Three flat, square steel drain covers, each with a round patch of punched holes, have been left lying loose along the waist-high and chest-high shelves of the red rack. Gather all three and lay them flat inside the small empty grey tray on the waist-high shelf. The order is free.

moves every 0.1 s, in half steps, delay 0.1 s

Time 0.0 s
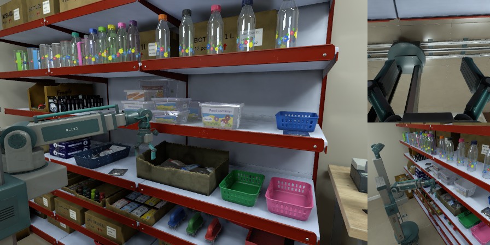C508 R451587520500600500587500451096e429533508

hold
R516482491503502499500
R543454478508508497500
R569426467513512494500
R584412460516514493500
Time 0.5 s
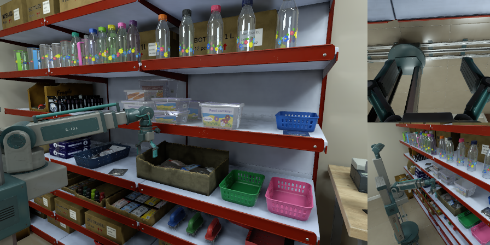C508 R457580517502600504585500448096e434528504

R594406457516514493500
R601402456514514492500
R605400455514514492500
R610400455514514492500
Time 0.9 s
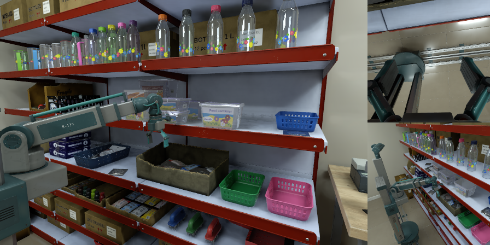C508 R474563510507599513581502441096e448514495

R615400457513514494500
R619402458512512496500
R621406464512512496500
R621412470510510495500
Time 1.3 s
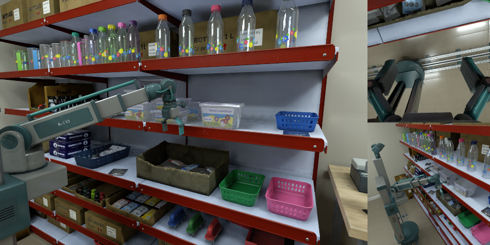C508 R495546502511597520576505435096e466499486

R616420477508510497500
R610428483507508498500
R583448490505506498500
R547472495
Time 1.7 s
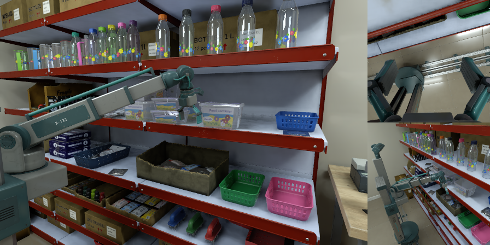C508 R514533499513596524573507432096e484487482

hold
hold
hold
hold
B500497500
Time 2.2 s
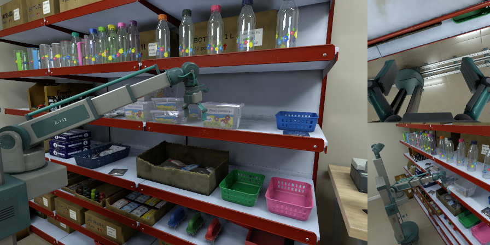C508 R516531499514596524572507431096e485486481

B500490500
B500480500
B500470500
B500461500
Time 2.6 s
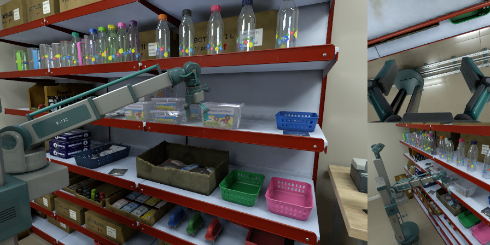C508 R521531496514596524572507431096e492486477

B500453499
B500446499
B500440499
B500437500
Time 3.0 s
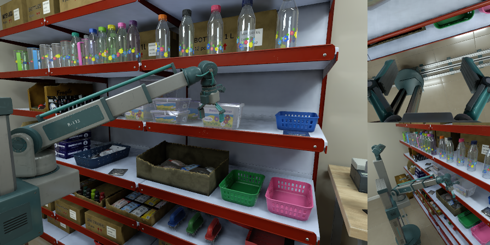C508 R540531485514596524572507431096e513486466

B500434500
B500433500
B500434499
B501436499
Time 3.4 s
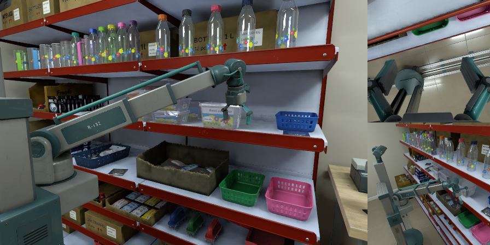C508 R566532470514596524572507431096e538486451

B501439499
B500444500
B500450500
B500458500
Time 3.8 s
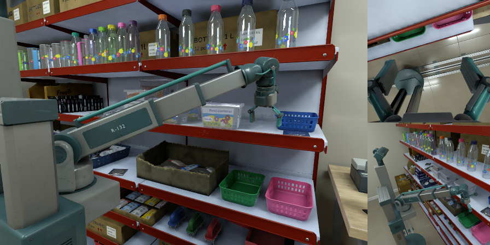C508 R589532457514596524572507431096e560486439

B500466499
R497498501 B500475499
B500485500
hold
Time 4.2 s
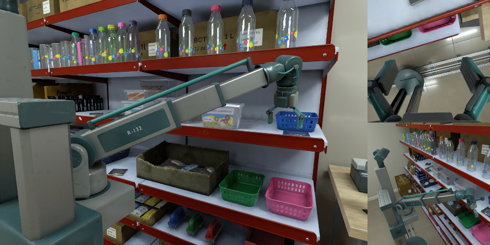C508 R601532450514596524572507431096e571486433

hold
hold
hold
hold
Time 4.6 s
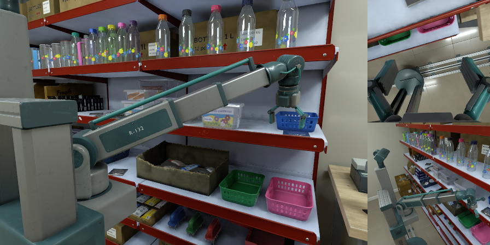C508 R601531450514596524572507431096e570486433

hold
R500502500499504502484
R510514495494522510500
R520526493488544519500
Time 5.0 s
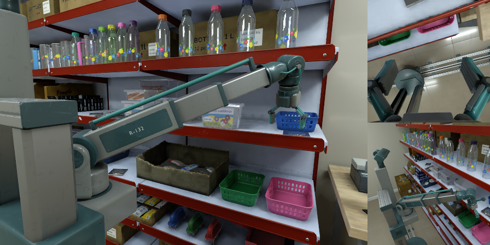C508 R602532450513597523569507428095e571486433

R529536492484560524500
R534538496482568523500
R533536502483572521500
R534532511483572517500
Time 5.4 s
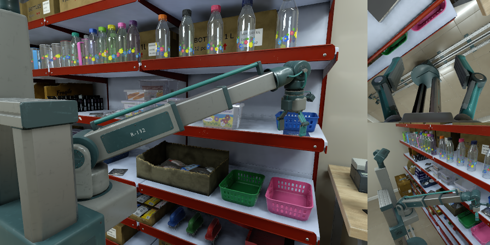C508 R607538449505599509535507406080e581490439

R534522522486574514500
R533512536490574509500
R537506555496570505500
R541502572497564503500
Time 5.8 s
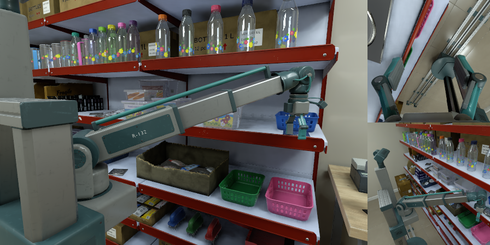C508 R613541455501600501490501400080e590492449

R543500577497554501500
R542498579499542502500
R540498574500534500500
R539498571500526500500
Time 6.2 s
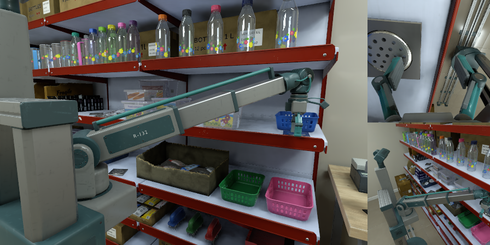C508 R621541468500600500462500407080e598492462

R539500566500522500500
R534500561500516500500
R523500541501510498500
hold
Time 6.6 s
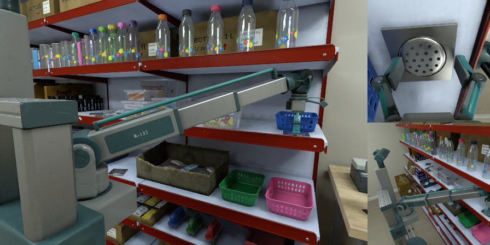C508 R627541479500600500452500412080e604491471

hold
R499500502
hold
hold
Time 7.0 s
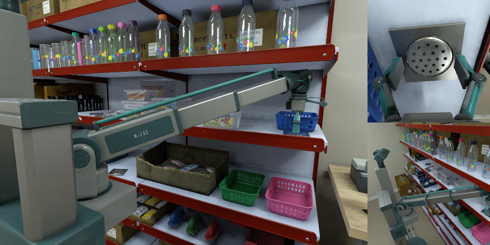C508 R627541480501600500452500413080e604491472

hold
R500504500
R500510500
R500514500
R500514500
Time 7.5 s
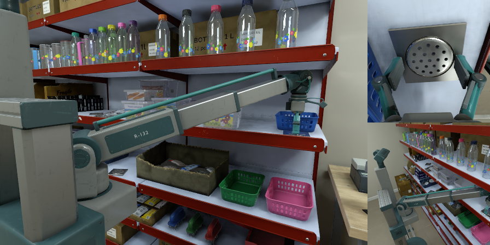C508 R627543480501600500452500413080e604493472

R500510500
hold
hold
R500506500
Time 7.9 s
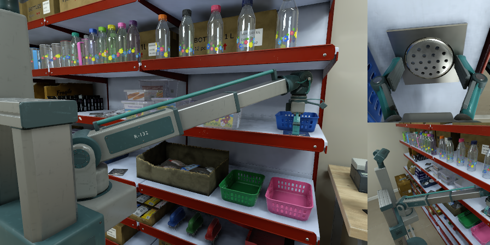C508 R627543480501600500452500413081e604493472

R499504497
R488504480500506500500
R478504463500510500500
R478504463500510500500
hold
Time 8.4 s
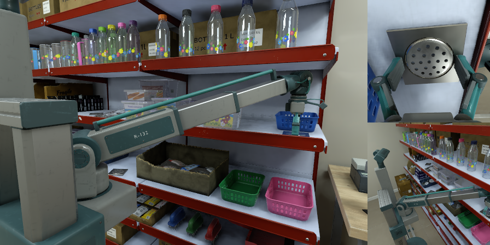C508 R624543475500600500448501415081e601493468

hold
hold
R499492497492498505515
R501482498486494509500
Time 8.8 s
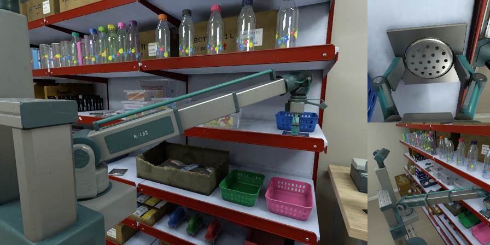C508 R623543474500600499448499415080e601493468

R507486509480492512500
R510500519483492511500
R510514519486496508500
R505518510
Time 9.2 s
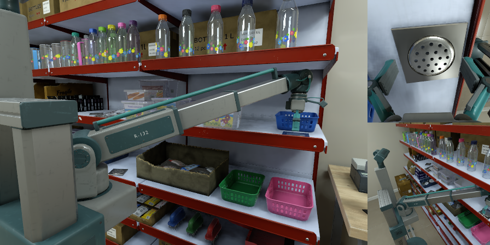C508 R625542477494599489452487413096e606492475

R498512495
R493506484
R490502481
R491502484
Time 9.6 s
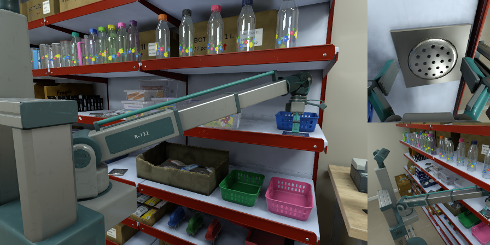C508 R624544475493599488452486414096e605494474

R492500486
R494500489
R497500492
hold
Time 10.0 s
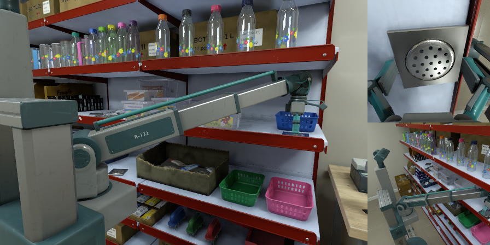C508 R623544473493599488452486414096e604494472

hold
R497494497508500495500
R498490495519500490500
R498484495530500484500
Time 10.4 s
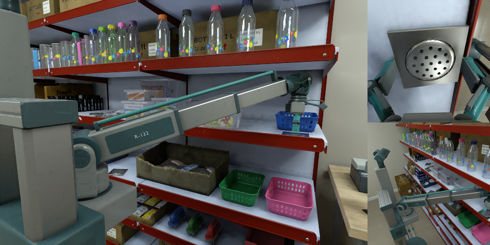C508 R623543473496600493452492413096e603493470

R497480492538500478500
R495478490546500475500
R494476487549500472500
R491474484552500471500
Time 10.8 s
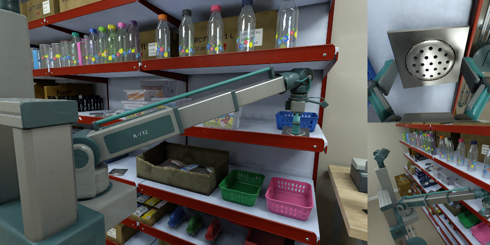C508 R623539472510598519453521414096e594491456

R488472480552500471500
R485468473536500480500
R483466467
R480466462
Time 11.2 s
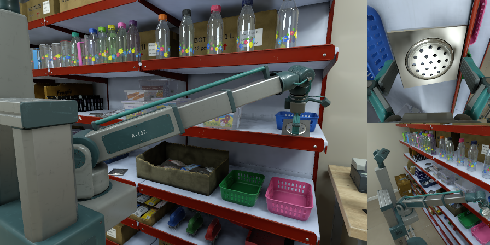C508 R621534469523588541457547423096e584491441

R478470457500500500500
R477474455
R474480456
R475486458
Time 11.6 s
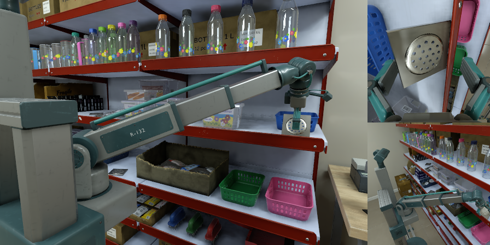C508 R617528462523588542458548423096e581487434

R479490460
R481494465
R484498470
R488500476
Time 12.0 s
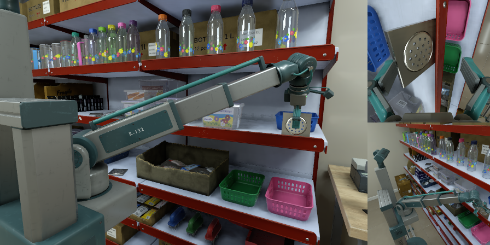C508 R613527455523588541458547423096e577486429

R490500481
R495496490
R499490497
R503486503
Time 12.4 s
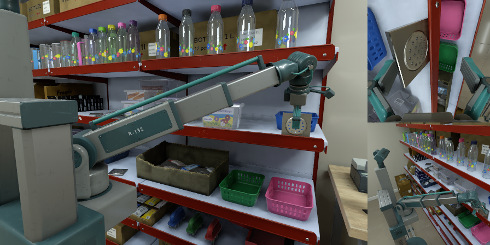C508 R612526453523588541457547423096e576485427

R506486511
R512484524
R519484535
R521488540
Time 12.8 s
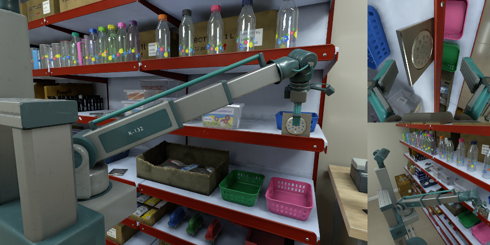C508 R614523456523588541457547423096e578482430

R522496538
R515500527
hold
hold
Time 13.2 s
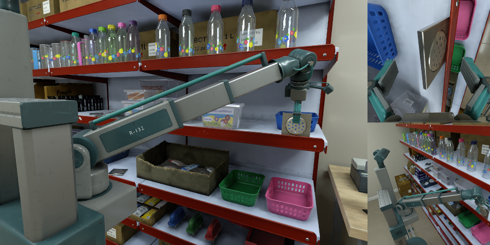C508 R617523462523588541457547423096e581482435

hold
R500500500500500500460
R500500500500500500460
R500500500500500500460
R500500500500500500460
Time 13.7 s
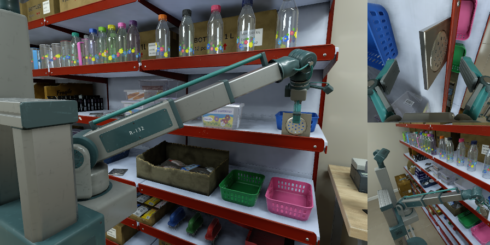C508 R617523462523588541457547423083e581482435

R500500500500500500460
R500500500500500500460
R500500500500500500460
R500500500500500500460
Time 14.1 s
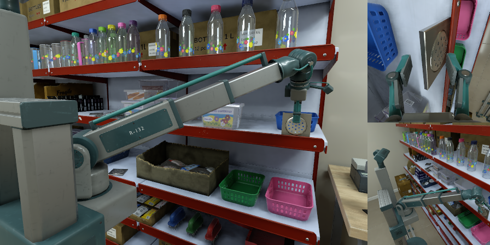C508 R617523462523588541457547423047e581482435

R500500500500500500460
R500500500500500500471
hold
hold
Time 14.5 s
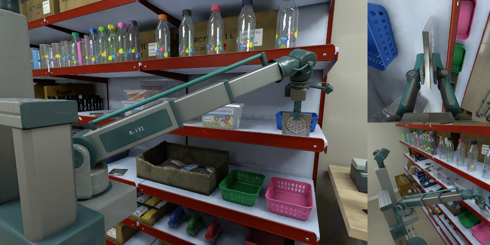C508 R617523462523588541457547423008e581482435

R499496497
R489478483497500501500
R477460465492498503500
R450456446483490504500
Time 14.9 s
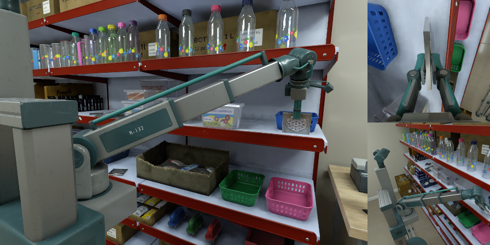C508 R615520459522589539457545422008e580479433

R423462438473480504500
R395476451466464504500
R375486473464452503500
R364500507470448499500
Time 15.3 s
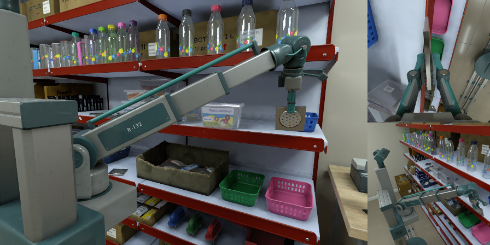C508 R599514450514595526472529409008e569471432

R360514536477448498500
R359524554482452495500
R362530562487456495500
R365534566491460496500
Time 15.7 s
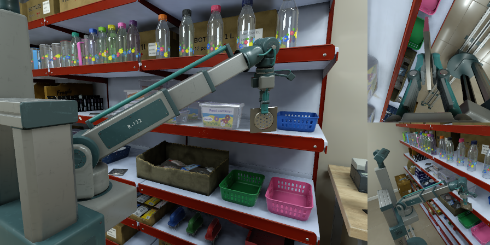C508 R574518458511598518501518402008e547474443

R364538567493460497500
R365538570493460497500
R365540570493460497500
R367542571494460498500
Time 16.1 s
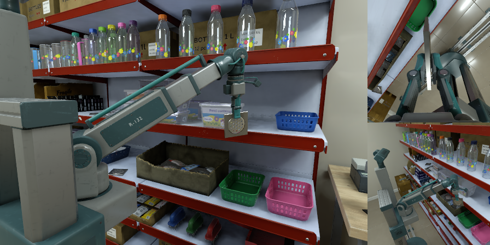C508 R550524470509598515526512404008e525481453

R367544571494458498500
R368546573493454497500
R370548574493452497500
R372552575493450497500
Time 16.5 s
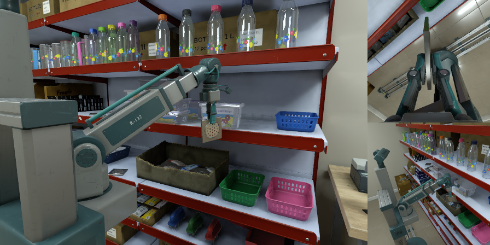C508 R527533483508599512551507414008e505489464

R373554573493448497500
R375558574493446497500
R376560576494446500500
R376562576494446500500
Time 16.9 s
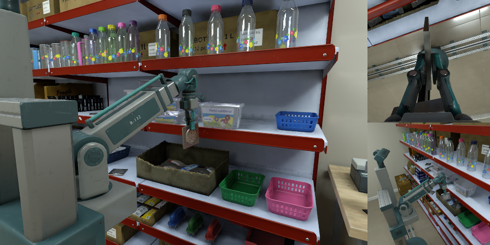C508 R505543496506599509576501435008e486498475

R376560576494446500500
R377560574496448499500
R375558574498448499500
R375558574499448497500
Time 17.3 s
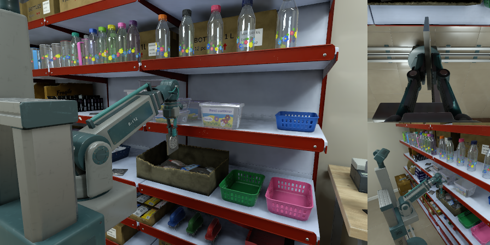C508 R483554509505600507593498462008e468507486

R373556573501450496500
R373554573502450494500
R374552571505452493500
R376550570505452493500
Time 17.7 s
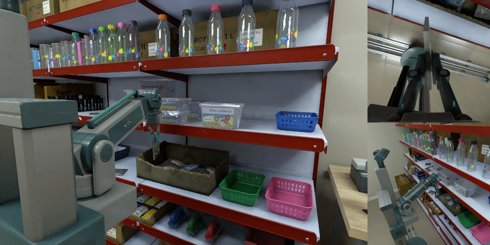C508 R460564522507599509600494492008e449515494

R378550566507454492500
R382548566508456490500
R384546562509458488500
R388544562509460488500
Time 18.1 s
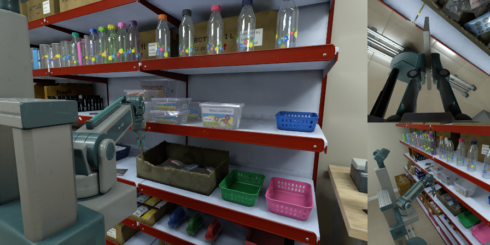C508 R439572533510598515597487519008e431523501

R397540556511464489500
R429528539507476492500
hold
R491502507502496501500
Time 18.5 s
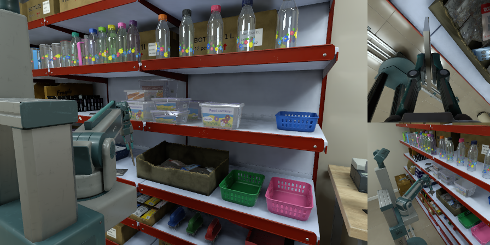C508 R425578540513597521592481534008e419528504

hold
R499500502
hold
hold
hold
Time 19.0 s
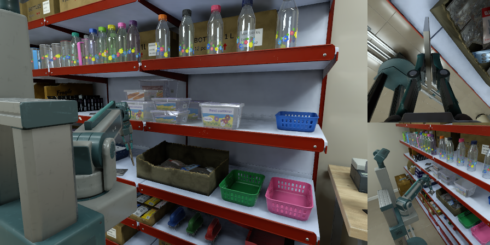C508 R425578541512597521592481535008e419528504

R499500502
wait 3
B500501500
B500504500
R500500500 B500509500
B500516500
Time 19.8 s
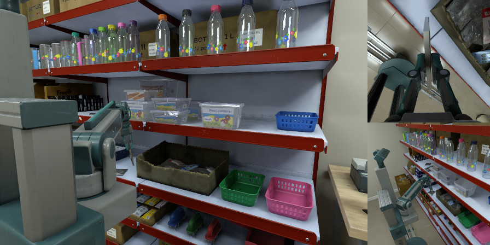C508 R424578541512597521592481535008e418528505

B500523500
B500529500
B500535500
B500541500
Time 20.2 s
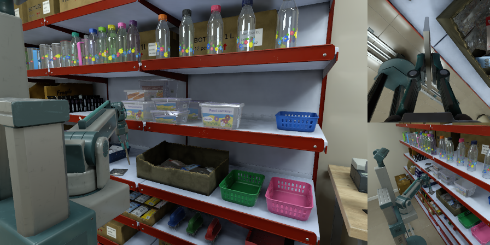C508 R415578547512597521592481535008e407528511

B500546499
B499551499
B499555500
B500559500
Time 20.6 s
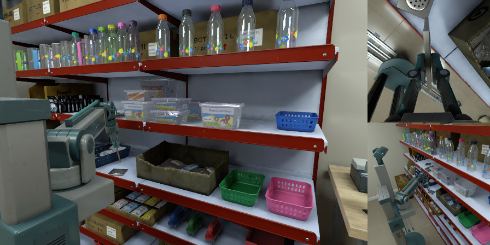C508 R396578557512597521592481534008e388528522

B500563500
B499566499
B499568499
B500569500
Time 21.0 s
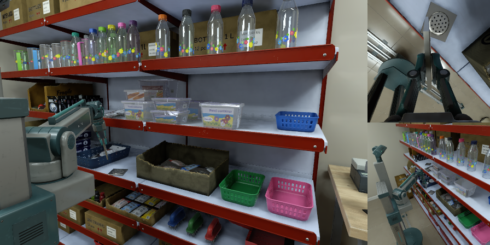C508 R372578571512597521592481534008e363528536

B500571500
B499572499
B499572499
B499571500
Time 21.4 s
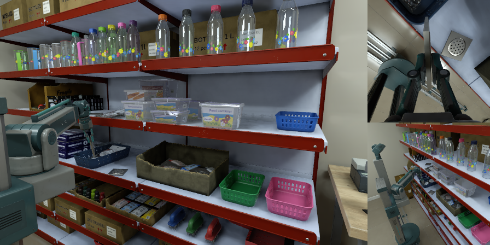C508 R344578586512597521592481534008e335528552

B499569500
B500568500
B500565500
B499562499
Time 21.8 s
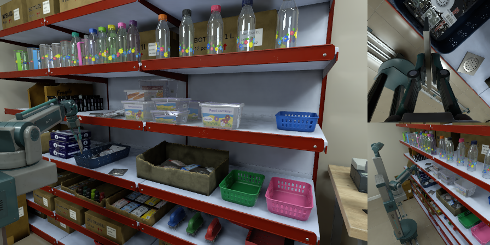C508 R318578601512597521592481534008e309528566

B499559499
B499555500
B499550500
B500545500
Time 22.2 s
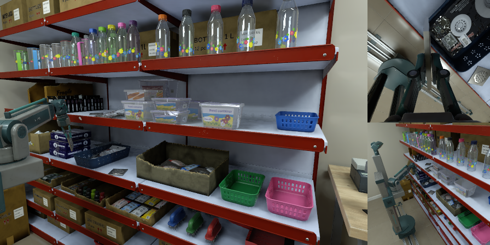C508 R296578614512597521592481534008e288528578

B500539500
B499534500
B499528499
B500522499
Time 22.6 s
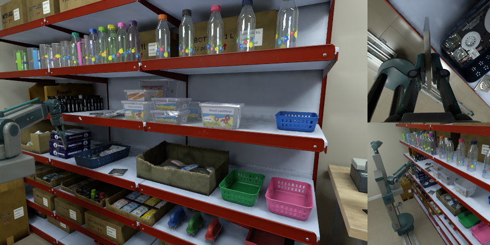C508 R281578621512597521592481534008e274528586

B500515500
B500508500
hold
hold
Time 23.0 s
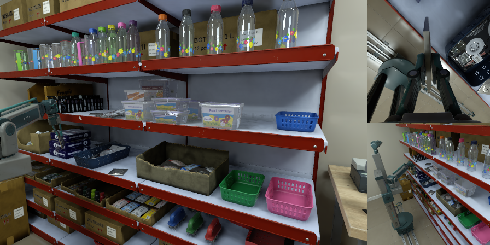C508 R276578624512597521592481534008e271528588

hold
hold
hold
hold
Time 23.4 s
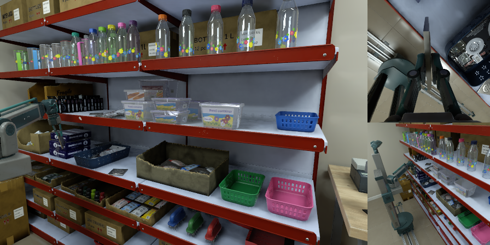C508 R277578624512597521592481534008e271528588

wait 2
R500498500e500500500
hold
Re500502500
Re500502500
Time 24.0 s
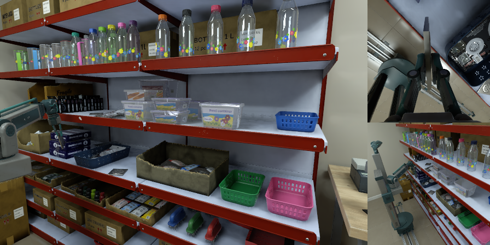C508 R277578624512597521592481534008e271528588

Re500504500
Re500504500
Re499506502
R500498500e499506502
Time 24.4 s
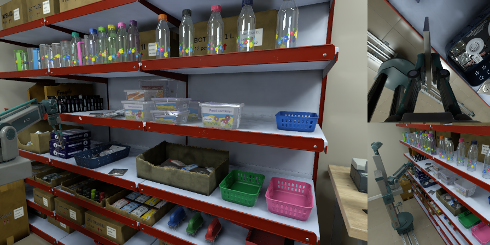C508 R277578624512597521592481534008e271529588

Re499506502
Re499508502
Re501508503
Re500510504
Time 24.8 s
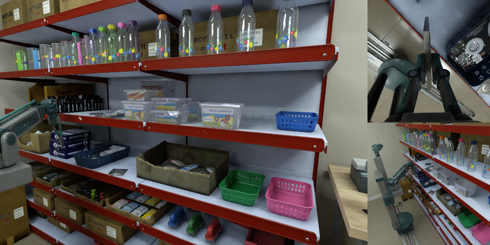C508 R277578624512597521592481534008e271530588

Re499508502
Re499508502
Re500510504
Re499508502
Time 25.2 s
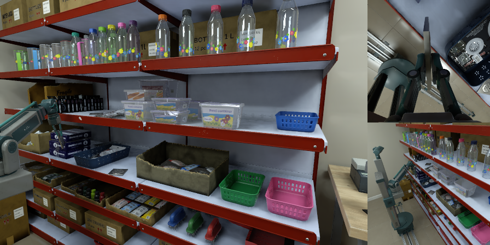C508 R277578624512597521592481534008e271532589

Re499510504
Re499510504
Re499510504
Re500508504
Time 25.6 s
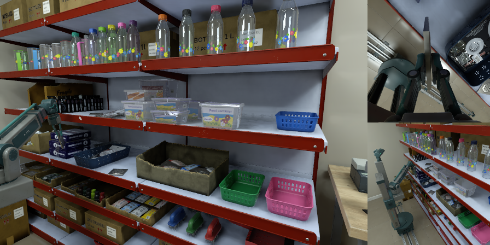C508 R277578624512597521592481534008e271533590

Re500508504
Re500508504
Re498510506
Re500508504
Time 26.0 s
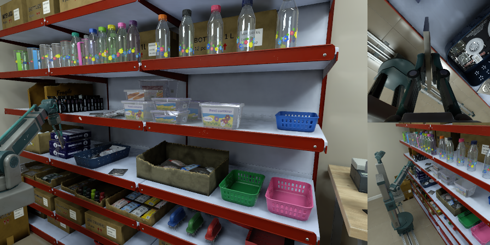C508 R277578624512597521592481534008e271535590

Re500508504
Re500508504
R500502500e499508504
Re499506502
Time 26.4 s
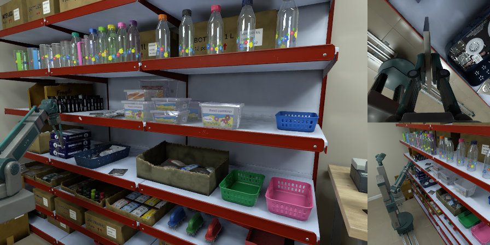C508 R277578624512597521592481534008e271536591

Re499506504
Re501506503
hold
Re499504502
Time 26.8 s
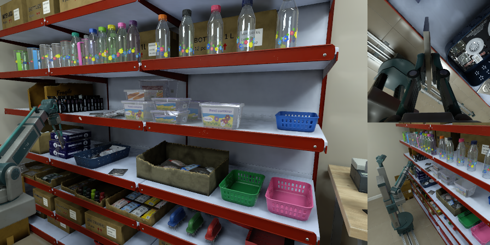C508 R277578624512597521592481534008e271537591

hold
Re499504502
hold
R500502500
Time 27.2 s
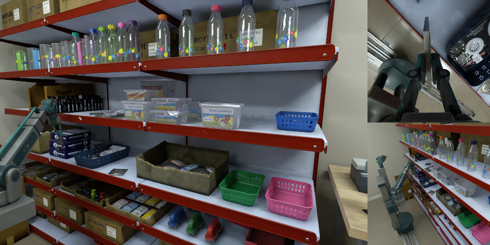C508 R277578624512597521592481534008e271537592

hold
hold
R515524523510478487500
R531546546520456471500
R545564567527442459500
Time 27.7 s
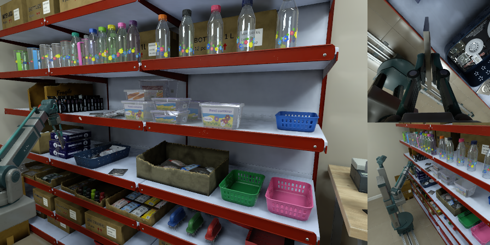C508 R278580626514596525589477539008e271541591

R551566578530440451500
R556564588530446450500
R560562599531454448500
R562558606532466450500
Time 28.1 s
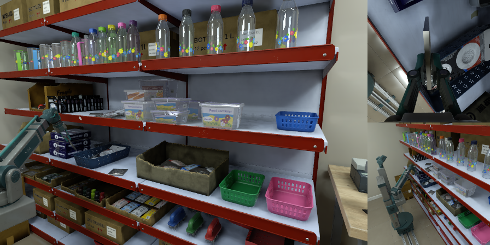C508 R287592640527584547561447559008e272558592

R564552611534478455500
R565546613534486462500
R566542618533490466500
R567534620530494473500
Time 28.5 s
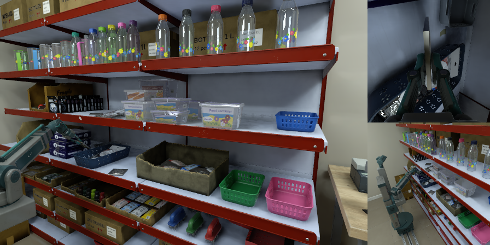C508 R298601660539564566536423553008e277574600

R565526624526498478500
R565516626521500485500
R562512627515502489500
R560508628511504494500
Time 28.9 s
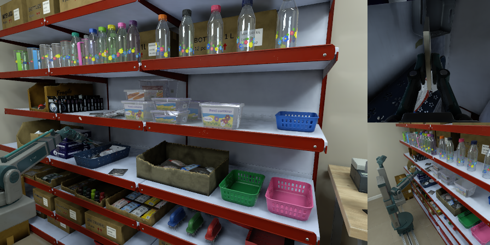C508 R310605682545548575524412541008e283583617

R556506627506506496500
R551504623503506499500
R547502617499506502500
R543500609496506505500
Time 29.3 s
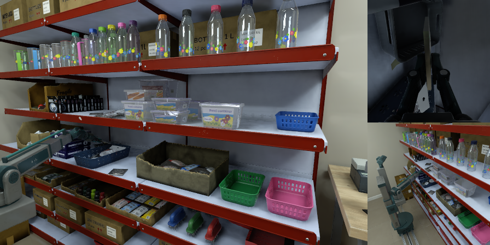C508 R319607704549545575524410538008e290585639

R536502595493504506500
R523500563
R510500530497502501500
hold
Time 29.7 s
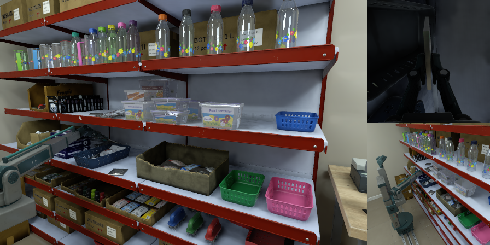C508 R325607719549548572527413540008e294583654

hold
R500500500
hold
hold
hold
R501498498
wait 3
R505512510492504505500
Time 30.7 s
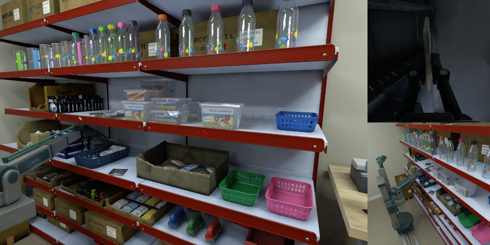C508 R325607719550548572527413540008e294583654

R507522522485510511500
R509532531479514515500
R509532531478514517500
R507526526478514517500
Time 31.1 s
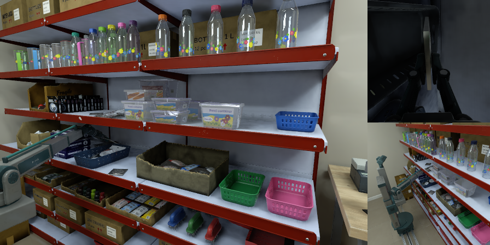C508 R327611723550558564535418546008e295581663

R507520522481512516500
R505512515487510512500
R503508508493506508500
R501504503
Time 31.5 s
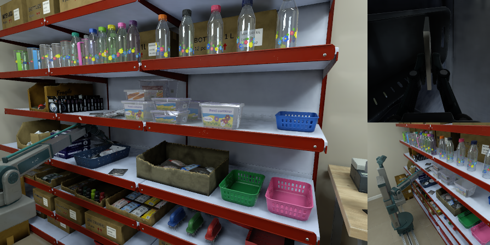C508 R328614727548569554546427551008e297579671

hold
hold
hold
R500502500500500500522
R499506497498498499500
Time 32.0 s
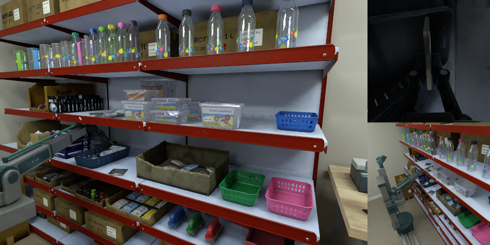C508 R328615727548570553547428551008e297579672

R494514493497492501500
R489524489494482504500
R486532486493474506500
R487536484493470506500
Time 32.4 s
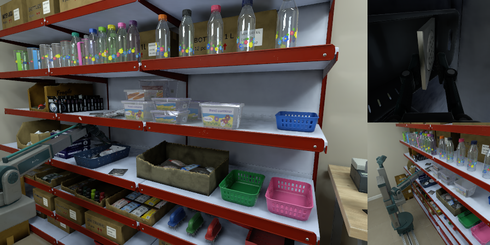C508 R326618725542572555543431557030e299581669

R485536483493468506500
R485532483492470503500
R487522484495474502500
R489512485497482501500
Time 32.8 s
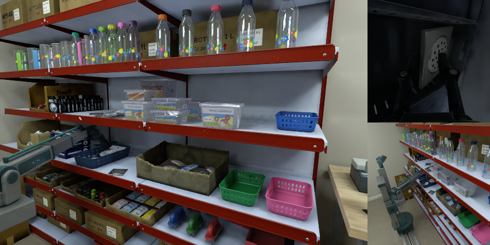C508 R324624722530575559533434567030e303584664

R489504483499490502500
R489498483
R492488482505498498500
R495478481513500494500
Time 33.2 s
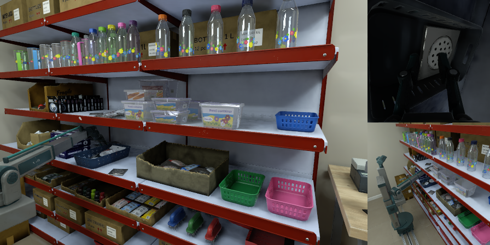C508 R322624719527575561531434568030e302584661

R494464472526500489500
R491450462536500484500
R487436446541504482500
R488430437540508481500
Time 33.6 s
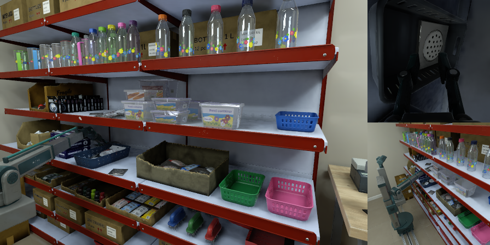C508 R321616713533560573525420555030e298585647

R491448451527508487500
R494474476514504492500
R500492496505502498500
hold
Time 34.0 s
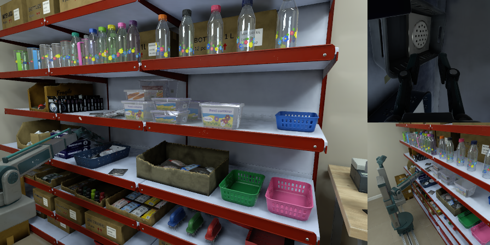C508 R319609707539549578521413544030e294585638

hold
R485500460500502500540
R470496422500502500540
R456490386500502500540
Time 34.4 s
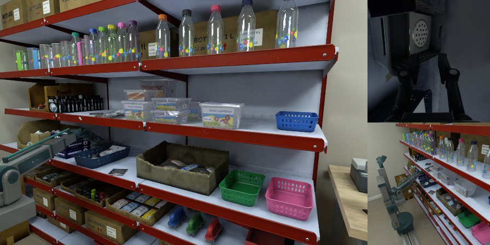C508 R317609701539549578522413543031e292585632

R451486378500504500540
R443484375499504502540
R440480372497504503540
R439472371487504510532
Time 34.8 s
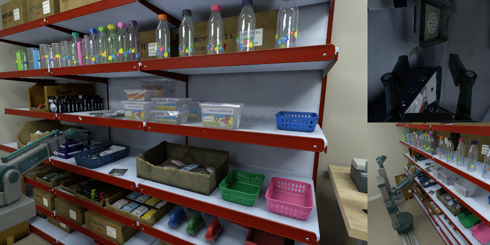C508 R308606679541549577523413543078e283583611

R436464372478506517500
R433458373468508528500
R432458371461512534500
R438462367461518540500
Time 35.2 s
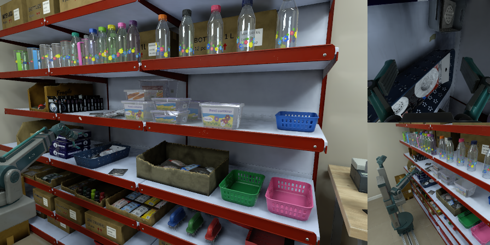C508 R297599656536566566537425555096e276570595

R445468361461524545500
R463472359463536550500
R485478361467546552500
R524488376472558551500
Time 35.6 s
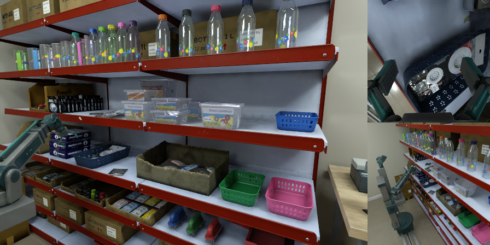C508 R289594631524587544566452558096e275557585

R564500392476566546500
R600508404480570541500
R620512407484570535500
R631514407488568530500
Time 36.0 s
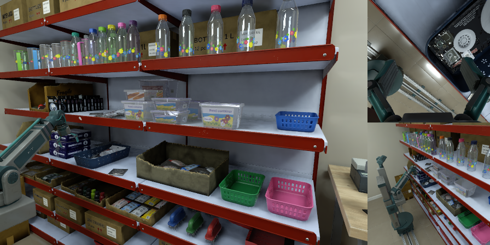C508 R304595613514596525593479529096e291553578

R633518406489566524500
R632520403489566522500
R630524403488566519500
R629528400490566515500
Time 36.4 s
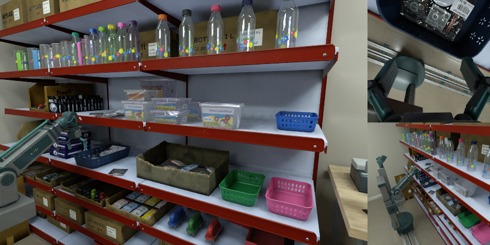C508 R327598596507599515599494490096e313555568

R628532402489562513500
R629536404489560511500
R630538409490556509500
R628540414493552506500
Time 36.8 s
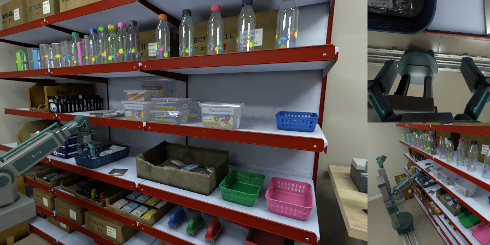C508 R349605579503600507589501455096e332559559

R624542419494546504500
R619544426495540502500
R606542436496534500500
R574528458498522499500
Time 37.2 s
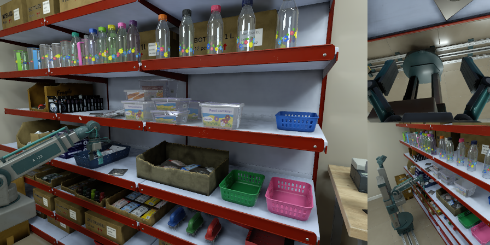C508 R369612566501600504575501434096e350565550

hold
hold
hold
hold
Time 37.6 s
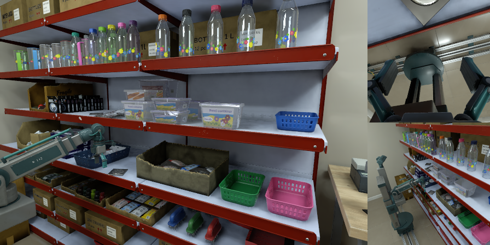C508 R374614563502600503572501431096e354566548

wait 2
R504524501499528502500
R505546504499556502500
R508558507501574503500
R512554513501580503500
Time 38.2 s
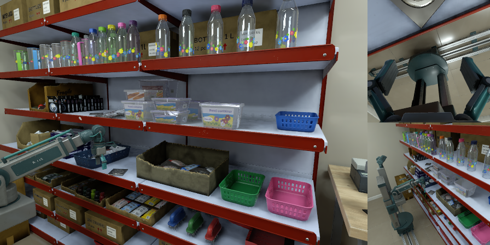C508 R375619564502600503557501418096e354571549

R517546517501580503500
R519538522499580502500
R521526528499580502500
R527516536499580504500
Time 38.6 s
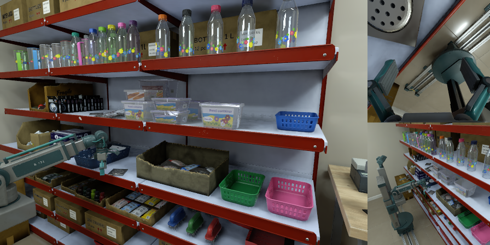C508 R377627567501600502511502401096e357577553

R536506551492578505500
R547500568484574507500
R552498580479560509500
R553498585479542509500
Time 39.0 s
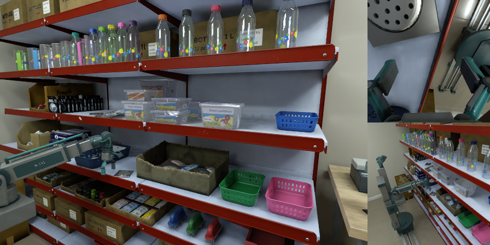C508 R384628576498600496465495407096e368577567

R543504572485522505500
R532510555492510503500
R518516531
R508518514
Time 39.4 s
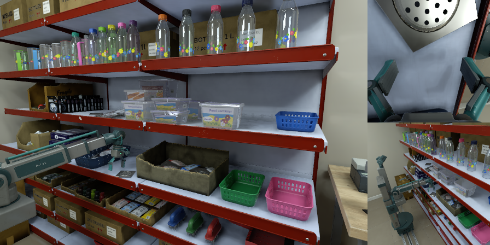C508 R391629588493599488452486413096e377578580

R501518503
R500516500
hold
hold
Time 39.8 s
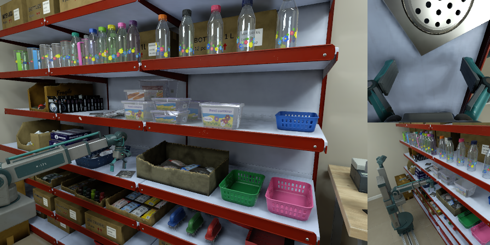C508 R392632589493599488452486413096e377580580

hold
R503486497501500498484
R510472491
R526472478505500498500
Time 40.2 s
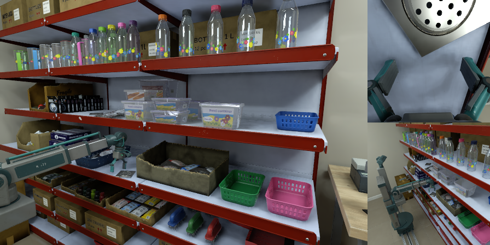C508 R392631589494599488452487413096e377579580

R543486465508500495500
R554498455511500494500
R557502452512500492500
R557502452514500492500
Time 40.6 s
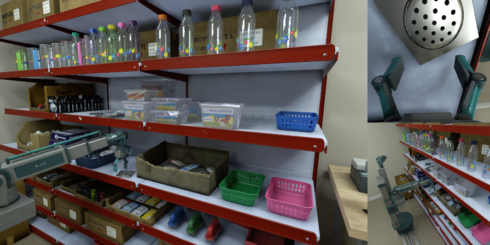C508 R400629583496600493452492413080e383577571

R554502455511500494500
R538500470508500495500
hold
R506500496
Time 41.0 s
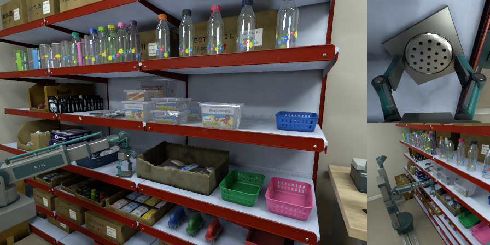C508 R408629576500600500451500413080e387577563

hold
hold
R500506500
R500510500
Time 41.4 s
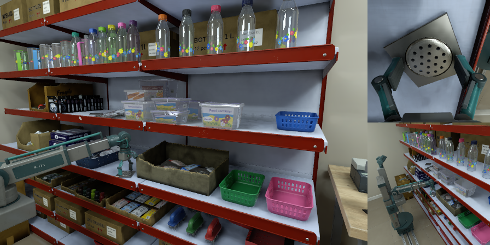C508 R408629576500600500451500413080e387577563

R500514500
R498514499500502500500
R497510497500516500500
R495508492500532500500
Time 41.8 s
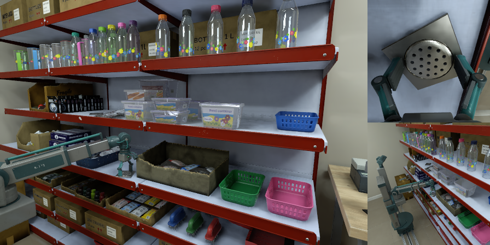C508 R408630576500600500451500413081e387579563

R494508487500544500500
R492508486499548502500
R492508486499548502500
R492508486499546502500
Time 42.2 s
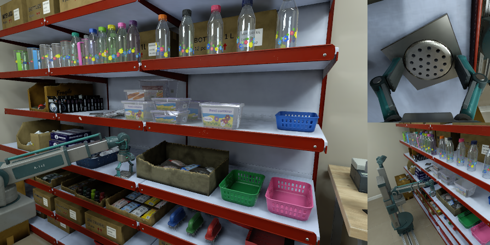C508 R407631574500600500431500428081e386579561

R495508490500532500500
R498508495500518500500
R499508497
hold
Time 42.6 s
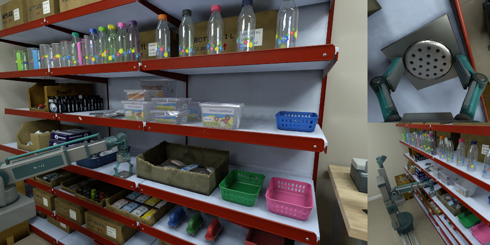C508 R406631572501600501420501441082e385579560

hold
R500496500497498501513
R500484500497492503500
R498484499493472508500
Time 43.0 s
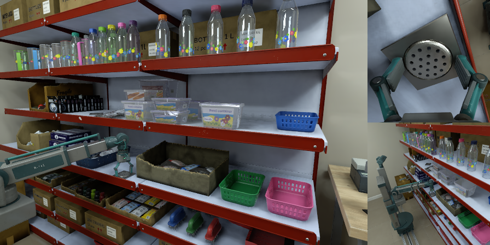C508 R406630572500600500420500440082e385578560

R498488499489454511500
R499496502486442514500
R500500504484440513500
R504506512488456508500
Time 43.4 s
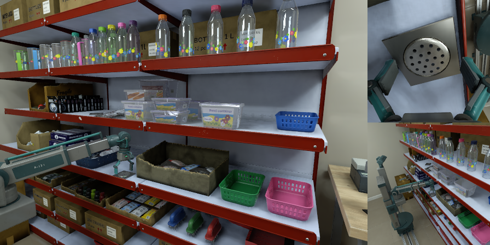C508 R406628572495600493439491421095e389577565

R510512519
R509516516
R505518508499498502500
R497514497
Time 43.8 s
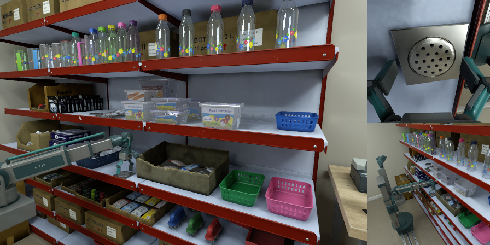C508 R408630575494599488452486413095e391579569

R492508486
R492502482
R492500482
R495500485
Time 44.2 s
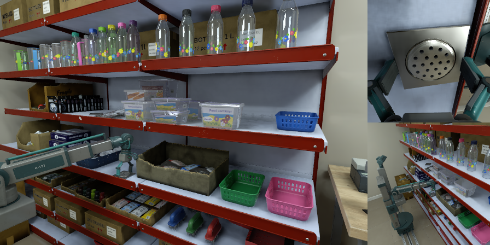C508 R406632573493599488452486413095e389580566

R496500488
hold
R497500492
hold
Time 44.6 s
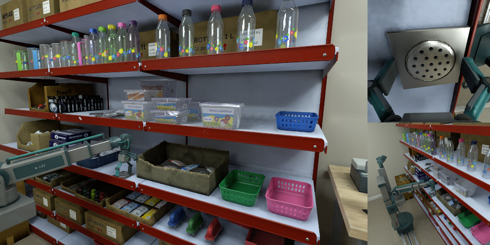C508 R406632572493599488453487413096e389580566

hold
R496496494508502497500
R496490494517502489500
R496484494528500483500
R495478492533500481500
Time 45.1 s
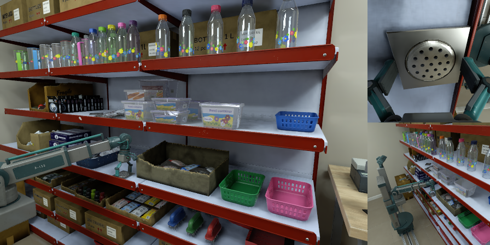C508 R406631572497600495452494413096e386578561

R492470488530500484500
R489462483520500488500
R487456478508500495500
R485454473503500499500
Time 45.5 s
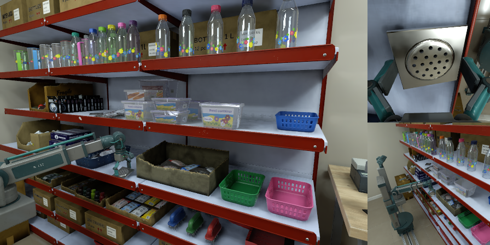C508 R405625571507599512452513413096e380574552

R481456467
R480460464
R477464459
R476470456
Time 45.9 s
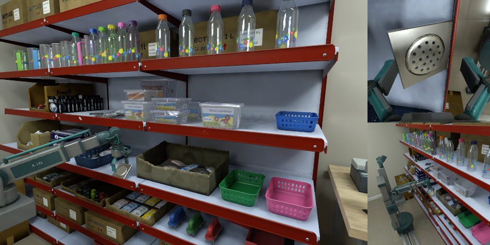C508 R403617566507599513452515413096e377567547

R475476454
R475482454
R474488456
R477492459
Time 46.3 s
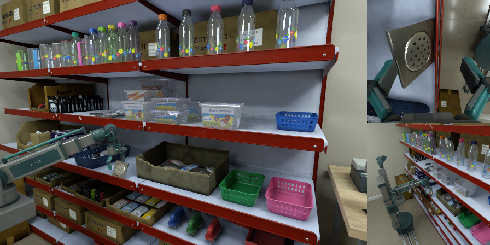C508 R398612558507599513452515413096e373564540

R480498464
R482500469
R486504475
R490504481
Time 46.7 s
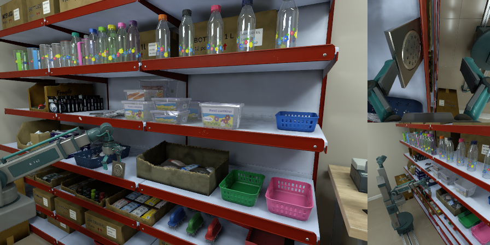C508 R395610552507599513452515413096e369563535

R494498489
R498492495
R501488503
R506488511
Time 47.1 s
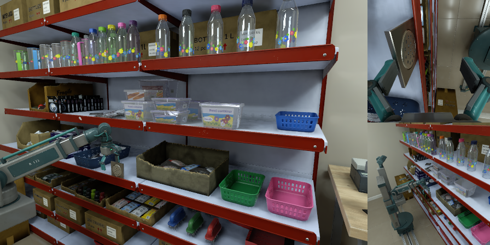C508 R394610550507599512452514413095e369562534

R517494528
R524500544
R528510549
R526516544
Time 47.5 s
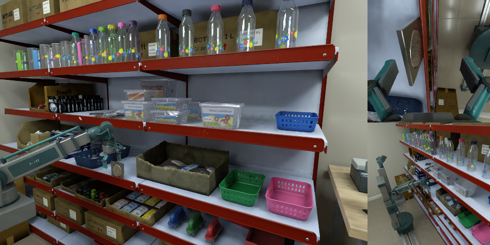C508 R397609556507599512452514413095e373562540

R519514529
hold
hold
hold
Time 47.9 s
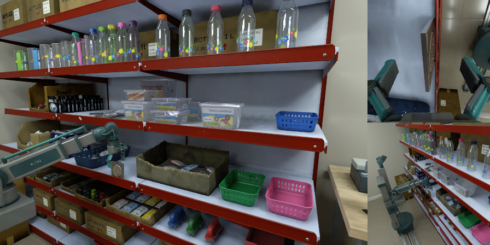C508 R400611560507599512452514413095e375563543

R500500500500500500460
R500500500500500500460
R500500500500500500460
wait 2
R500500500500500500460
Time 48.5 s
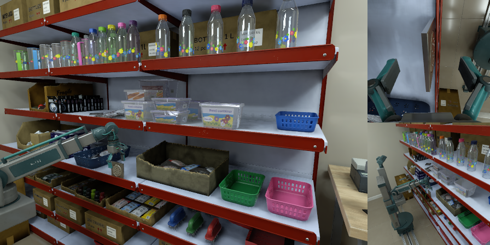C508 R400611560507599512452514413081e375563543

R500500500500500500460
R500500500500500500460
R500500500500500500460
R500500500500500500461
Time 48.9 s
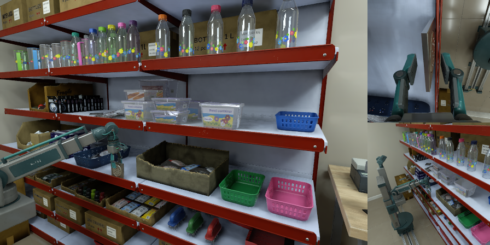C508 R400611560507599512452514413024e375563543

hold
hold
R498494499
R495468492
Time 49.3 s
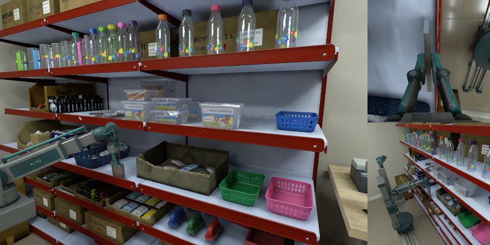C508 R400610560507599512452514413008e375563543

R485436483501498498500
R465408480501486496500
R439398485505472493500
R412406505504452489500
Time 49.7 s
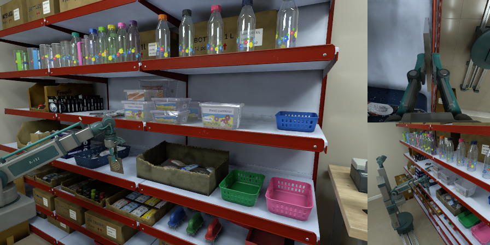C508 R395597558508599514459516410008e370552540

R396422526503434486500
R386442544500424483500
R383460553498418482500
R380476561496418481500
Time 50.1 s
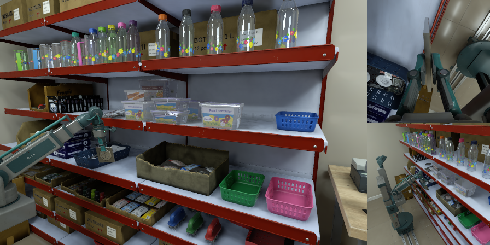C508 R376585564511598518501518402008e352543542

R376488565496418481500
R371496572496418481500
R367498577496416481500
R364500580495416481500
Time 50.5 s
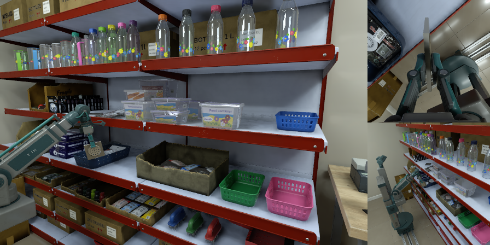C508 R353583576513597521550512414008e332543550

R361500581495418479500
R361500581495418479500
R361500581496418477500
R363500582496418477500
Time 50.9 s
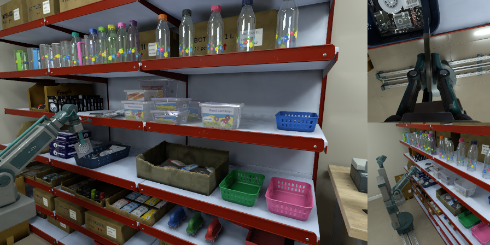C508 R329583590515596524586500448008e311544559

R362500584497418475500
R363502586497420475500
R366504590495422474500
R371506594496424473500
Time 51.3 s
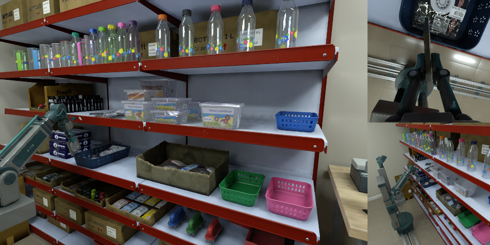C508 R306583604517594529598484494008e291545569

R379508595496422471500
R400510592498422467500
R427516589502424462500
R463530600508430458500
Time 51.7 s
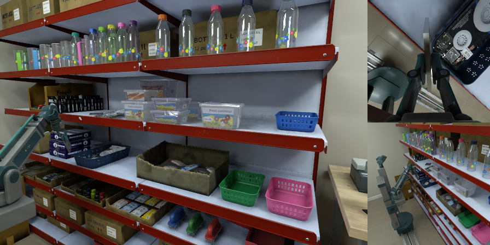C508 R288585621521591536586465538008e275547579

R495544612514438454500
R521552624518448453500
R535554625520458454500
R548552624524468456500
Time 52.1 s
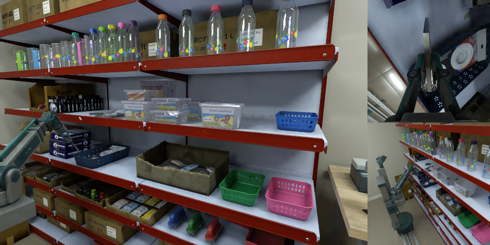C508 R289593641530580552556441558008e272559589

R556550621529476460500
R562548621532484463500
R565544620533488466500
R566536622531494471500
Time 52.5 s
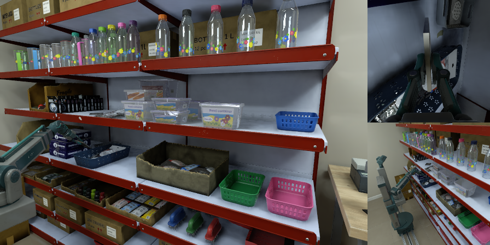C508 R300602662540561568534421551008e277574599

R565528624526496478500
R564520628519500484500
R563514630515502489500
R559510630511504494500
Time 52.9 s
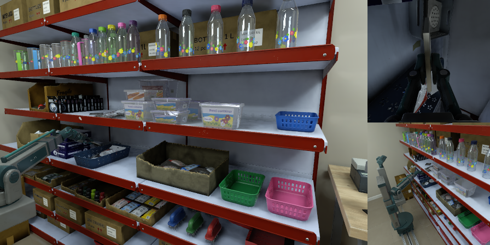C508 R311606684545547576524412541008e283583617

R556506627
R551504623503504499500
R548502615500504500500
R541500604495506502500
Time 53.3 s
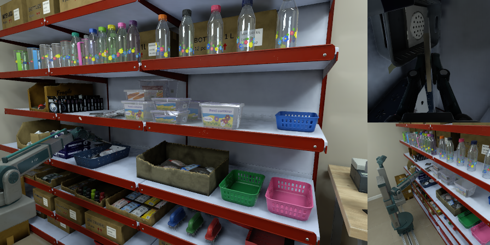C508 R320606706548545576524411538008e290584639

R532500588492504503500
R519500557494504504500
hold
R502500505
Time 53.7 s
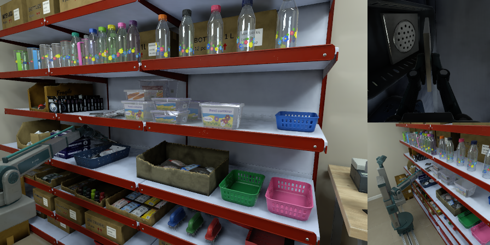C508 R325607718549549573527413541008e294582652

hold
hold
R505506510495504502500
R508512523491508507500
R511518532486510509500
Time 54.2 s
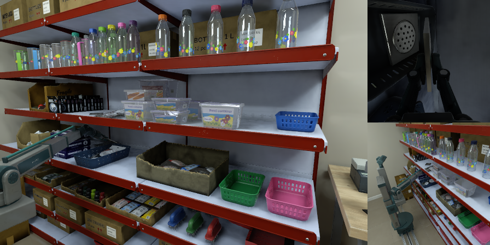C508 R325608719549551570529414542008e294582655

R511518532486512509500
R511518532486512509500
R511518532485512511500
R511518528484512513500
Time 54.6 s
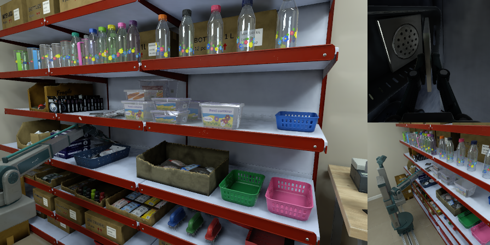C508 R327611725551560562538420547008e296580665

R508516523484512513500
R506512513487508510500
R503508508493506508500
R501504503497502503500
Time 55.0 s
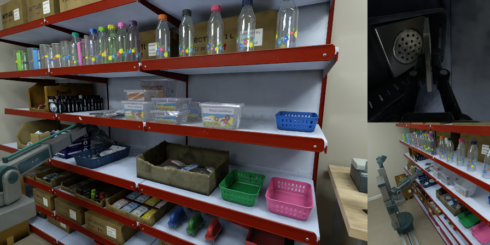C508 R329613728549568554545427551008e297578673

hold
hold
R498502499500500500522
R497506497497498501500
R494514493497492503500
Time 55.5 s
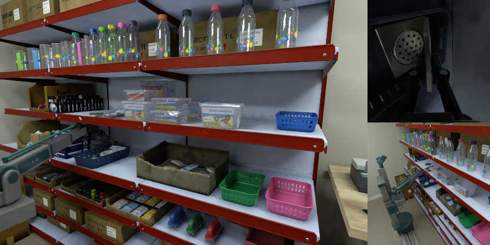C508 R328614728549569553546427551009e297578673

R490522487496482505500
R487530484494474504500
R486534482494470504500
R485534483494468504500
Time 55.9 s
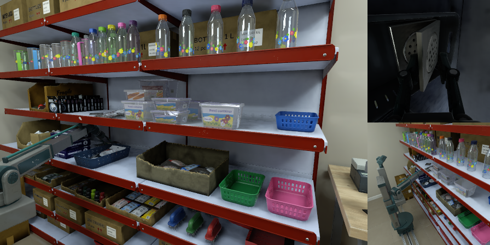C508 R326619726540572557540430559030e300581669

R485530483494470504500
R485520483495476502500
R487512484497482501500
R489504483
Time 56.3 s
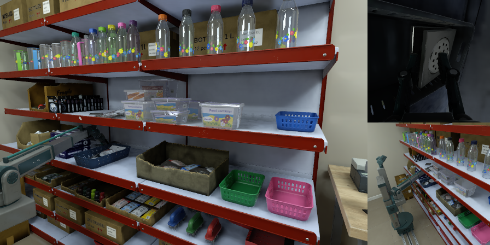C508 R324623723530574560531433567030e303584664

R489500483500494500500
R492488482505498498500
R495478481510500495500
R495468474523500492500
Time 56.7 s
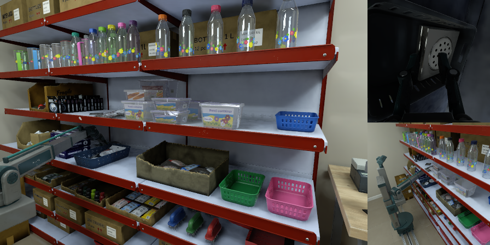C508 R322621720529572563529431566030e302583660

R490460464531500486500
R489448446540504481500
R488442437540508481500
R489456451528508487500
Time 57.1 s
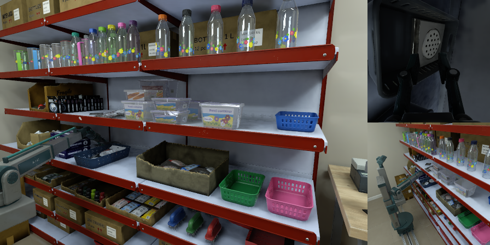C508 R321613712537554576523416549030e296585644

hold
hold
R502498501
hold
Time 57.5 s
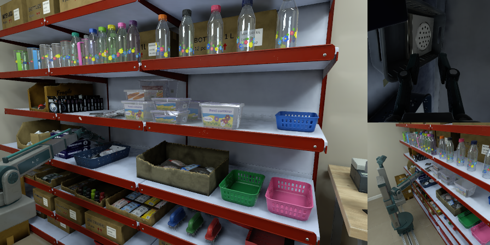C508 R320610708539549578522413543030e294586640

hold
hold
R487500463500500500540
R471498426500502500540
R457494395500502500540
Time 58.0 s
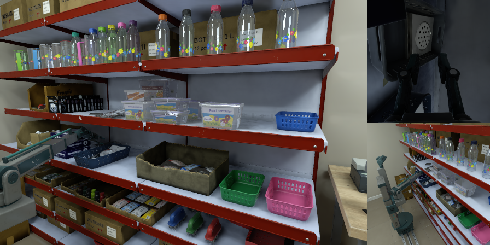C508 R319610705540549578522413544034e292585634

R454490388500502500540
R449486384500502500540
R446482380499502502532
R442478379494502504500
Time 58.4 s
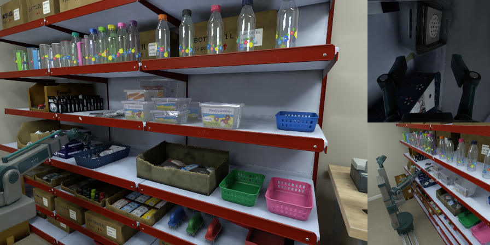C508 R310608685541549577522413543085e284584614

R439474380487504510500
R439466380478506517500
R438462379471508525500
R439460380465514536500
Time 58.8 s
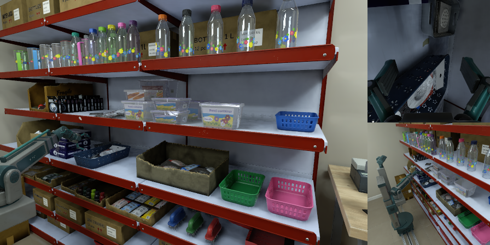C508 R300603664539558572530418549096e276575597

R443464381464522544500
R456470397472534551500
R469478415482548553500
R480486434490558552500
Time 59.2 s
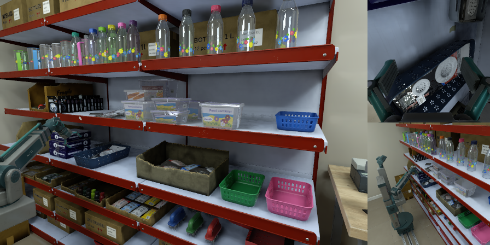C508 R291597643530578554557440556096e274561589

R487490446494564549500
R494494455496566548500
R497496463498568544500
R500498468497570542500
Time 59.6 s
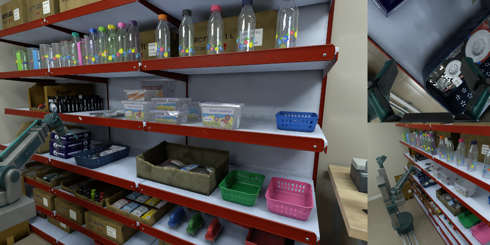C508 R288595634523588542588463529096e276556588

R499498470498572538500
R500498472499572536500
R500500472500572534500
R502500477498574532500
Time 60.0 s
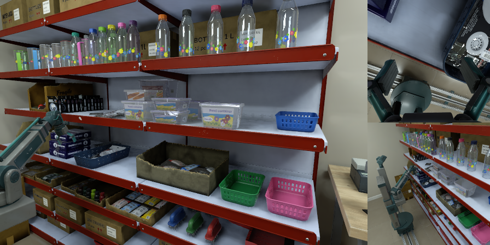C508 R288595628518593532598486487096e278554588

R504500480500576528500
R504500484502576527500
R505500487504572523500
R503500493503550514500
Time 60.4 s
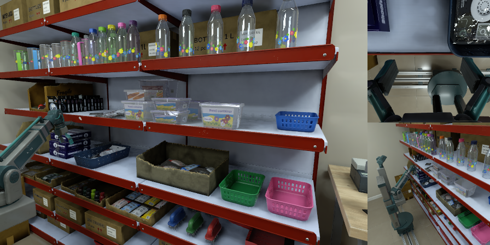C508 R289595625514596525583503444096e280552588

R501500496502526507500
hold
hold
hold
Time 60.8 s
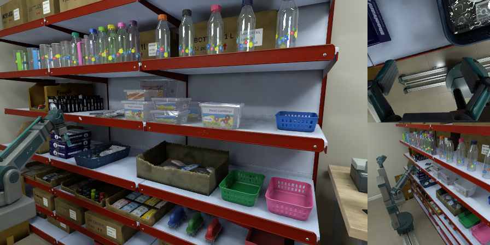C508 R289595624513596524572507431096e280552588

hold
R500496500
R500488500e500488500
R500476500e502476501
R500464500e500464500
R500456500e502456501
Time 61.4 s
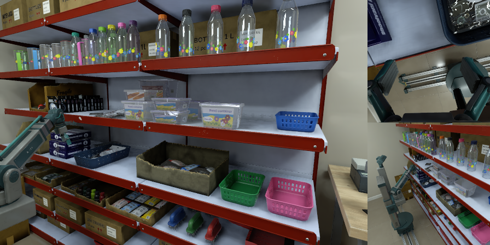C508 R289592624513596524572507431096e280548588

R500448500e502448501
R500438500e502438501
R500432500e501434503
R500438500e501438503
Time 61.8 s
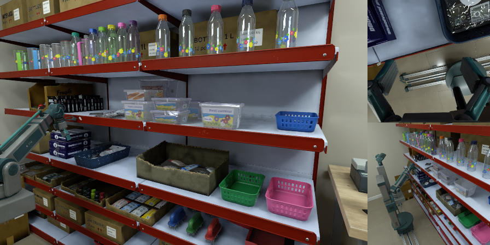C508 R289582624513596524572507431096e280538588

R500440500e502442501
R500452500e500452500
R500452500e500452500
R500450500e500450500
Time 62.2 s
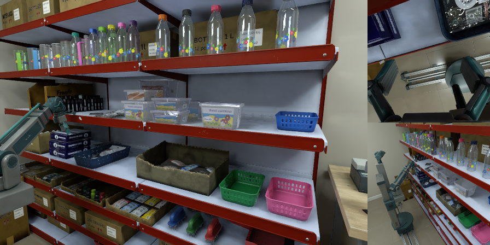C508 R289572624513596524572507431096e280529588

R500446500e500446500
R500444500e502444501
R500444500e502444501
R500444500e502444501
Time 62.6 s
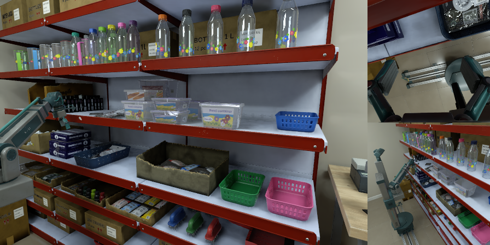C508 R289562624513596524572507431096e280519588

R500446500e500446500
R500446500e500446500
R500448500e500448500
R500448500e500448500
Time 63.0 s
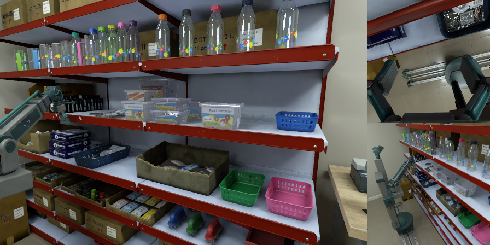C508 R289553624513596524572507431096e280509588

R500448500e500448500
R500446500e502446501
R500444500e502444501
R500446500e500446500
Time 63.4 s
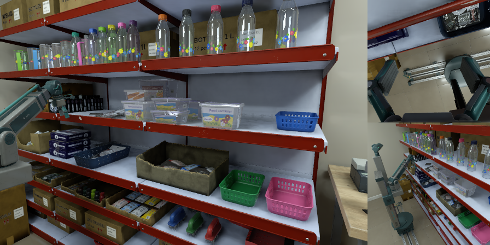C508 R289543624513596524572507431096e280500588

R500448500e500448500
R500450500e500450500
R500454500e500454500
R500462500e502462501
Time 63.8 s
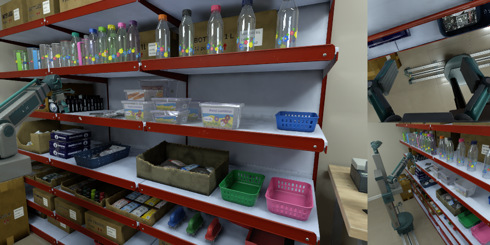C508 R289534624513596524572507431096e280491588

R500474500e503472499
R500486500
R500494500
hold
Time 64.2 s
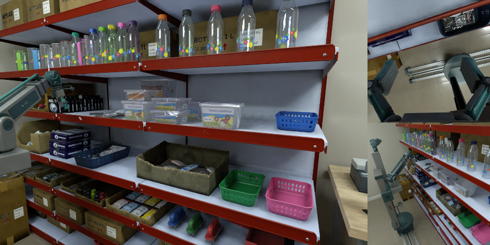C508 R289530624513596524572507431096e280487588

hold
R510520497494526510500
R521542495488552521500
R531554497484572526500
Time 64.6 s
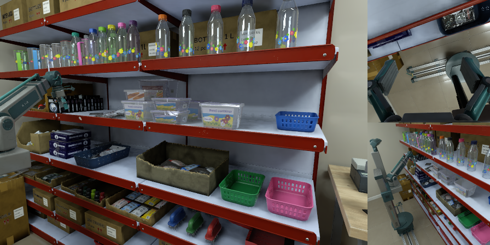C508 R291533623511597520562508422096e283489590

R534548500484578526500
R536538506483580521500
R536528512483578517500
R543516523482580512500
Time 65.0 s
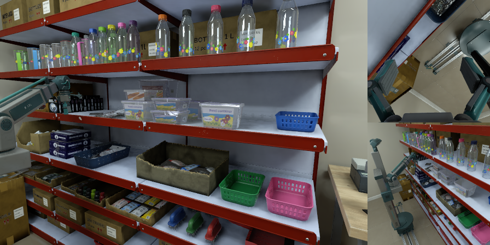C508 R297541624503600506518505402096e291494598

R547506533483580511500
R555498551484580509500
R564496568485574505500
R568498584488558504500
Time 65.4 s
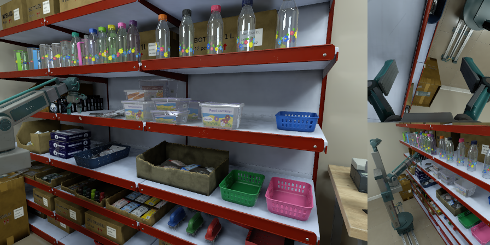C508 R306541632497600495470495405096e302493612

R569498593490538503500
R567498599493522502500
R566498601495512502500
R563498602495506502500
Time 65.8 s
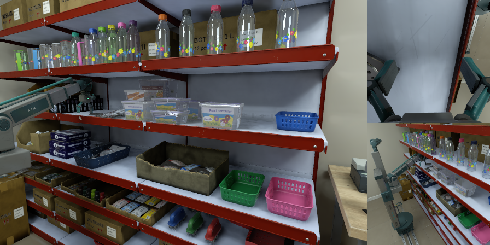C508 R318541649495599490453489413096e315492632

R563498604495502502500
R560498600
R554500594
R543506577500500500500
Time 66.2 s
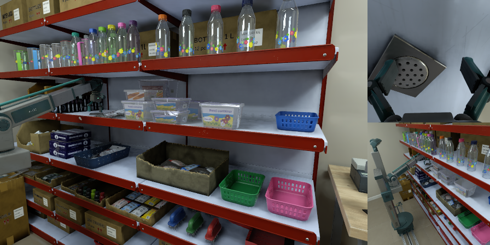C508 R329541667493599488452486413096e325491651

R531514557
R519518533
R509518514
R503516503
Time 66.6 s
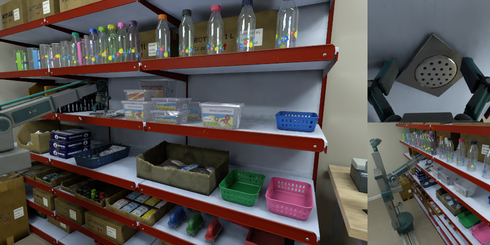C508 R333543675493599488452486413096e330493659

R500514500
R500510500
hold
hold
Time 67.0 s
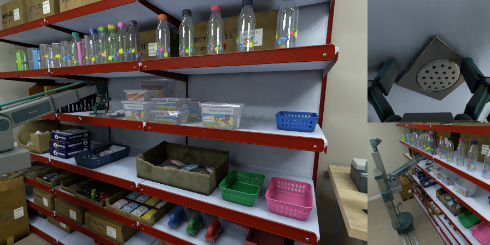C508 R333545675493599488452486413096e329495659

R489498496
R476494495
R460494499
R448496506
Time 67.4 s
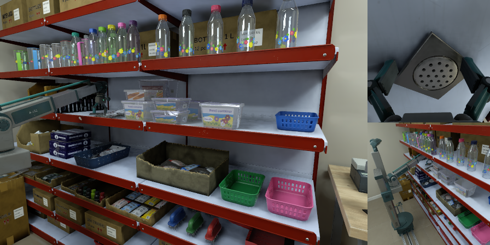C508 R330544674493599488452486413096e326494658

R440498507
R437500501
R440500489
R441500479
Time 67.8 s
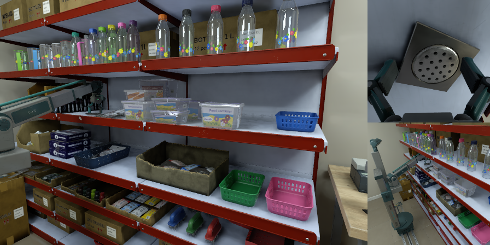C508 R319544675493599488452486413096e317494658

R445500470
R447500464
R452500458
R458498454
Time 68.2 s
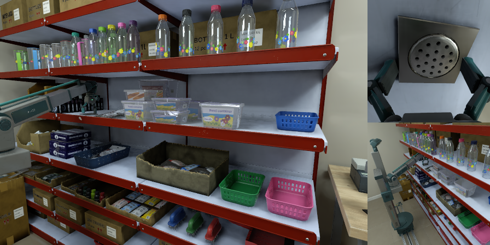C508 R310544669493599488452486413096e309495652

R464498449
R467500446
R470500445
R471502448
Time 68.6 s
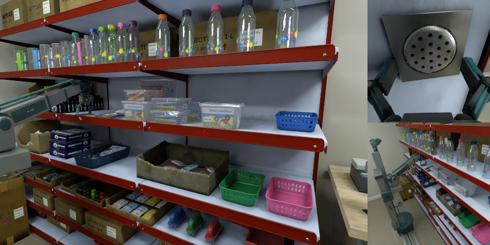C508 R304544660493599488452486413096e303495643

R475500460
R480500473
R487500484
R494500489500500500500
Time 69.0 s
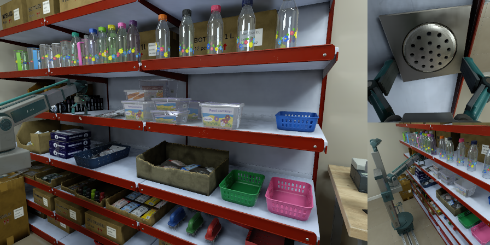C508 R300544654493599488452486413096e300495637

hold
R497500492500500500500
hold
hold
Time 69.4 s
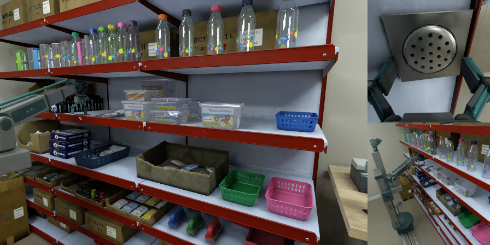C508 R300544654494599489452487413096e299495636

R496494494506500496500
R498490495516500491500
R497482492527500485500
R495480490536500480500
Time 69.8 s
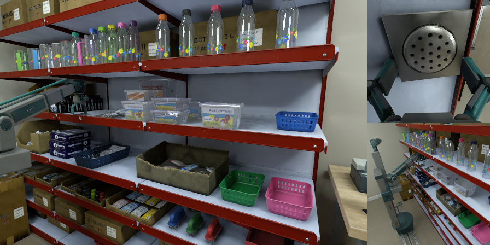C508 R300543654498600497451497413096e297494632

R494478487544500474500
R492476486549500472500
R492474482555500470500
R489474479552500471500
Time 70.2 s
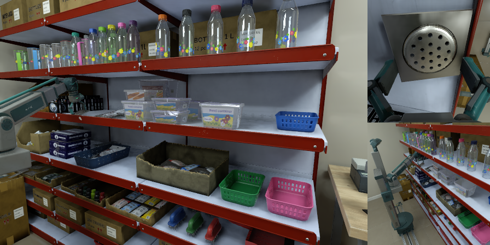C508 R299538653515595526453530417096e288493614

R486470471536500480500
R481466465
R477466459
R476470456
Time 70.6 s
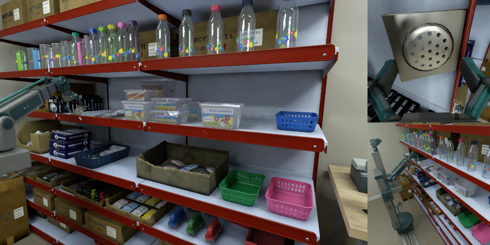C508 R297532648523588542457548423096e282492601

R475476454
R475482454
R476488456
R477492459
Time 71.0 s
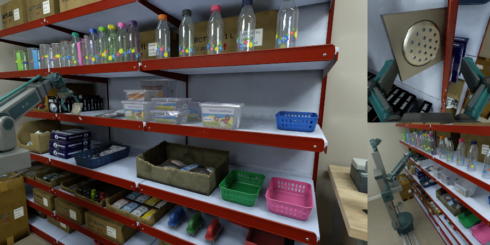C508 R292528640524588542457548423096e278489594

R481496465
R484500470
R487502478
R489502483
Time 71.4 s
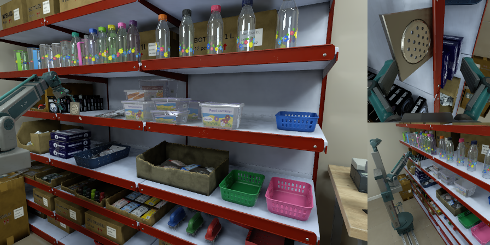C508 R289527634523588542457548423096e276489589

R495496490
R497490497
R502486505
R508486512
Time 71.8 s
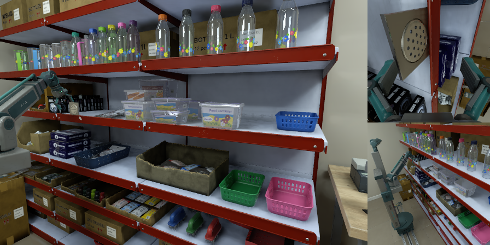C508 R289525633523588541457547423096e275487588

R522486519
R535484526
R542488529
R543496527
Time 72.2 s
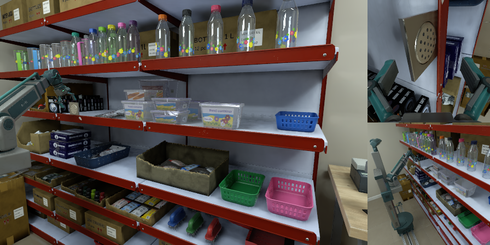C508 R294523637523588541457547423096e280485592

R529500520
hold
hold
hold
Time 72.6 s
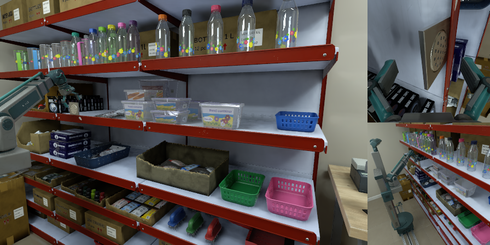C508 R297523640523588541457547423096e283484595

R500500500500500500460
R500500500500500500460
R500500500500500500460
hold
R500500500500500500460
R500500500500500500460
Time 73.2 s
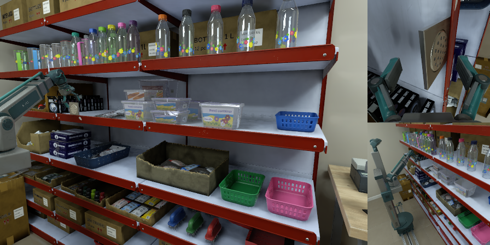C508 R297523640523588541457547423073e283484595

R500500500500500500460
R500500500500500500460
R500500500500500500460
hold
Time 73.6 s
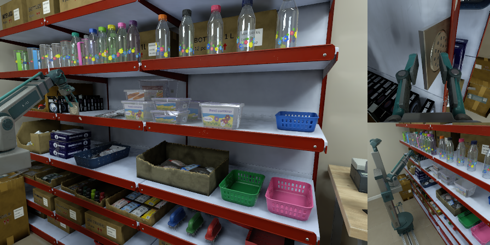C508 R297523640523588541457547423020e283484595

R500502500
hold
R499496497
R491478484497500501500
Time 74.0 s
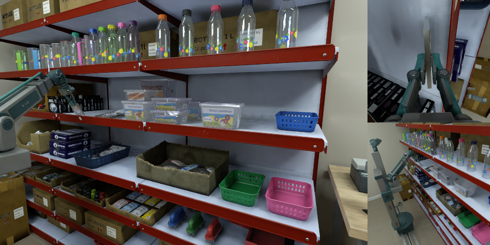C508 R297523640523588541457547423008e283485595

R480460464492498503500
R460456437481484504500
R443462420471468502500
R439476420467450496500
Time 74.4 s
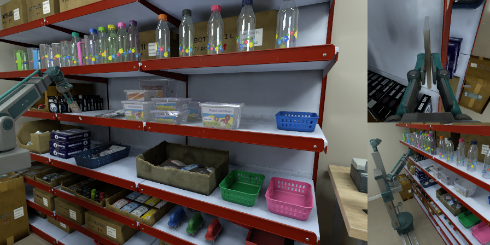C508 R293517633520591536460541418008e280477590

R444486433468436490500
R457494455473428485500
R470498473479422483500
R479500483483422483500
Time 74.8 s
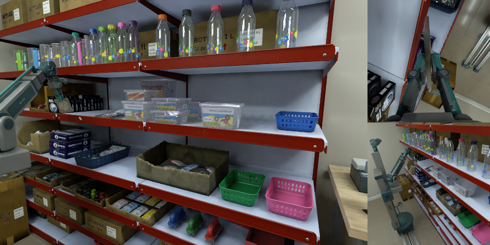C508 R284514622514596526497526404008e275474587

R484500487485422483500
R487502490486422482500
R488502493488422482500
R489504496488420482500
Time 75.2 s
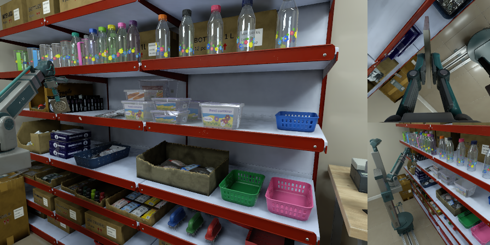C508 R281514620513596523545515412008e273474586

R491502496488420482500
R492502499488420482500
R493502502490422481500
R492504503490422481500
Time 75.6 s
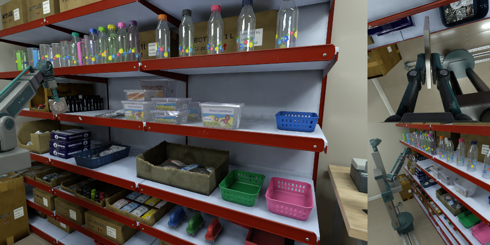C508 R279515619512597522582502443008e272474586

R492506503490422481500
R494506504490422481500
R495506507490422481500
R495506507490420481500
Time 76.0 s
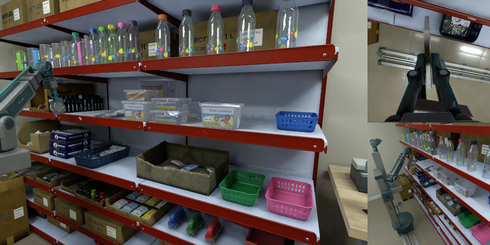C508 R278516620513597523599490488008e271475587

R495506507490420481500
R496508509491420479500
R498508510493426480500
R499506508494448487500
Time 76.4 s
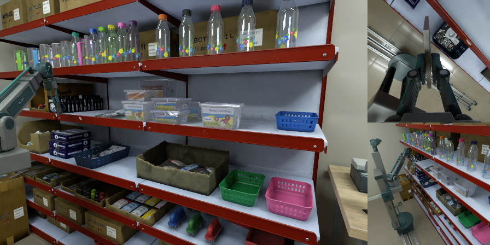C508 R277517621513596523591479536008e270477587

R499502504
hold
hold
hold
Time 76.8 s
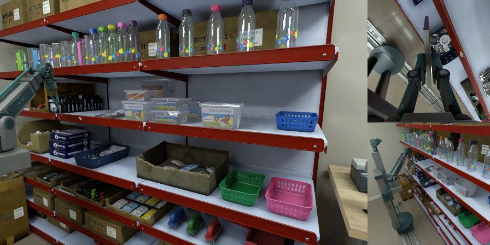C508 R277518622513596524582476551008e270477588

R500502500
R500508500e500508500
R500518500e500518500
R500528500e499530497
R500538500e499540497
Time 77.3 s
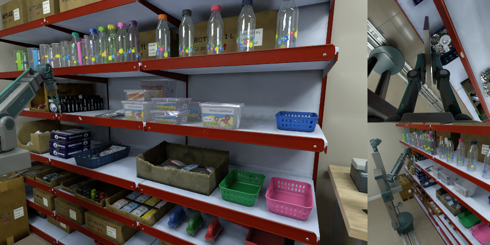C508 R277520622513596524583476551008e270480588

R500548500e499550497
R500558500e499558497
R500566500e499566497
R500572500e500570496
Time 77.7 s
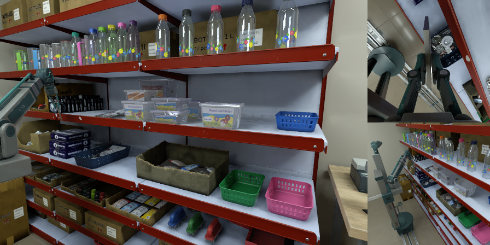C508 R277529622513596524583476551008e270490588

R500564500e499564497
R501558498e499558497
R501556498e499556497
R500556500e499556497
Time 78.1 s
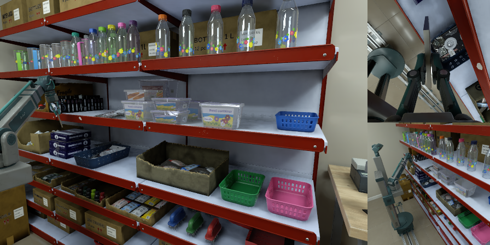C508 R277541622513596524583476551008e270501587

R500556500e498556499
R500556500e498556499
R500554500e499556497
R500554500e498554499
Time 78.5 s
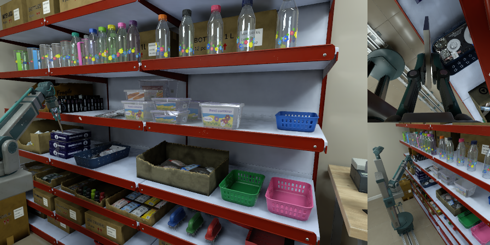C508 R277551622513596524583476551008e270511588

R500554500e498554499
R500558500e499558497
R500556500e499556497
R500556500e499556497
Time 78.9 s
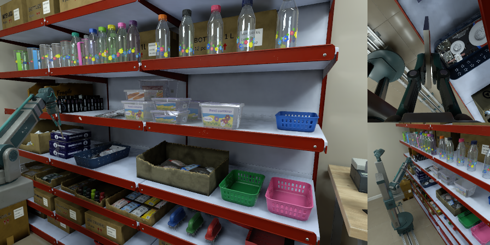C508 R277561622513596524583476551008e270521588

R500554500e499554497
R500554500e499554497
R500556500e499556497
R500556500e499556497
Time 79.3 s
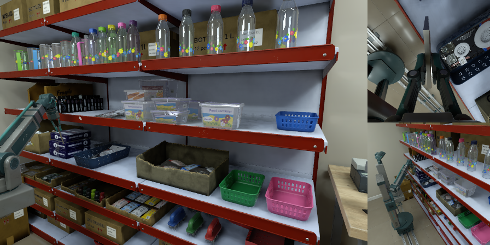C508 R277571622513596524583476551008e270531588

R500554500e499554497
R500548500e498550499
R500540500e498542499
R500528500
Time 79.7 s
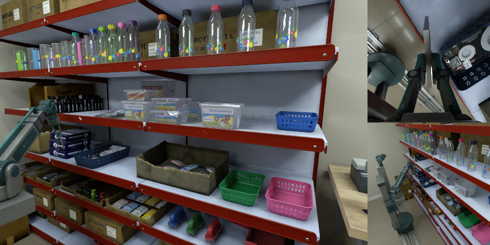C508 R277580622513596524583476551008e270540588

R500518500
R500508500
hold
hold
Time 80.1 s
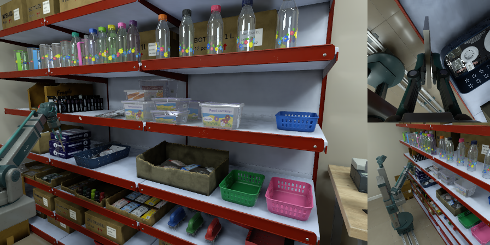C508 R277583622513596524583476551008e270542588

hold
R518518531512484485500
R536536563524468471500
R550550588532460461500
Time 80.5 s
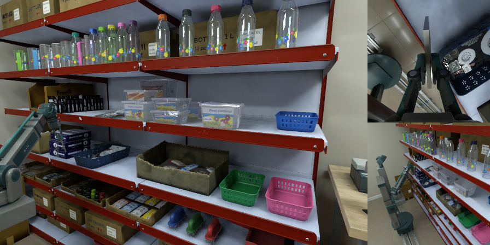C508 R280586627518594531576467556008e270546588

R554552598536460458500
R558550604534466455500
R561548607534472457500
R564546611535480460500
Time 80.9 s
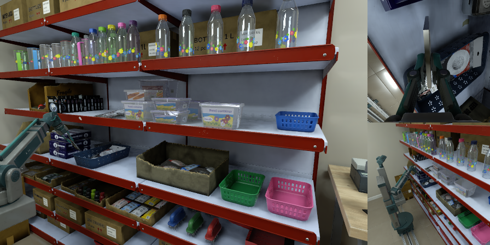C508 R290595645531579553551439560008e272560592

R565544613534484462500
R565542615533488464500
R566538618532490467500
R567532620527494474500
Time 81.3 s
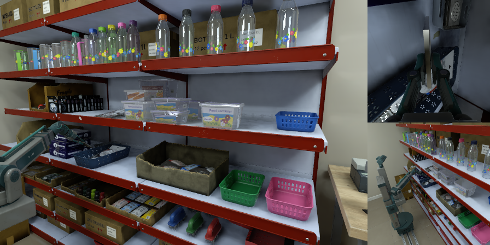C508 R301602665541559570531419549008e277575601

R566524622522498483500
R563516625518502488500
R560510626514504492500
R557506625508504495500
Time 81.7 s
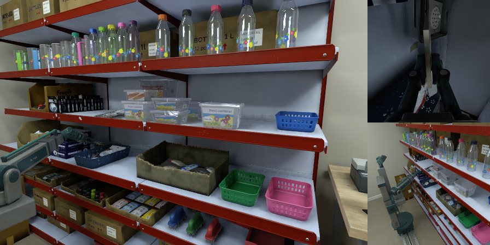C508 R312606687546546576524411540008e284583619

R555504622503504497500
R551500616501504498500
R548498609497504501500
R541498598497504503500
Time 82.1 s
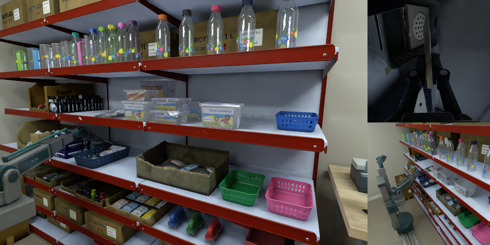C508 R321606708548545575524411538008e291584640

R532498583494504504500
R520498553
R510498525497502501500
hold
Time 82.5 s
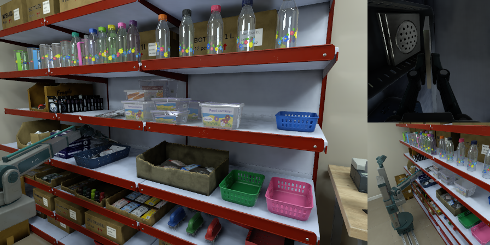C508 R326606719548548573526412541008e295582653

hold
hold
R504504512493506506500
R508510524486512509500
R510514536482516514500
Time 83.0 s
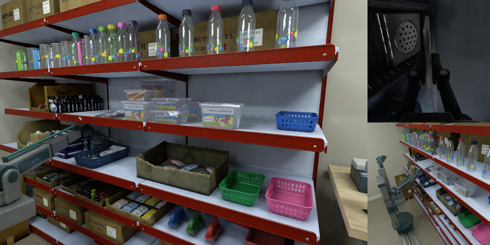C508 R326607720550552569530415543008e295581656

R509516538481516516500
R509514531481516516500
R508514524482514514500
R505512515487510510500
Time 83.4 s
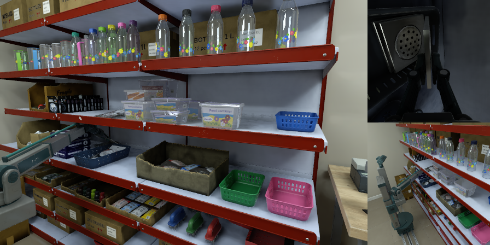C508 R328609726550564558542424549008e296576669

R503508508491506507500
R501504503
hold
hold
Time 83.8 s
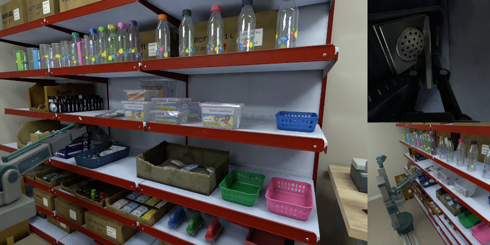C508 R328610727550568554546427551008e297575672

hold
R500504500500500500522
R498506499500498500500
R494516493499490502500
R491524490497482503500
R489532485494474504500
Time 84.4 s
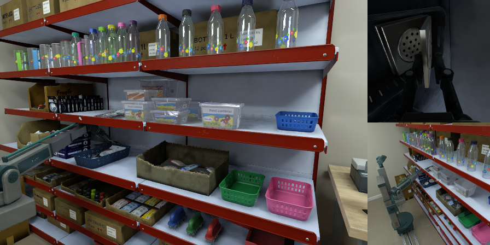C508 R328612727547569555544427552028e298577670

R486534486494470504500
R487536484494468504500
R486532486494470504500
R489522485497476503500
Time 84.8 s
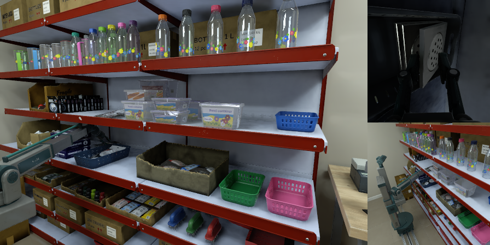C508 R326618724535572560536430562030e302581665

R489512485497482501500
R489504483499488502500
R489500483500494500500
R492490482505498498500
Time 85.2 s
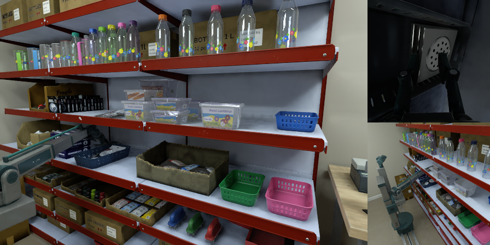C508 R323620721528573562530432567030e303582661

R495480481510500495500
R493472474521500491500
R490468464528502487500
R488460448536504484500
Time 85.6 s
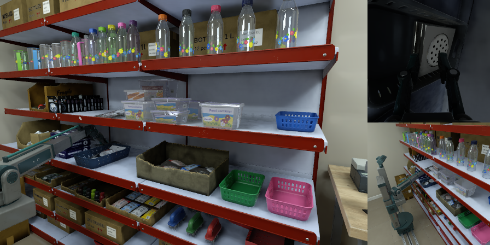C508 R322617718530567568527426561030e300583653

R487452439537508482500
R488462453528508487500
R492480476
hold
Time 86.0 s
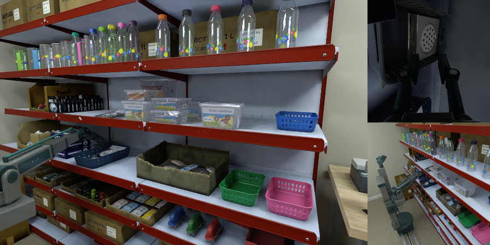C508 R320610708539550578522413544030e295585639

hold
hold
R487500463500500500540
R471498425500502500540
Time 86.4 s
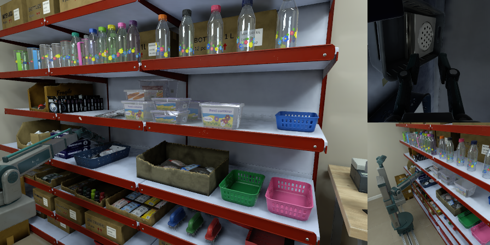C508 R320610708539549578522413543030e294585638

R456492393500502500540
R451488384500504500540
R448486381500504500540
R443482377498504499540
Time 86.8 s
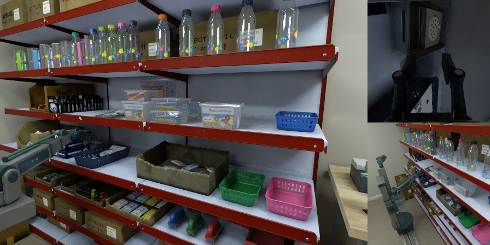C508 R313608690540548578522413543055e286584619

R441476376490502505535
R437470375481502510500
R437464375472504517500
R435460376463504522500
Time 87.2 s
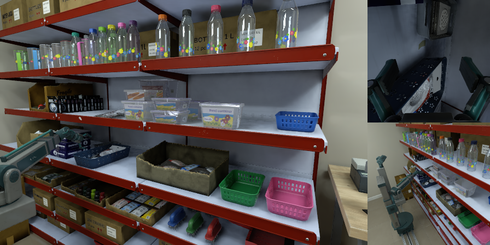C508 R302604668540555573526416548096e277577600

R435458376461506528500
R433458375460510532500
R432460377464518537500
R433460380466530543500
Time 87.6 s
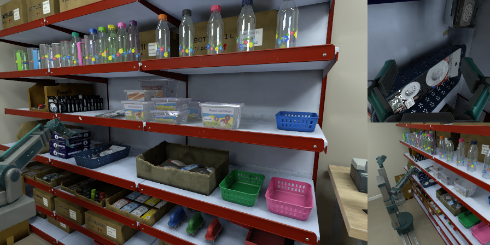C508 R291596645532576557541435563096e272561589

R437462385469540546500
R443466398472546545500
R462476432480534531500
R481488467
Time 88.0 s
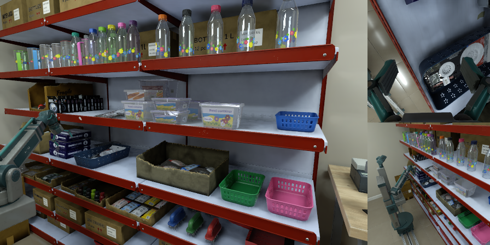C508 R280590626521591537570460559096e269551583

hold
hold
hold
hold
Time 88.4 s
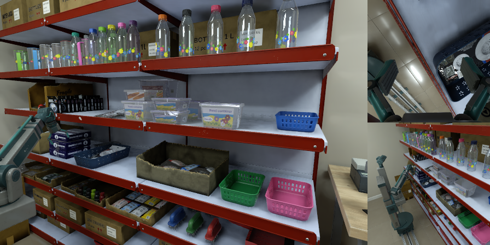C508 R278589623519593533574465557096e269550583

hold
hold
hold
hold
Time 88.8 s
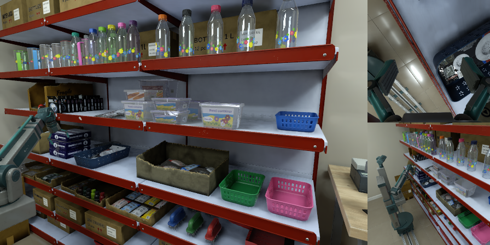C508 R278589623519593533574465557096e269550583

hold
hold
hold
hold
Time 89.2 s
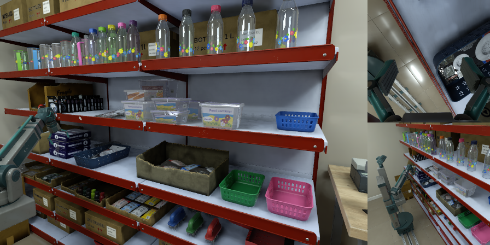C508 R278589623519593533574465557096e269550583

done
